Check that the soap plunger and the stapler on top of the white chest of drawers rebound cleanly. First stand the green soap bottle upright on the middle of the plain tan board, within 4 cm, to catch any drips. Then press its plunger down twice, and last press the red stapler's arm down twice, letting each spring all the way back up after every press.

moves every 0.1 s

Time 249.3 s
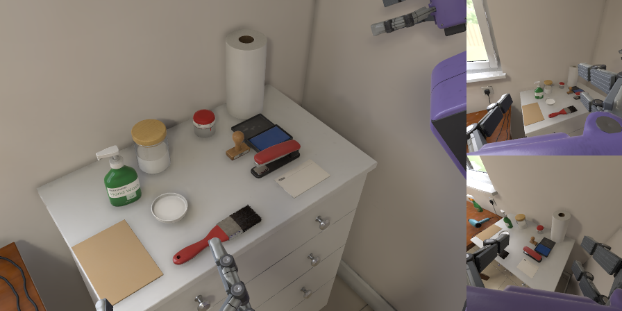C545 R573606455420550533547519586128e657638391 L478610312472507596593479529128e546669227

R500500500500500500470
R491502500
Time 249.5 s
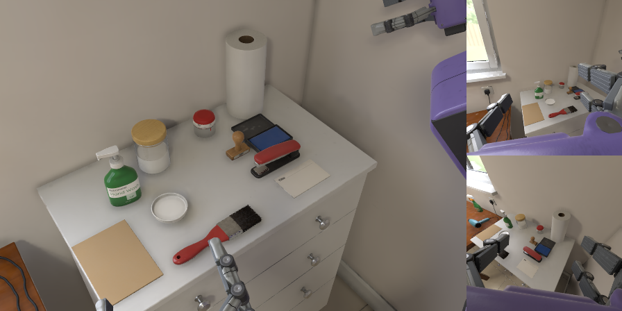C545 R573606455420550533547519586128e657638391 L478610312472507596593479529128e546669227

R478506500
R464509500
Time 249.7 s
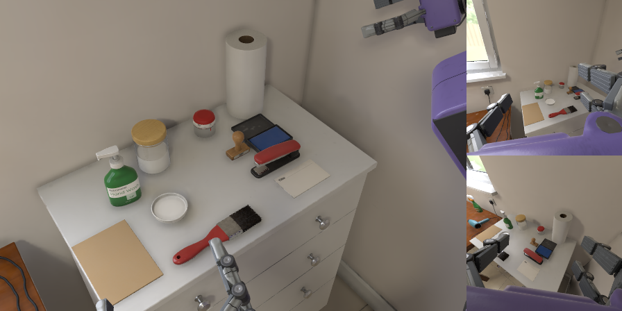C545 R567608455420550533547519586126e656639392 L478610312472507596593479529128e546669227

R454512499
R449513499
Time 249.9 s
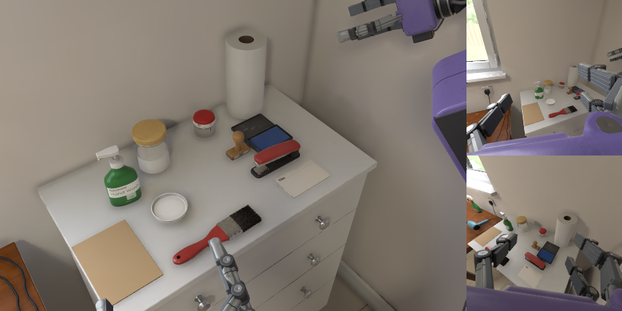C545 R556611455420550533547519586098e652640396 L478610312472507596593479529128e546669227

R448514499
R448513499e471509524
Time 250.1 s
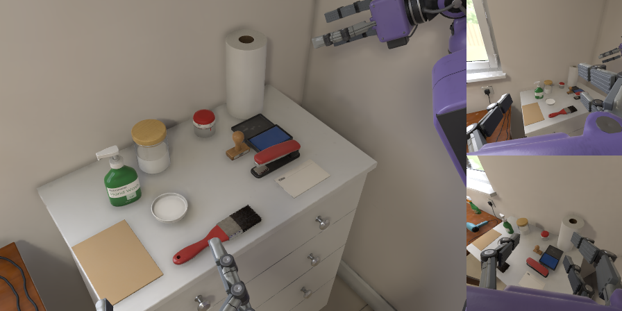C545 R545614455420550533547519586098e647641402 L478610312472507596593479529128e546669227

R448513499
R447514498500501499500
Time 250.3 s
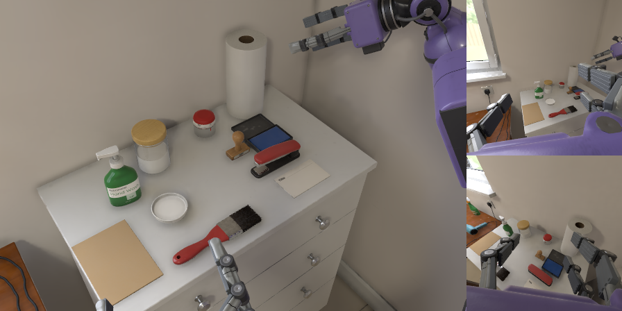C545 R533617455420550533547519586098e640643407 L478610312472507596593479529128e545669227

R447514497499503497500
R448513494498505495500
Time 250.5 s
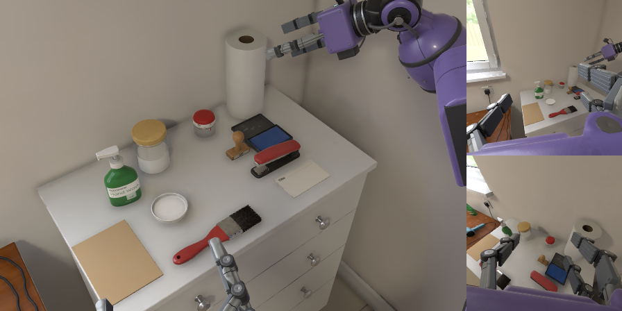C545 R521620454422553534550519585098e632643413 L478610312472507596593479529128e545669227

R449513492497506493500
R449513489497506492500
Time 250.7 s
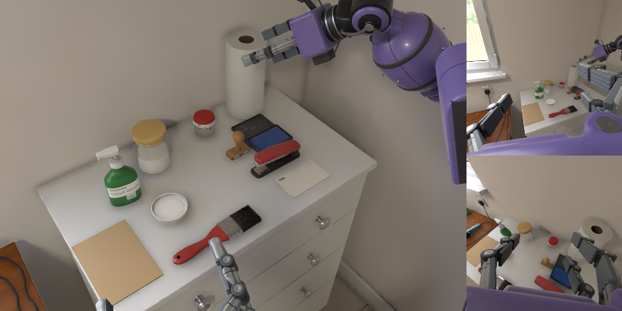C545 R510623452427558536555518582098e623641421 L478610312472507596593479529128e545669227

R449513486497506492500
R450512482497506493500
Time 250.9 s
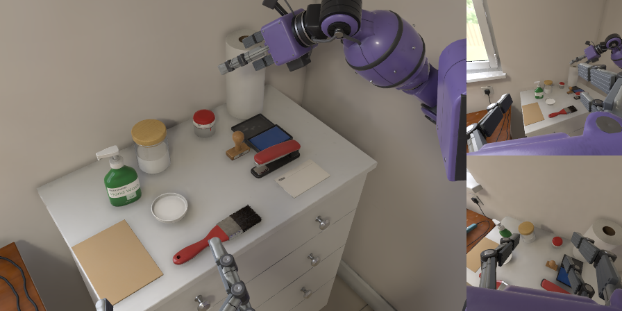C545 R499625448432563538559516579098e611638428 L478610312472507596593479529128e545669227

R452512480496506493500
R453511477496506492500e437487516
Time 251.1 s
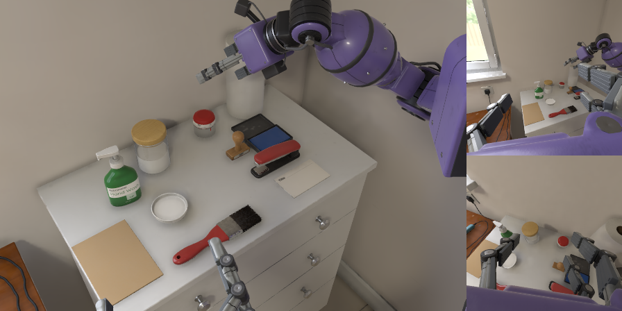C545 R489628444437567539564515575098e599635433 L478610312472507596593479529128e545669227

R453510474497506492500e436485512
R454509472497505493500e441473512
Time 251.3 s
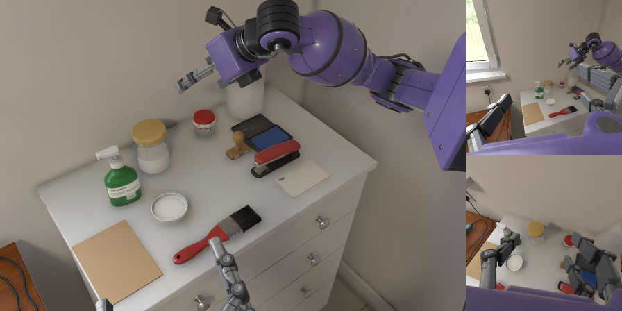C545 R478630438444572541568513572098e584632436 L478610312472507596593479529128e545669227

R455511472497505493500e446463512
R457512473497506493500e445463507
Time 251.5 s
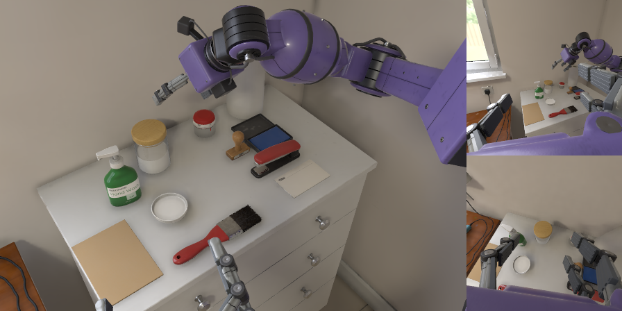C545 R468633432450575542572510568098e572624438 L478610312472507596593479529128e546669227

R457514474496506493500e444469499
R456518474495505493500e445476492
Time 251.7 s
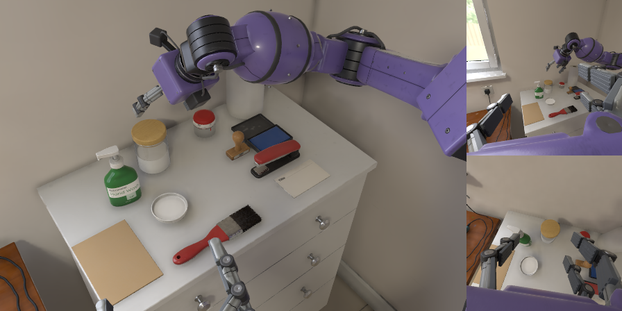C545 R459636426456579543576508564098e559617438 L478610312472507596593479529128e545669227

R456520476496505493500e447482485
R459526478496505493500e450494478
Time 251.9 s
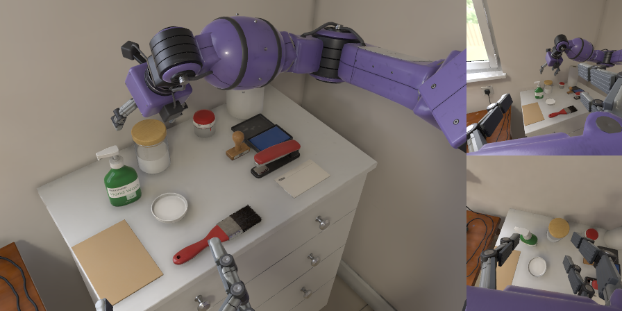C545 R450641422463582543580504560098e547613435 L478610312472507596593479529128e545669227

R461530481496504493500e455498476
R467533485496504494500e464502477
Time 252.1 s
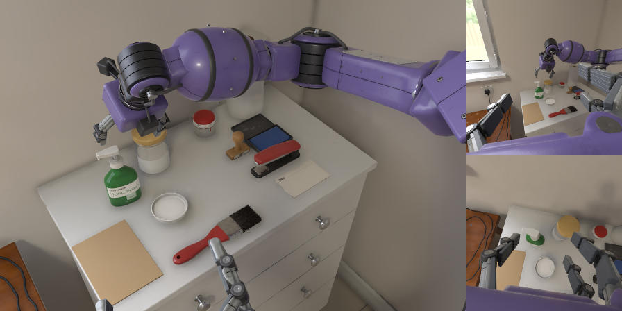C545 R443646419468585542581502558098e537612429 L478610312472507596593479529128e545669227

R475528490497503496500
R485519493498502497500
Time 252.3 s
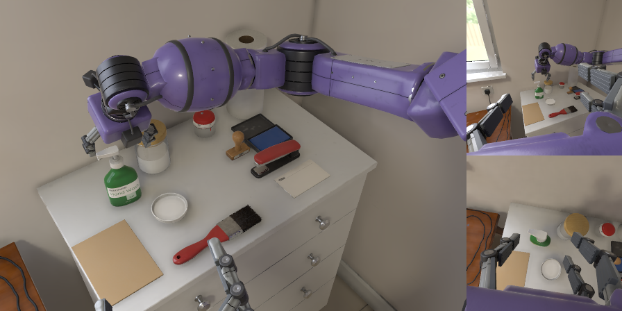C545 R437653417473587542584499555098e531613425 L478610312472507596593479529128e545669227

hold
hold
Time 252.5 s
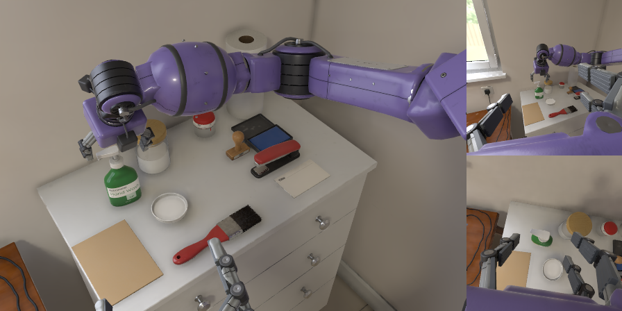C545 R436654416474587541584499554098e529614423 L478610312472507596593479529128e545669227

R500501500
hold
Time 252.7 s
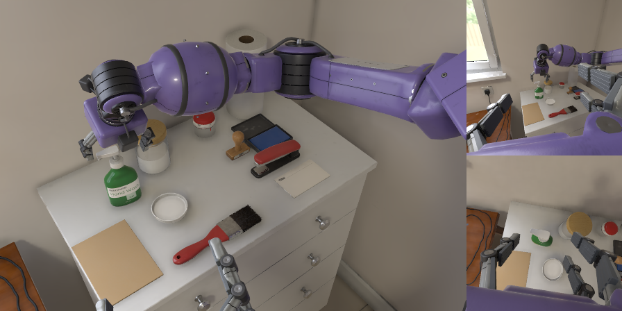C545 R436654416474587541584499555098e529614423 L478610312472507596593479529128e545669227

hold
hold
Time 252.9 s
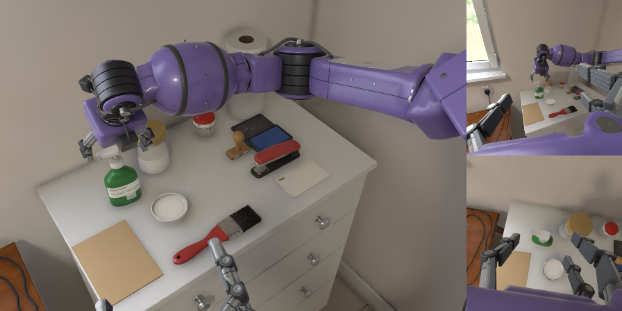C545 R436654416474587541584499555098e529614423 L478610312472507596593479529128e545669227

R500511501
R499523502
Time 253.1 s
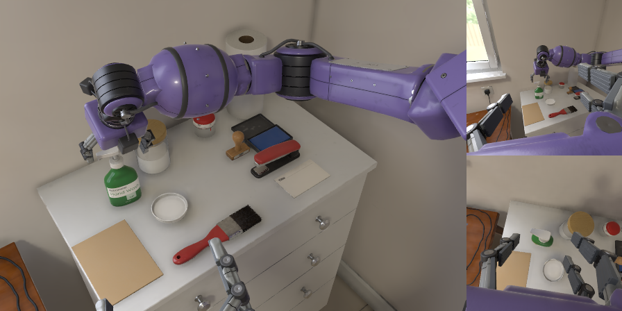C545 R436657416474587541584499555098e529614423 L478610312472507596593479529128e545669227

R497534504499500500500
R496538505
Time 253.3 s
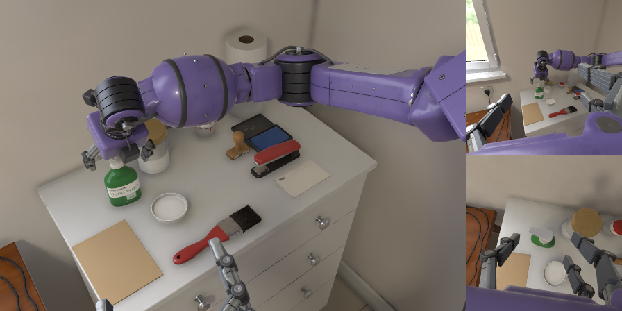C545 R435665417474588540584500555098e530617422 L478610312472507596593479529128e545669227

R496541506500499501500
R497539505
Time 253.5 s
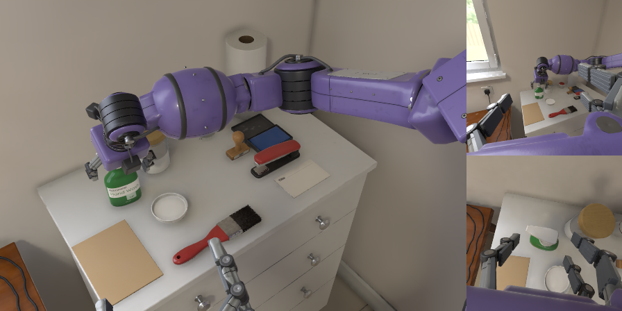C545 R434674419473588540583500555098e530621421 L478610312472507596593479529128e545669227

R497534505
R497528504
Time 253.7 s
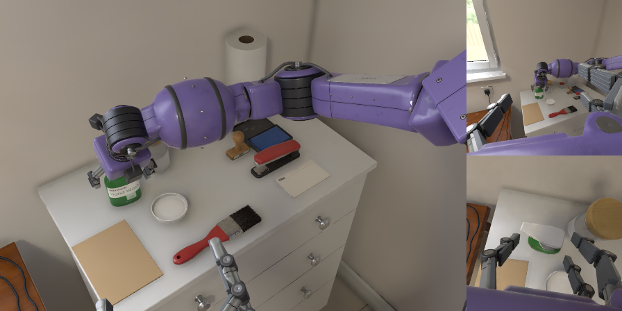C545 R433681420473588540583500555098e531624419 L478610312472507596593479529128e545669227

R498522503
R498515502
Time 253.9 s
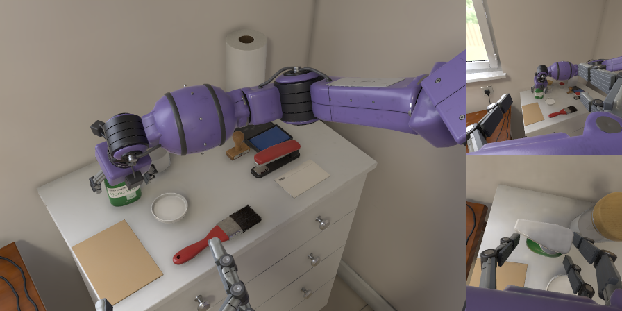C545 R433686420473587540583500555098e531626418 L478610312472507596593479529128e545669227

R499508501
R500503500
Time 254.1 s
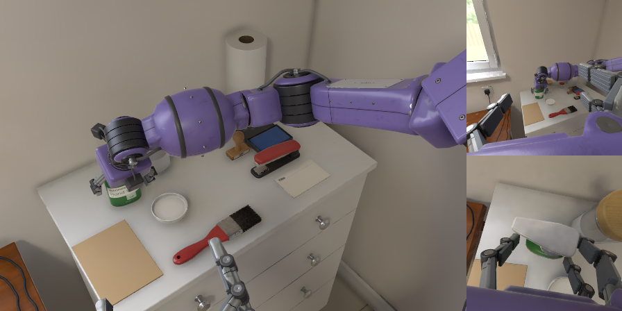C545 R433687420473587540583500555098e531626418 L478610312472507596593479529128e545669227

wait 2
R500500500500500500460
R500500500500500500460
R500500500500500500460
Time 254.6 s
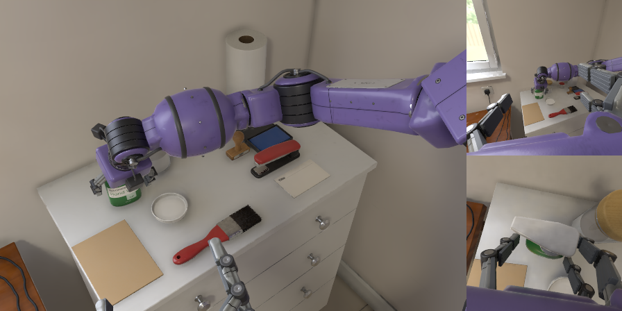C545 R433687420473587540583501555098e531626418 L478610312472507596593479529128e545669227

hold
hold
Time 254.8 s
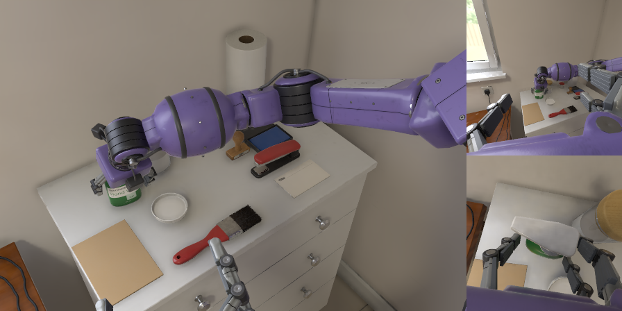C545 R433687420473587540583501556089e531626418 L478610312472507596593479529128e545669227

R500500500500500500460
R500500500500500500460
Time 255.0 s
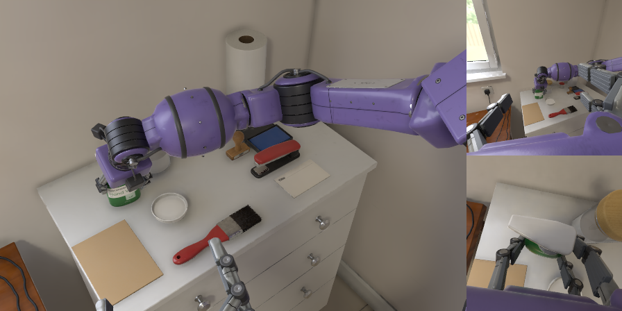C545 R433687420473587540583500555073e531626418 L478610312472507596593479529128e545669227

R500500500500500500490
R500495499500500500490
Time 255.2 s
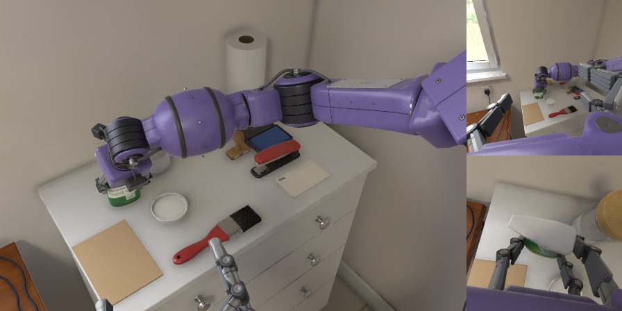C545 R433687420473587540583500555072e531626418 L478610312472507596593479529128e545669227

R500485496500500500490
R500477490500499500500
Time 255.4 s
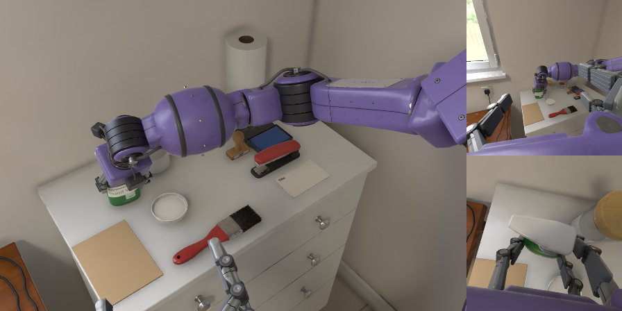C545 R433684420473587540583501556072e531626418 L478610312472507596593479529128e545669227

R502476480500496500500
R502482474500491500500
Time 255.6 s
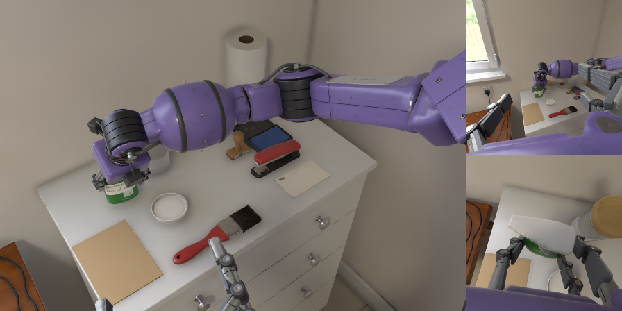C545 R433679416472587539582501558072e531624419 L478610312472507596593479529128e545669227

R502489474500487500500
R502496475500485500500
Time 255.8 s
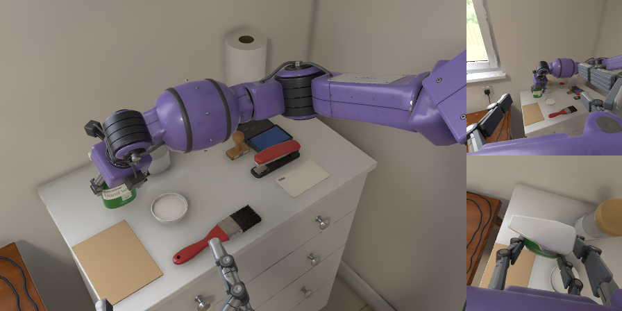C545 R434677410468587537576501565072e531623420 L478610312472507596593479529128e545669227

R502499474500484500500
R501499473500483500500
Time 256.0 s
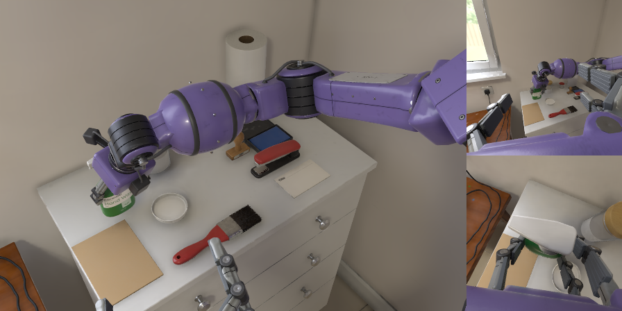C545 R434677404464587533567500574072e532624421 L478610312472507596593479529128e545669227

R502498473500483500500
R502499474500484500500
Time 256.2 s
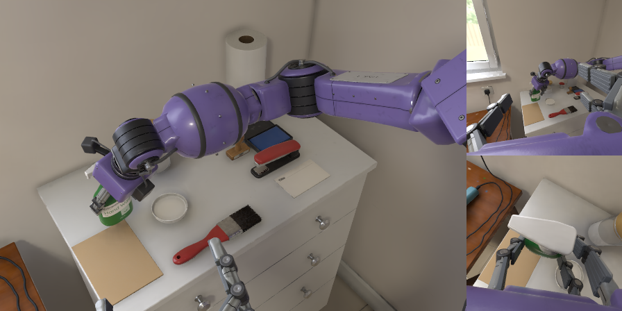C545 R434676398460587528557500582072e533624422 L478610312472507596593479529128e545669227

R502499474500484499500
R502500474500484499500
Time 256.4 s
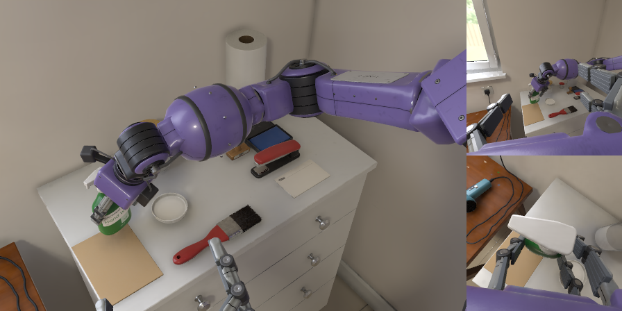C545 R435676393457587523546500589072e534623422 L478610312472507596593479529128e545669227

R502500473499484500500
R503503474499484500500
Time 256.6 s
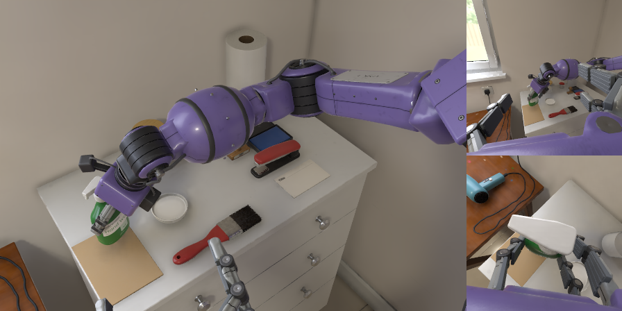C545 R435676387455588517535500594072e534624422 L478610312472507596593479529128e545669227

R502506475500483500500
R502510479500486500500
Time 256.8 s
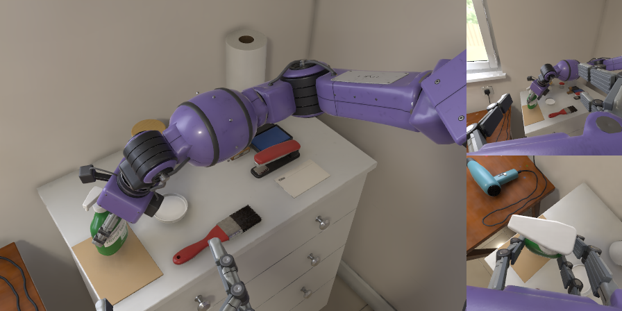C545 R436678381453588511523500597072e534624422 L478610312472507596593479529128e545669227

R501513484500491500500
R501511491500495500500
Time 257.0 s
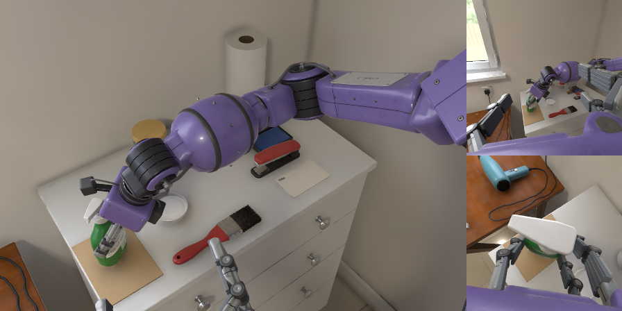C545 R436681378452588508516500599072e534625421 L478610312472507596593479529128e545669227

R501505497
hold
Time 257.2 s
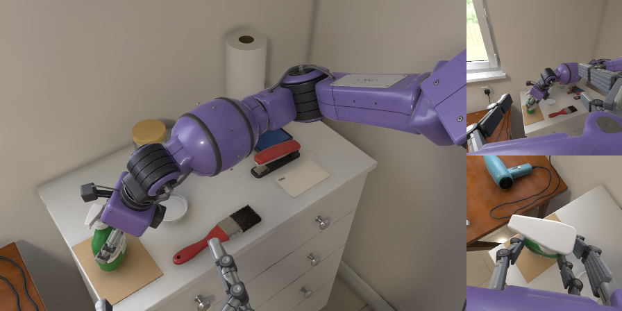C545 R436682377452588507514500599072e534626421 L478610312472507596593479529128e545669227

hold
hold
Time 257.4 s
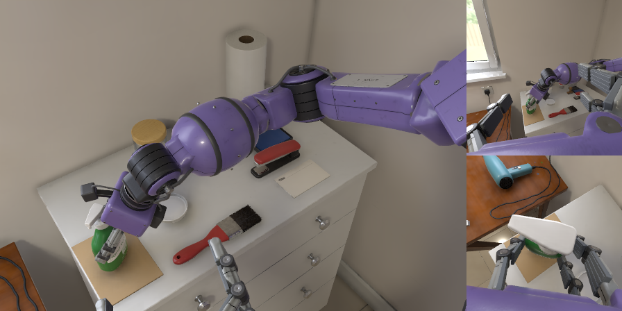C545 R436682377452588507514500599072e534626421 L478610312472507596593479529128e545669227

R500505500500500501500
R500509501
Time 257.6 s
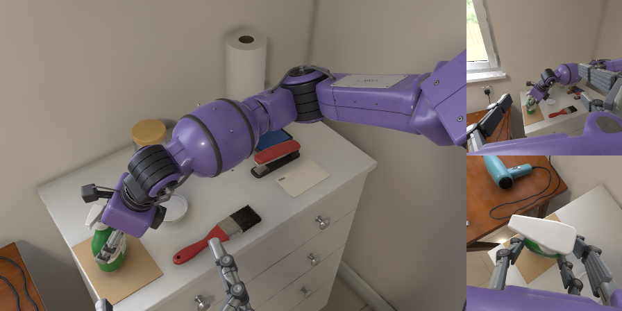C545 R436684377452587507514500599072e535626421 L478610312472507596593479529128e545669227

R501510501
R500506501
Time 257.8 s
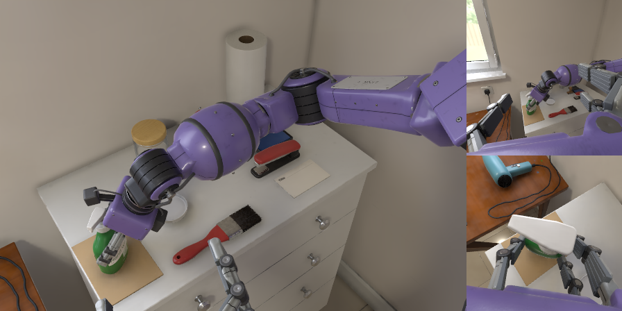C545 R436686377452587507514500599072e535627421 L478610312472507596593479529128e545669227

hold
hold
hold
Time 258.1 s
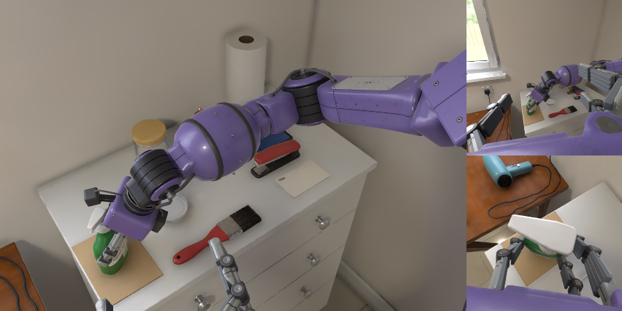C545 R436686377451587507514500599072e535628421 L478610312472507596593479529128e545669227

R500502500500500500525
hold
hold
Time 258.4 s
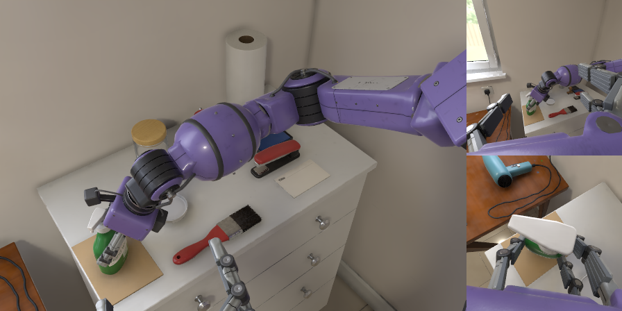C545 R436686377451587506514500599072e536628421 L478610312472507596593479529128e546669227

hold
hold
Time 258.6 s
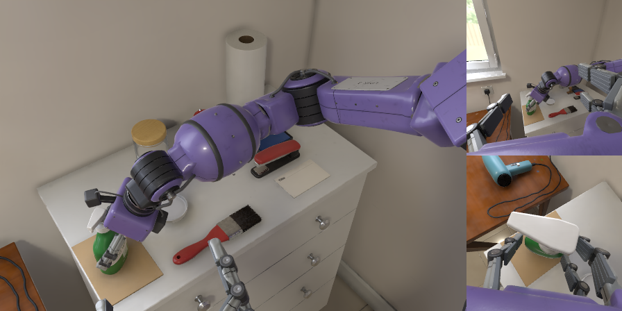C545 R436687377452587507514500599096e536628421 L478610312472507596593479529128e546669227

hold
R500497500
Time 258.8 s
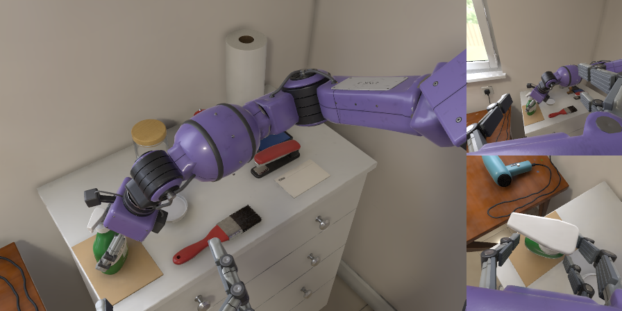C545 R436687377451587507514500599097e536628421 L478610312472507596593479529128e545669227

R500486500
R499472500
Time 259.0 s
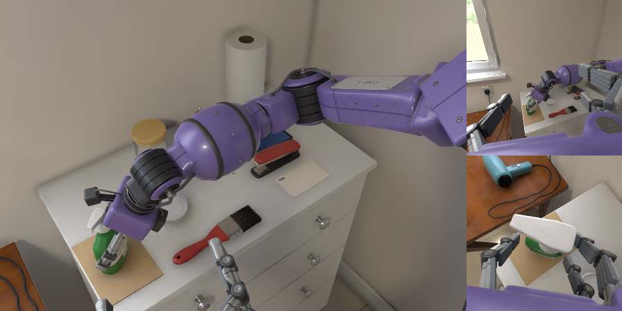C545 R436684377451587507514500599097e535627421 L478610312472507596593479529128e545669227

R498460500
R499453501
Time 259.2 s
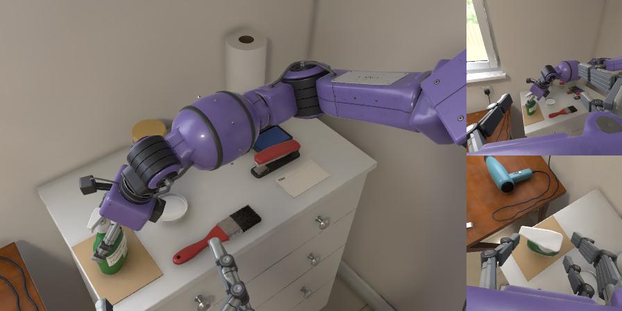C545 R436676377451587507514500599097e534623422 L478610312472507596593479529128e545669227

R498449500
R499451500
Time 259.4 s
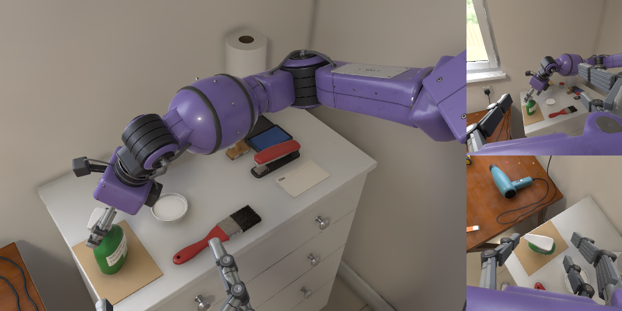C545 R435664377451587507514500599097e533618424 L478610312472507596593479529128e545669227

R499458500
R499467500
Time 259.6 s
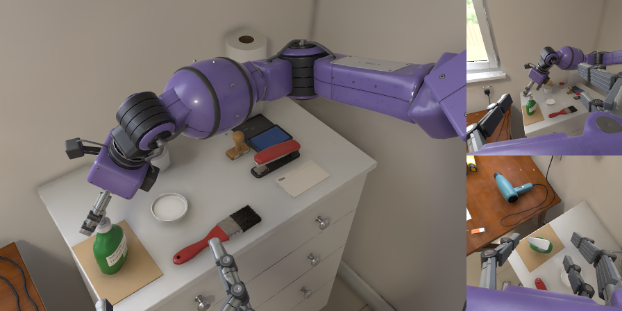C545 R435655377451587507514500599097e531614425 L478610312472507596593479529128e546669227

R499482500
R499494500
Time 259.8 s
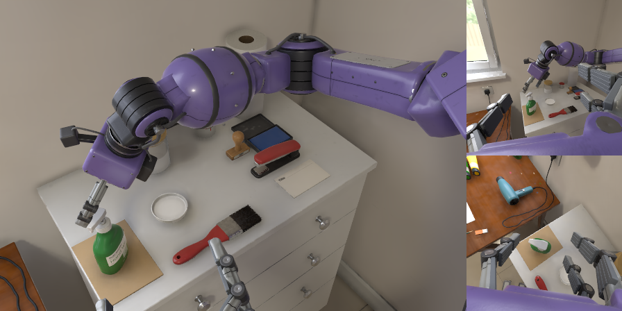C545 R435650377451587507514500599097e530612425 L478610312472507596593479529128e546669227

hold
hold
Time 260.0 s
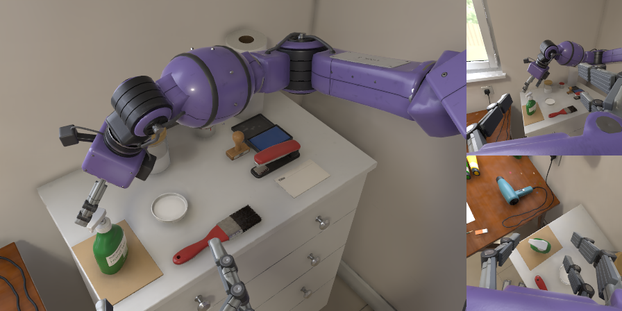C545 R435650377451587507514500599097e530612425 L478610312472507596593479529128e546669227

R498501499502501499460
R495501498505503498460
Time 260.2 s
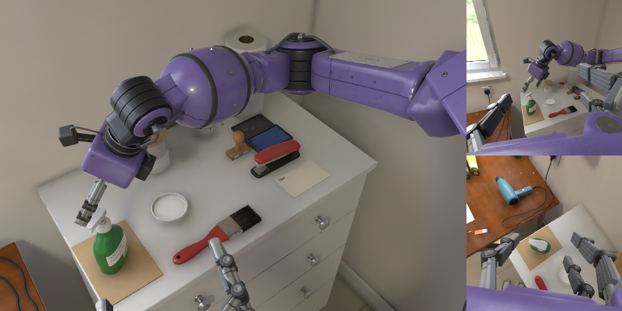C545 R435650377452587508514499599097e529612424 L478610312472507596593479529128e545669227

R492502497507504498460
R490502496509505497500
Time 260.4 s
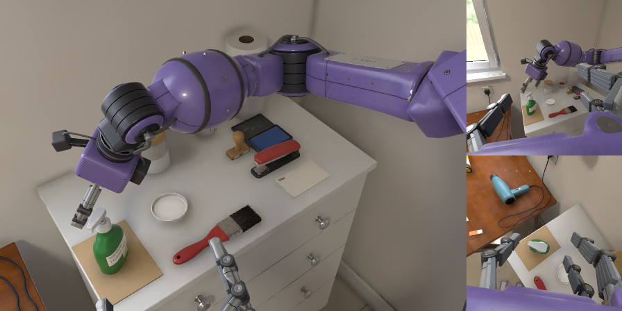C545 R433650377454588514517494598094e526611421 L478610312472507596593479529128e545669227

R490503496510505496460
R490502496510505497460
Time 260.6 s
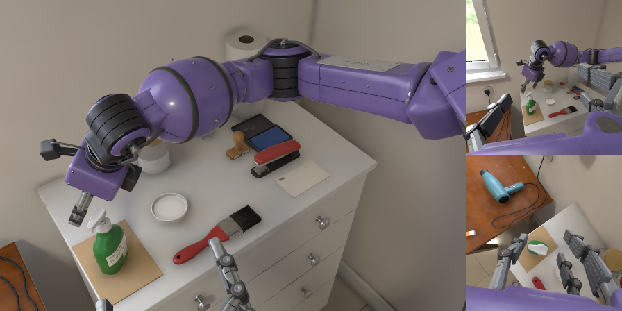C545 R431651376456588520520488597070e520610417 L478610312472507596593479529128e545669227

R491503496509505497460
R492503496508504498462
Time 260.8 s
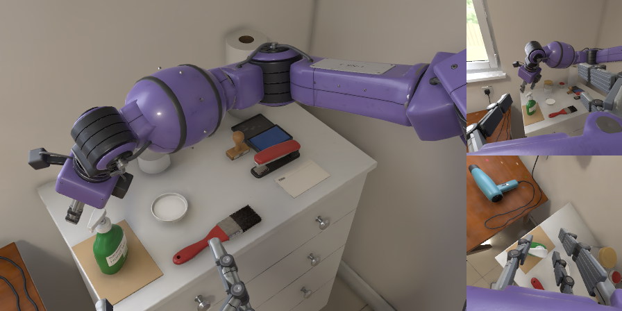C545 R429652375460587530524479595042e516610412 L478610312472507596593479529128e545669227

R494503497506503498500
R497505499504502499500
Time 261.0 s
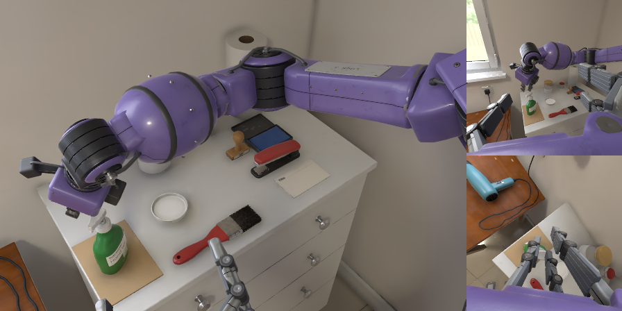C545 R427653374462586535526474593017e513609409 L478610312472507596593479529128e545669227

R499509500
R500515500
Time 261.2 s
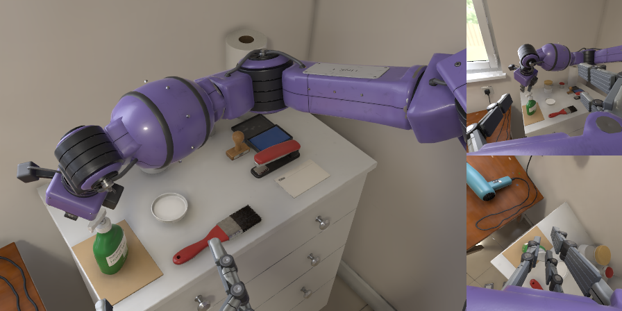C545 R427654374463585536527472592017e513610408 L478610312472507596593479529128e545669227

R500517500
R500517500
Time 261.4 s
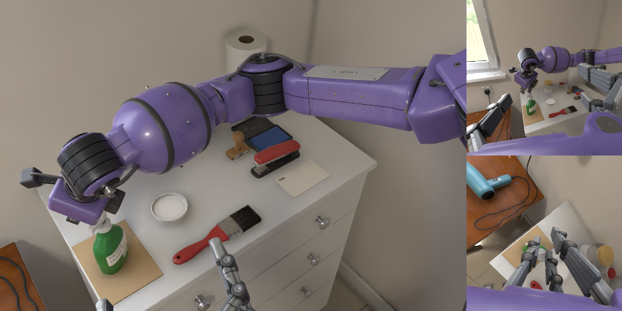C545 R427657374463585537527472592017e513611407 L478610312472507596593479529128e545669227

R499519500
R499519500
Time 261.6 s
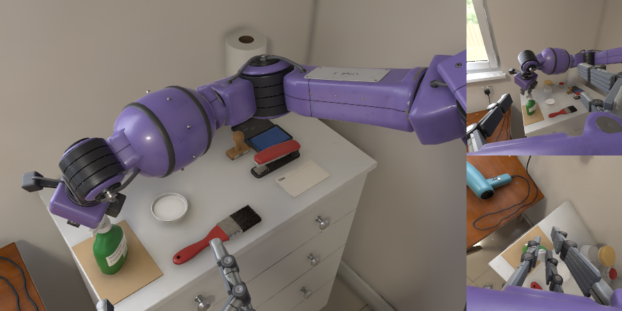C545 R427658374462585537527472592018e513612407 L478610312472507596593479529128e546669227

hold
R499518501
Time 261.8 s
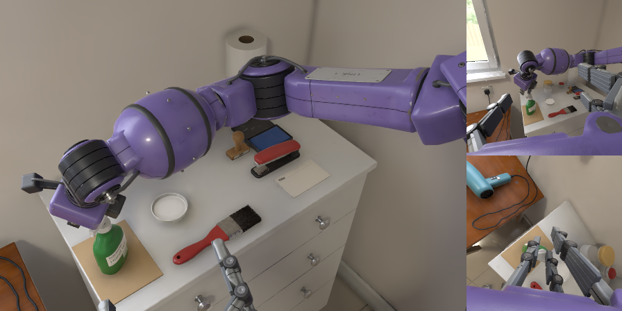C545 R427659374463585538527471592018e512612406 L479610312472507596593479529128e546669228

R499518501498500500500
hold
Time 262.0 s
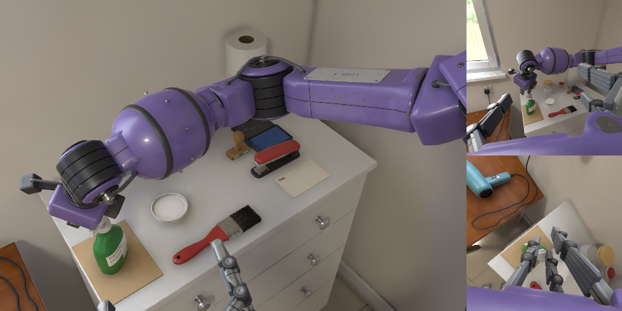C545 R427659374464585538526470592018e512612406 L478611312472507596593479529128e546669228

R500516501
R500506501
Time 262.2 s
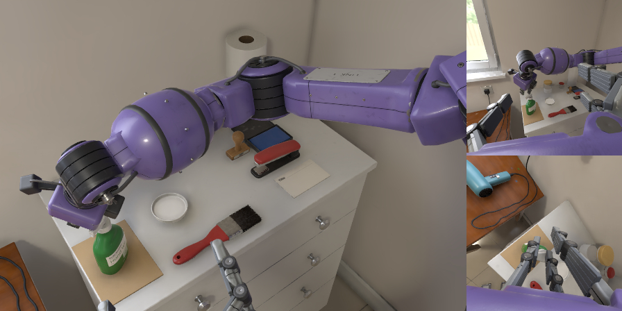C545 R427659374464585538526470592018e512612406 L478611312472507596593479529128e546669228

R500495501
R500486501
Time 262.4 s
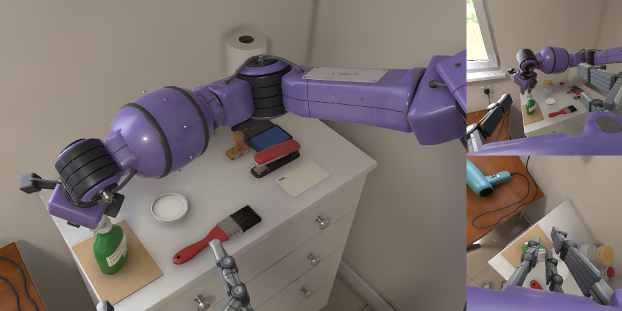C545 R427658374464585538526470592017e512611406 L478611312472507596593478529128e546669227

R500483501
R500488500
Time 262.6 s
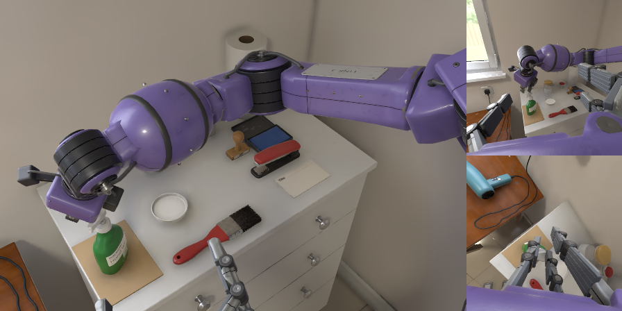C545 R427654374464586537526471592017e512610407 L478610312472507596593479529128e545669227

R500494500
hold
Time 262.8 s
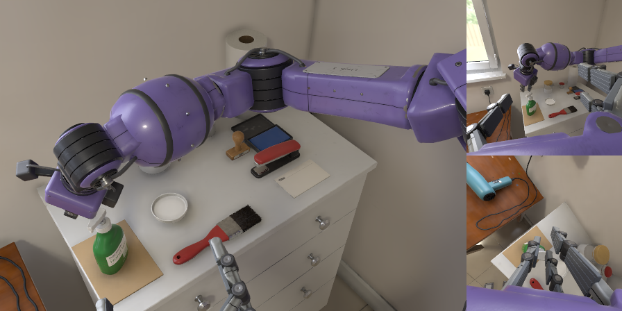C545 R427652374463585536527472592017e512609408 L478610312472507596593479529128e545669227

hold
hold
hold
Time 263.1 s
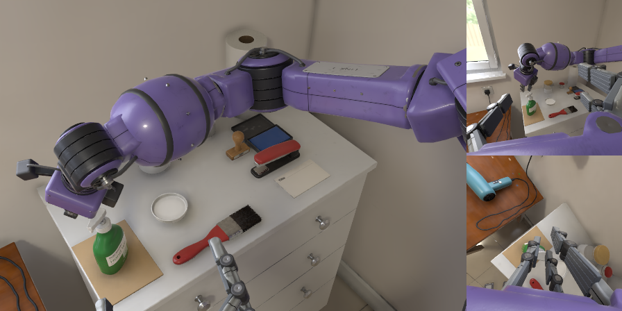C545 R427652374463585536527472592017e512609408 L478610312472507596593479529128e545669227

R500502500
hold
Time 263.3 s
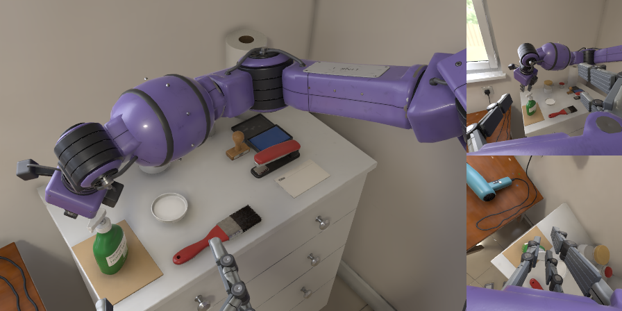C545 R427653374463585536527472592017e512609408 L478610312472507596593479529128e545669227

hold
hold
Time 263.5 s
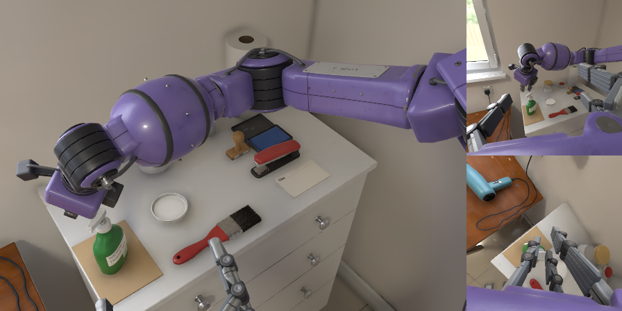C545 R427653374463585536527472592017e512609408 L478610312472507596593479529128e545669227

R501508500
R501515499
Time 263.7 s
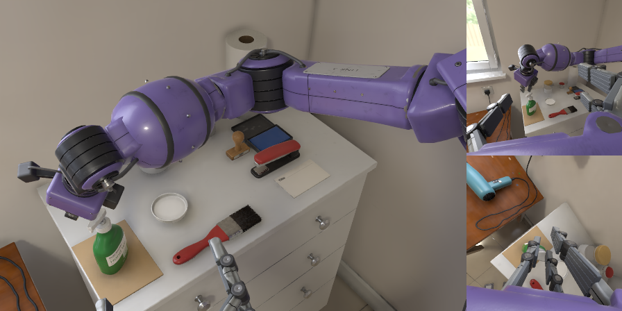C545 R427654374463585536527472592017e513610408 L478610312472507596593479529128e545669227

R500518500500500499500
R499516500
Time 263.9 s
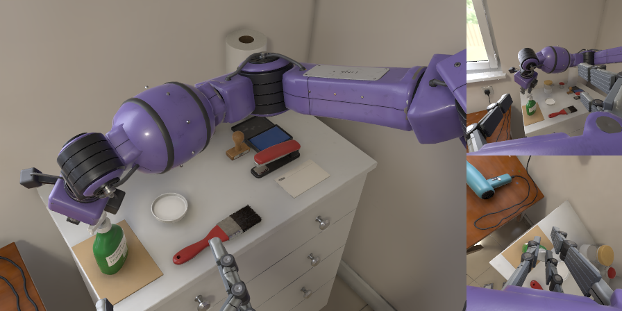C545 R427657374463585537527472592017e513611407 L478610312472507596593479529128e545669227

R499517500
R499518500
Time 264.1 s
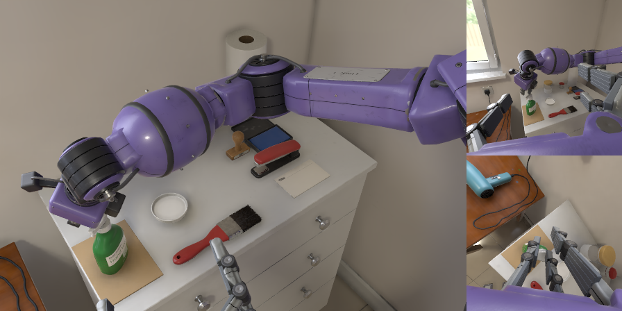C545 R427659374463585537527471592018e513612407 L478610312472507596593479529128e546669227

hold
R500515500
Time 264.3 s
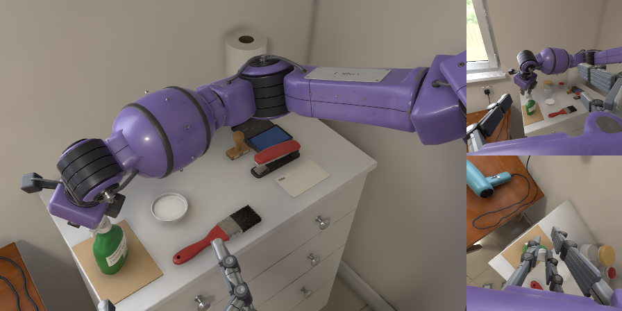C545 R427659374464585538526471592018e512612406 L478610312472507596593479529128e546669227

R499515501
hold
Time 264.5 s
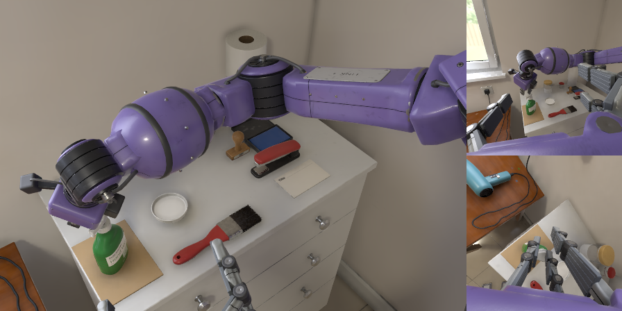C545 R427659374464585538526470592018e512612406 L478610312472507596593479529128e546669227

R500513501
R500505501
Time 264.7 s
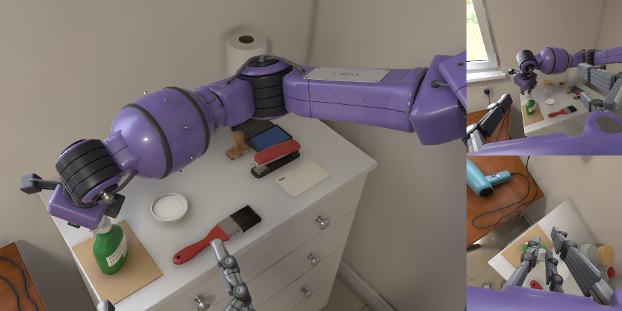C545 R427659374464585538526470592018e512612406 L478610312472507596593479529128e546669227

R500495501
R501481502
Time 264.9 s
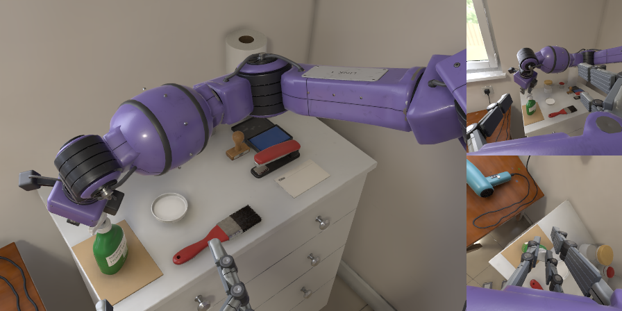C545 R427656374464586537526471592017e512611407 L478610312472507596593479529128e545669227

R506473505
R519473515
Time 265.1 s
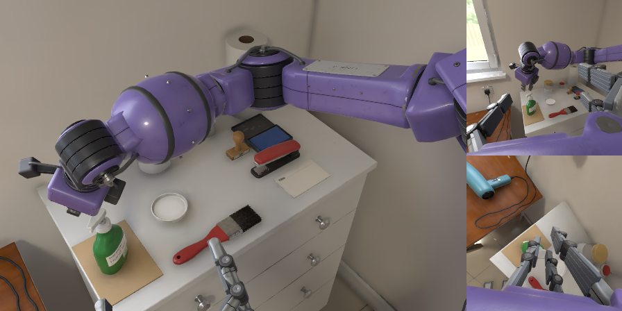C545 R429650376463586537526472592017e513608409 L478610312472507596593479529128e545669227

R533479525
R541491532
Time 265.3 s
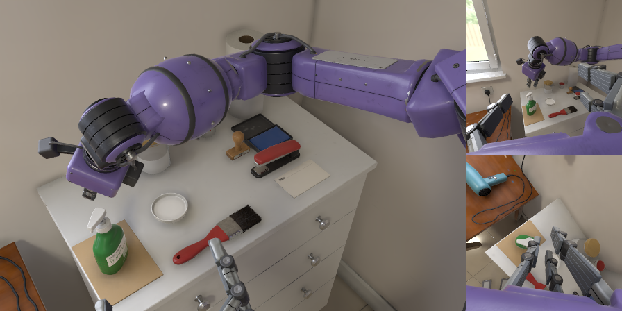C545 R437646382463585536526472592017e518606416 L478610312472507596593479529128e545669227

R542499535499500499500
R543503535
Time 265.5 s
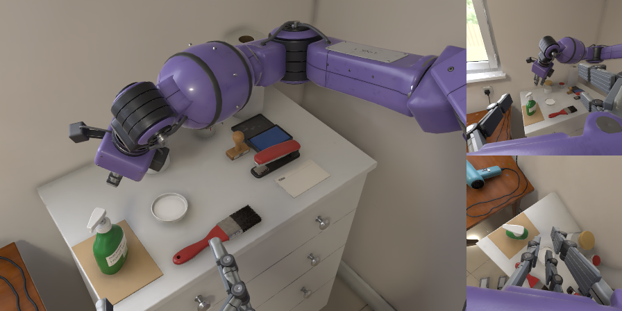C545 R446646389463586536526473593017e526605424 L478610312472507596593479529128e545669227

R543504534
R543504533
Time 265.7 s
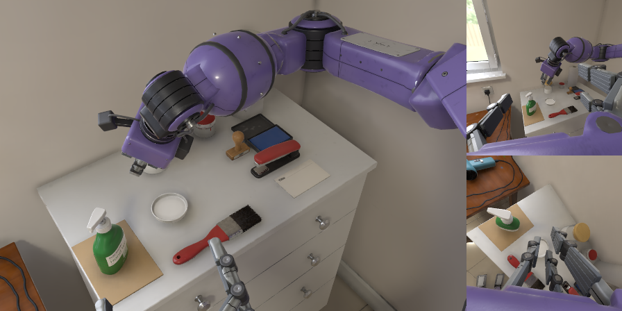C545 R456647397463586536526473593017e536604431 L478610312472507596593479529128e545669227

R544504534
R543506534
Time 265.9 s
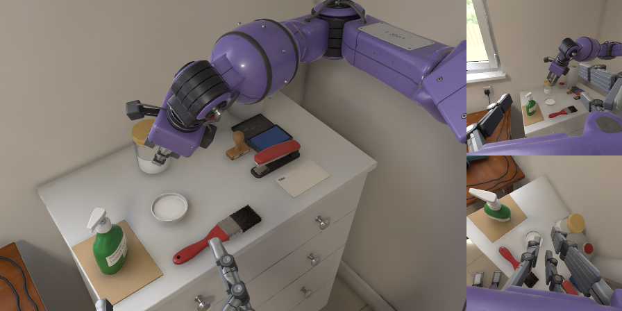C545 R463647402463586536526473593017e547601438 L478610312472507596593479529128e545669227

R543509533499501498500
R542512532
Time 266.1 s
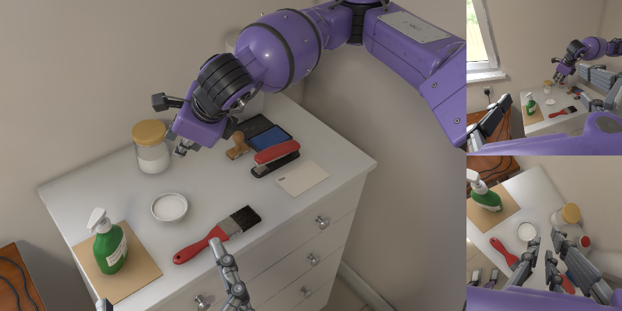C545 R475649411464586535527473593017e559596443 L478610312472507596593479529128e545669227

R541515532
R540518532
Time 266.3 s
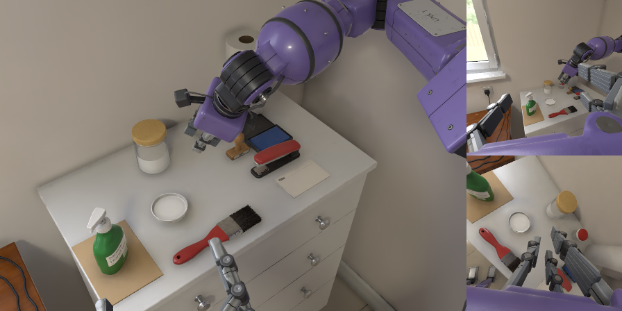C545 R484653418464586535527473593017e570589446 L478610312472507596593479529128e545669227

R540520532499500499500
R540521531
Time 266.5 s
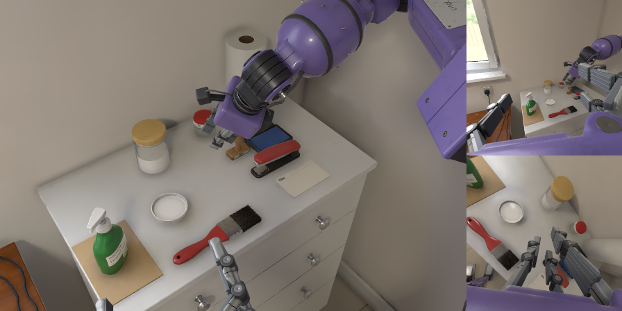C545 R492657425464587535526474593017e580581447 L478610312472507596593479529128e545669227

R540521530
R539521530
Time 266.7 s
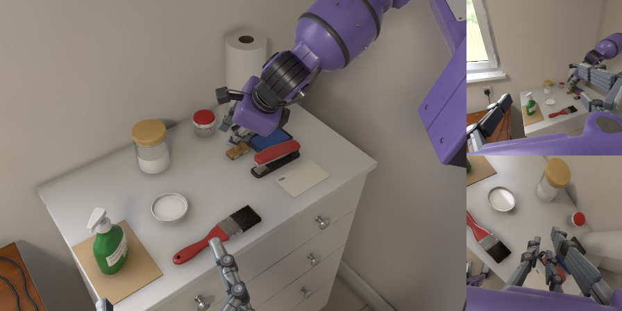C545 R499661430464587535526474593017e587570446 L478610312472507596593479529128e545669227

R538520529
R532517525
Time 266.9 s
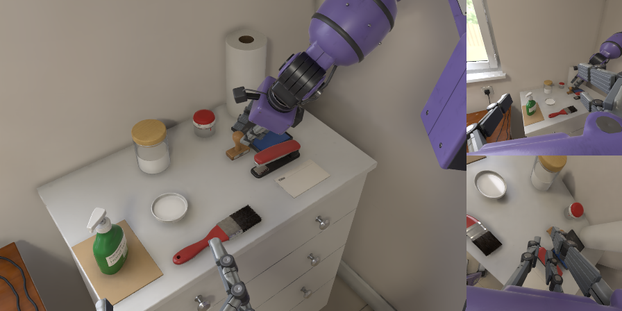C545 R509666438465587535526474593017e590560443 L478610312472507596593479529128e545669227

R525512519
R513507510500500499500
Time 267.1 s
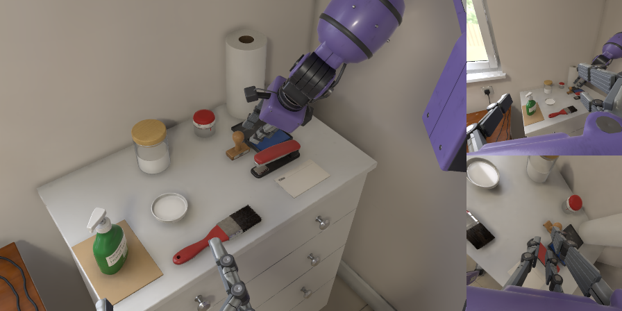C545 R514668442465587535526474593017e591555441 L478610312472507596593479529128e545669227

R504502503
hold
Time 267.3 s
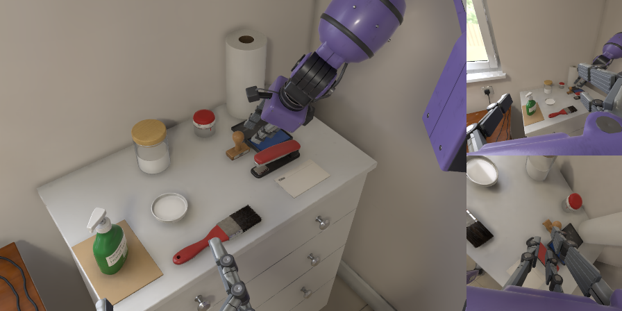C545 R514669442465587534526474593017e591555441 L478610312472507596593479529128e545669227

hold
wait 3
R499500500
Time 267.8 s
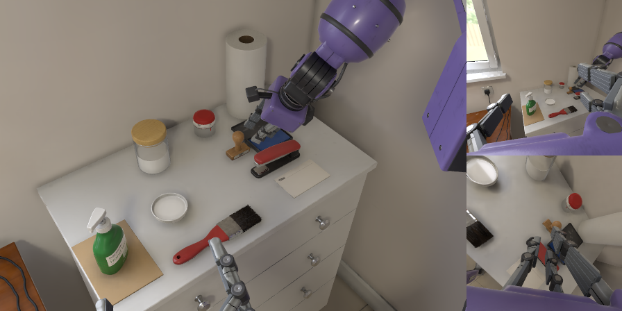C545 R514669442465587535526474593017e591555441 L478610312472507596593479529128e545669227

hold
hold
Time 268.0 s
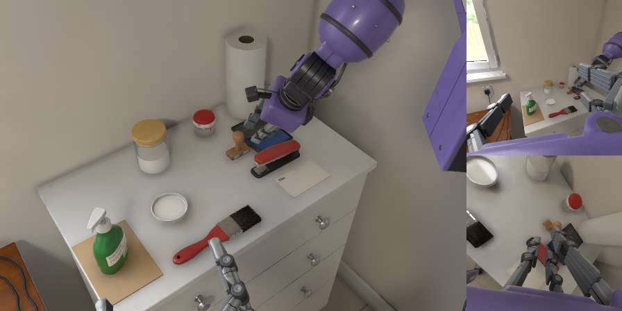C545 R514669442465587535526474593017e591555441 L478610312472507596593479529128e545669227

hold
R496510501
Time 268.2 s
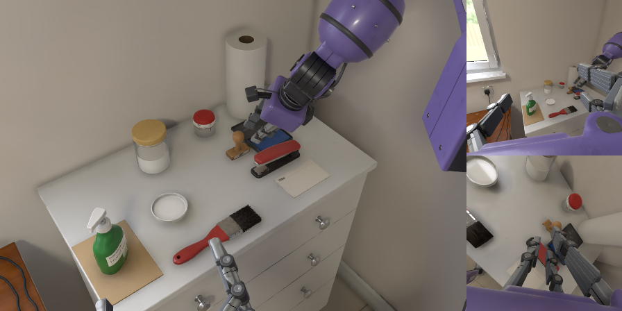C545 R513669442465587535526473593017e591555441 L478610312472507596593479529128e545669227

R492521502
R493528501
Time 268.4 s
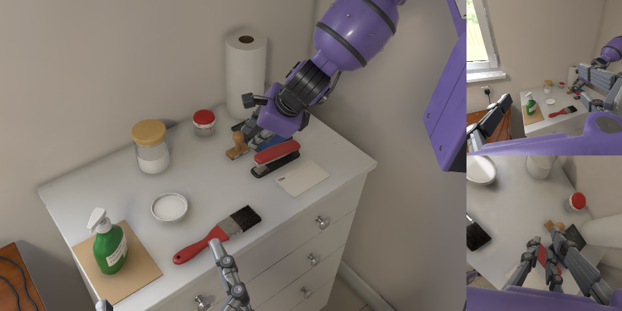C545 R512674442465587534526474593017e591561443 L478610312472507596593479529128e545669227

R495527501
R498524500
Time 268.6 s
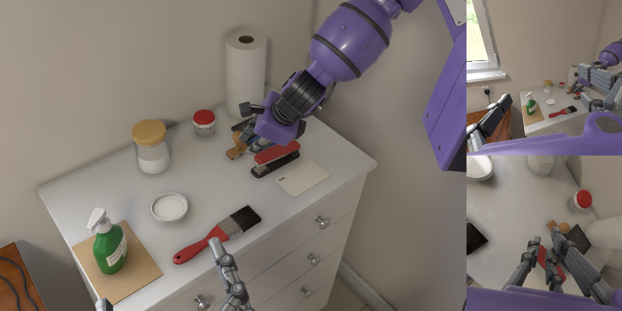C545 R511680442465587534526474593017e590569445 L478610312472507596593479529128e545669227

R500520500
R501516500
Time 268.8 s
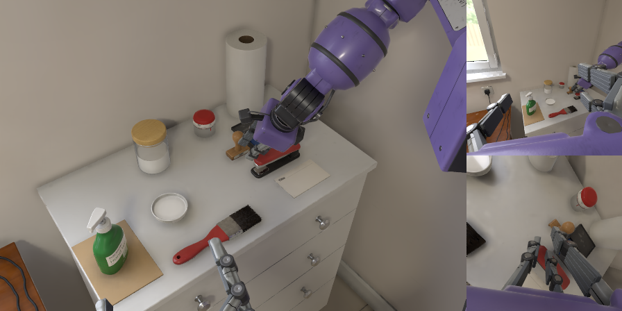C545 R511684442465587535526474593017e590574446 L478610312472507596593479529128e545669227

R501514500
R501513500
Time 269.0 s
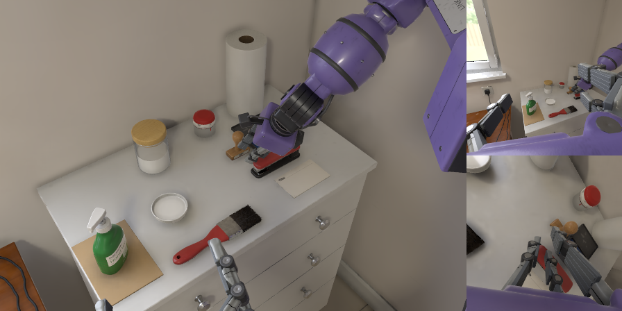C545 R510687442465587535526473593017e591577447 L478610312472507596593479529128e545669227

R502511501
R502510500499501500500
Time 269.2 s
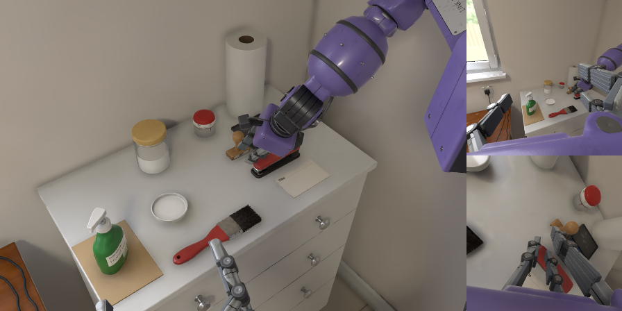C545 R510687442465587536526472593017e591579447 L478610311472507596593479529128e546669227

hold
hold
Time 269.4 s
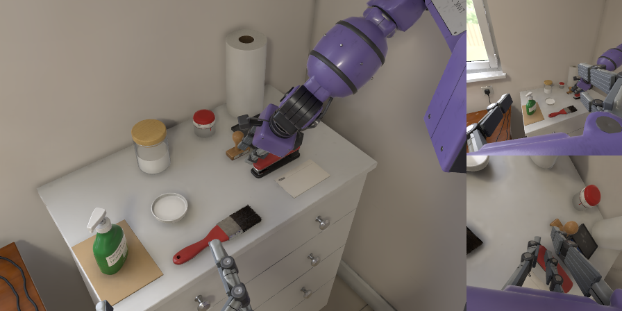C545 R510687442465587536526472592017e590579447 L478610312472507596593479529128e546669227

hold
R502502500
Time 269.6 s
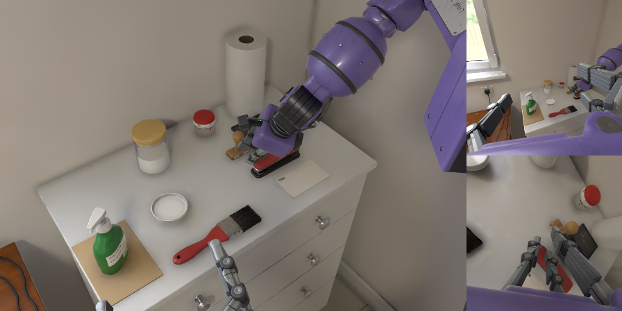C545 R510687442466587536526472592017e590579447 L478611312472507596593479529128e546669227

R502494500
R502485501
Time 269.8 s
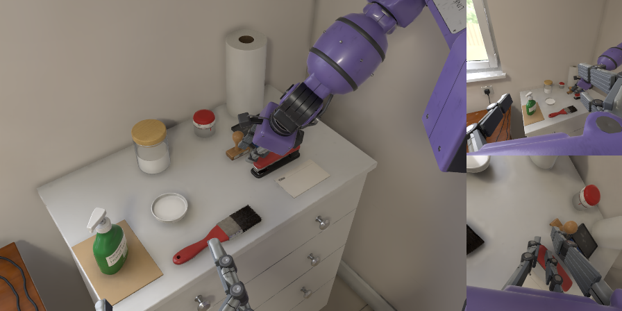C545 R510686442466587535526473593017e590577447 L478611312472507596593479529128e545669227

R501481500
R500488499
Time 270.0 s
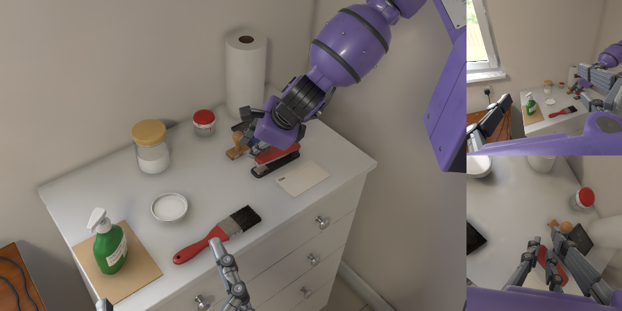C545 R511681442465587535527474593017e590572446 L478610312472507596593479529128e545669227

R499496500
hold
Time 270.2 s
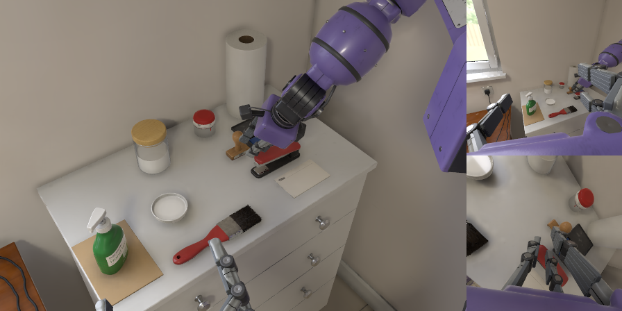C545 R511681442465587534527474593017e591571446 L478610312472507596593479529128e545669227

hold
hold
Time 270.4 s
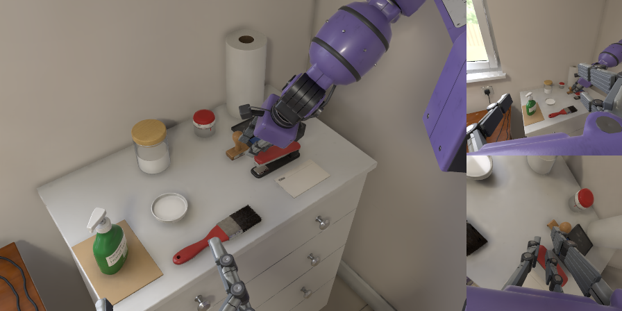C545 R511681442465587534527474593017e591571446 L478610312472507596593479529128e545669227

hold
hold
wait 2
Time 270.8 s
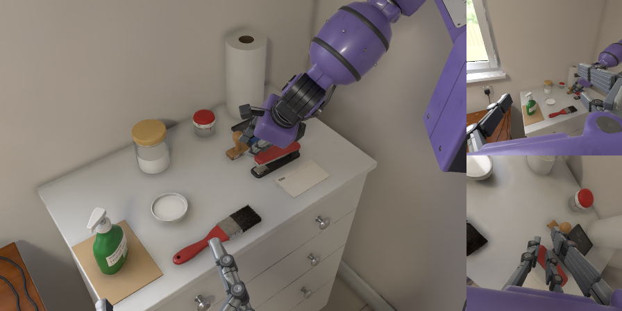C545 R511681442465587534527474593017e591571446 L478610312472507596593479529128e545669227

R501507500
R500514500
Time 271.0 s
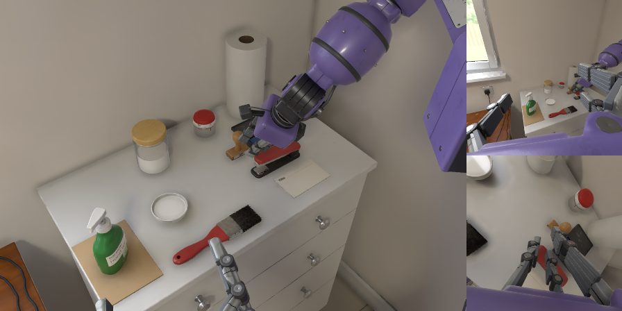C545 R511682442465587535527474593017e591572446 L478610312472507596593479529128e545669227

R500516500
R500513500
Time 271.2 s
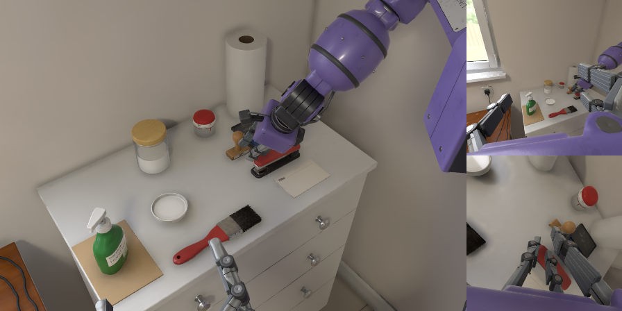C545 R511685442465587535527474593017e591576446 L478610312472507596593479529128e545669227

R501512500
R502511500
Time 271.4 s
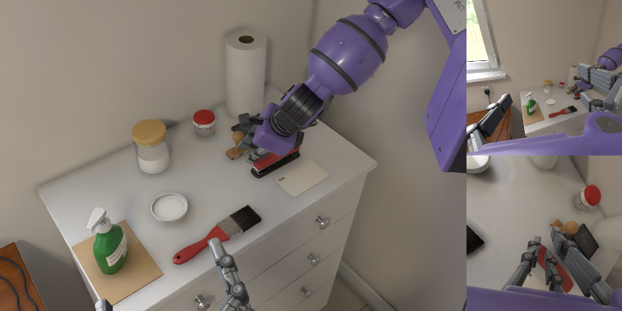C545 R510687442465587535526474593017e591578447 L478610312472507596593479529128e545669227

hold
hold
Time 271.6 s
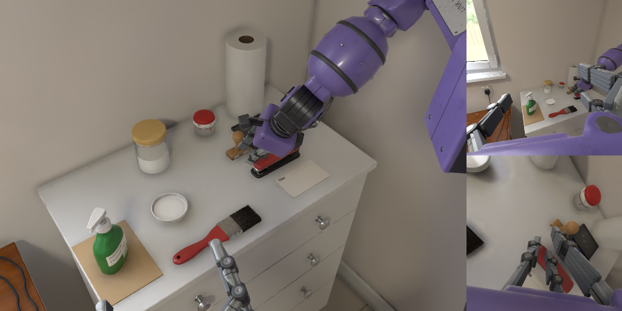C545 R510687442465587535526473593017e591579447 L478610311472507596593479529128e546669227

hold
R503508501499500500500
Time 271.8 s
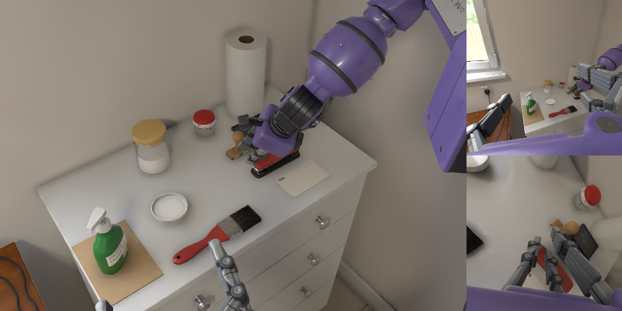C545 R510687442465587536526473593017e591579447 L478610312472507596593479529128e546669227

hold
R503507500
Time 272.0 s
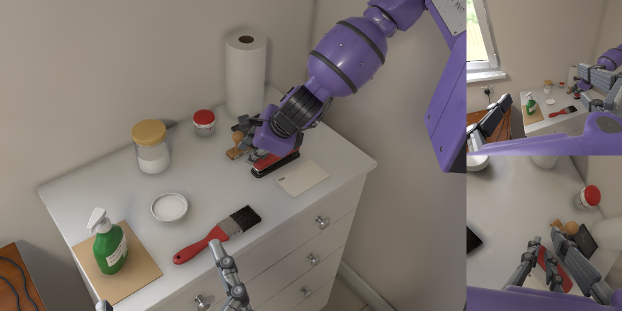C545 R510687442465587536526472593017e591579447 L478610312472507596593479529128e546669227

R502501500
R502493500
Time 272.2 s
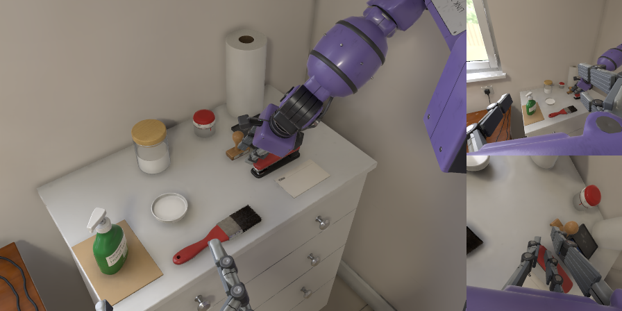C545 R510687442465587535526473593017e591579447 L478610312472507596593479529128e546669227

R502485500
R501482500
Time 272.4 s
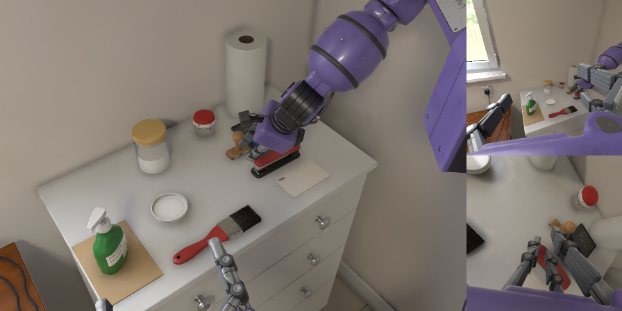C545 R511683442465587535526473593017e591574446 L478610312472507596593479529128e545669227

R500488499
hold
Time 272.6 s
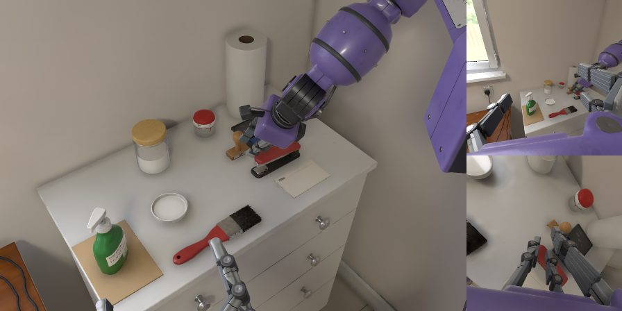C545 R511680442465587535526473593017e591571446 L478610312472507596593479529128e545669227

hold
hold
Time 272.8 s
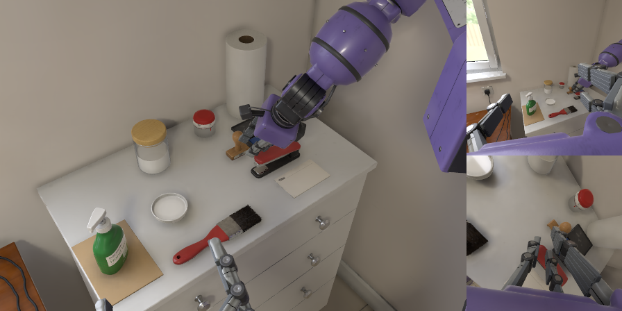C545 R511680442465587535526474593017e591571446 L478610312472507596593479529128e545669227

R500486500500500500540
R501472500500500500540
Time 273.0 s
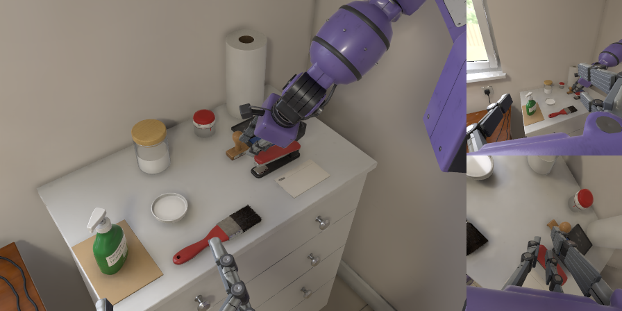C545 R511678442465587535526474593017e591569445 L478610312472507596593479529128e545669227

R502462497500500500540
R504459494500500500540
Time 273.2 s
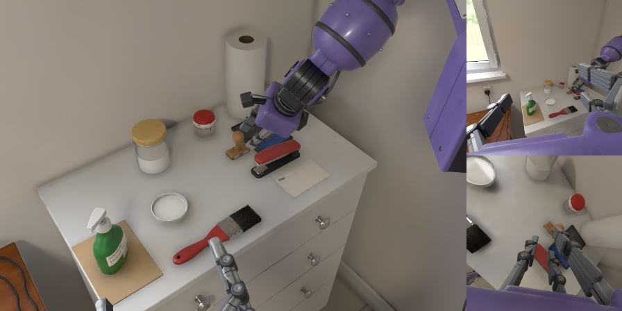C545 R511670442465587535526473593034e590559443 L478610312472507596593479529128e545669227

R507457493500500499540e504450480
R508459492499500499540e507453477
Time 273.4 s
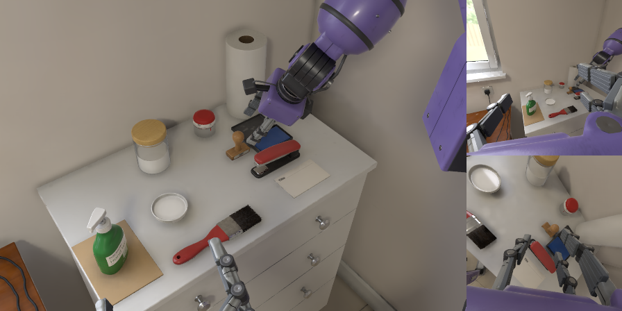C545 R513661440465587535526473593057e591548438 L478610312472507596593479529128e546669227

R507466492499500500540e507461478
R506476493500500500540e504470481
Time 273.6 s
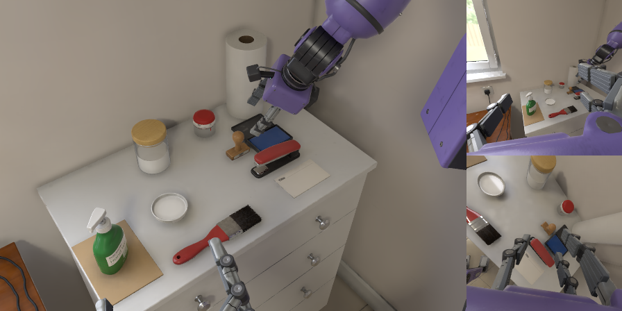C545 R514653438465587534526474593066e593539433 L478610312472507596593479529128e546669228

R503486496500500500540e502483489
R501496499500500500540
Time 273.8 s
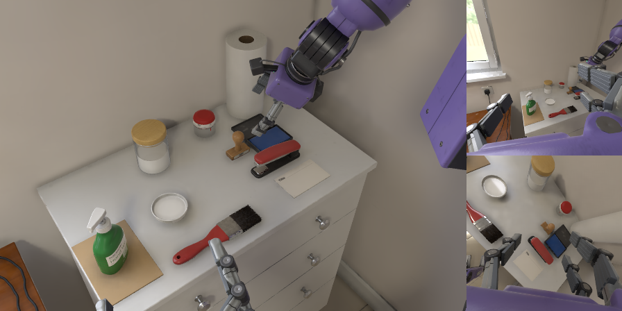C545 R515649437465587535526473593093e593534430 L478610312472507596593479529128e546669227

R500500501500500500525
hold
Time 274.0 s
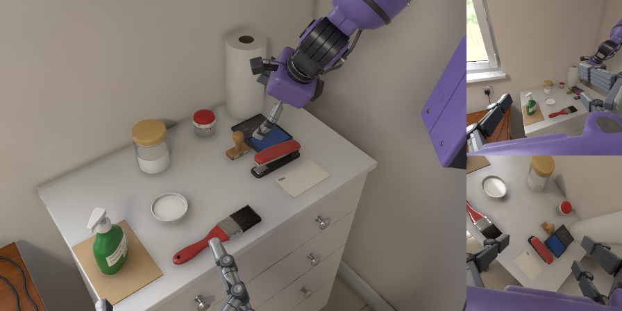C545 R515649437465587535526474593127e593534430 L478610312472507596593479529128e546669227

hold
hold
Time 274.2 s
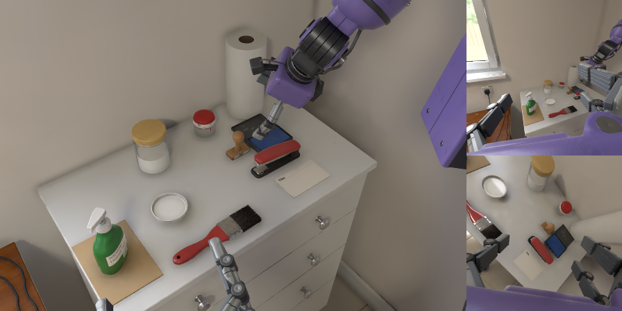C545 R515649437465587535526474593127e593534430 L478610312472507596593479529128e546669227

hold
hold
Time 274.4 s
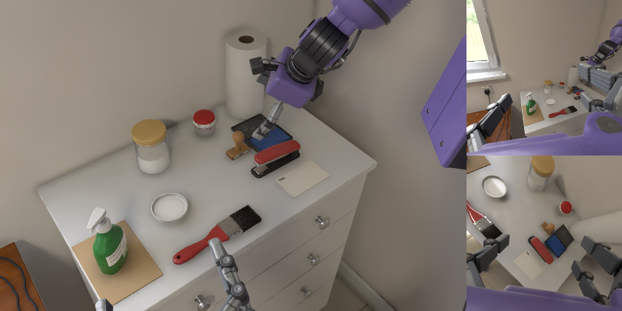C545 R515649437465587535526474593127e593534430 L478610312472507596593479529128e546669227

hold
hold
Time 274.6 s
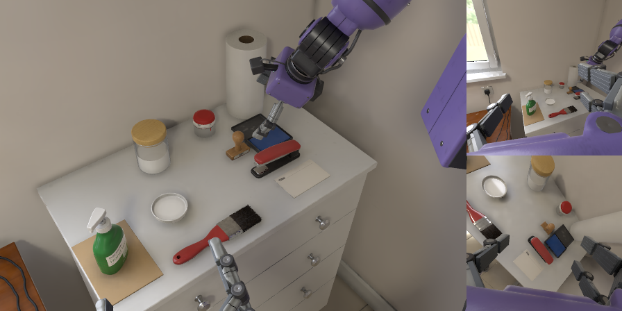C545 R515649437465587535526474593127e593534430 L478610312472507596593479529128e546669227

hold
hold
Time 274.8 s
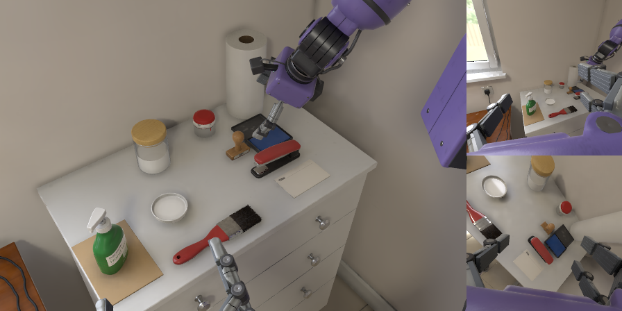C545 R515649437465587535526474593127e593534430 L478610312472507596593479529128e546669227

done
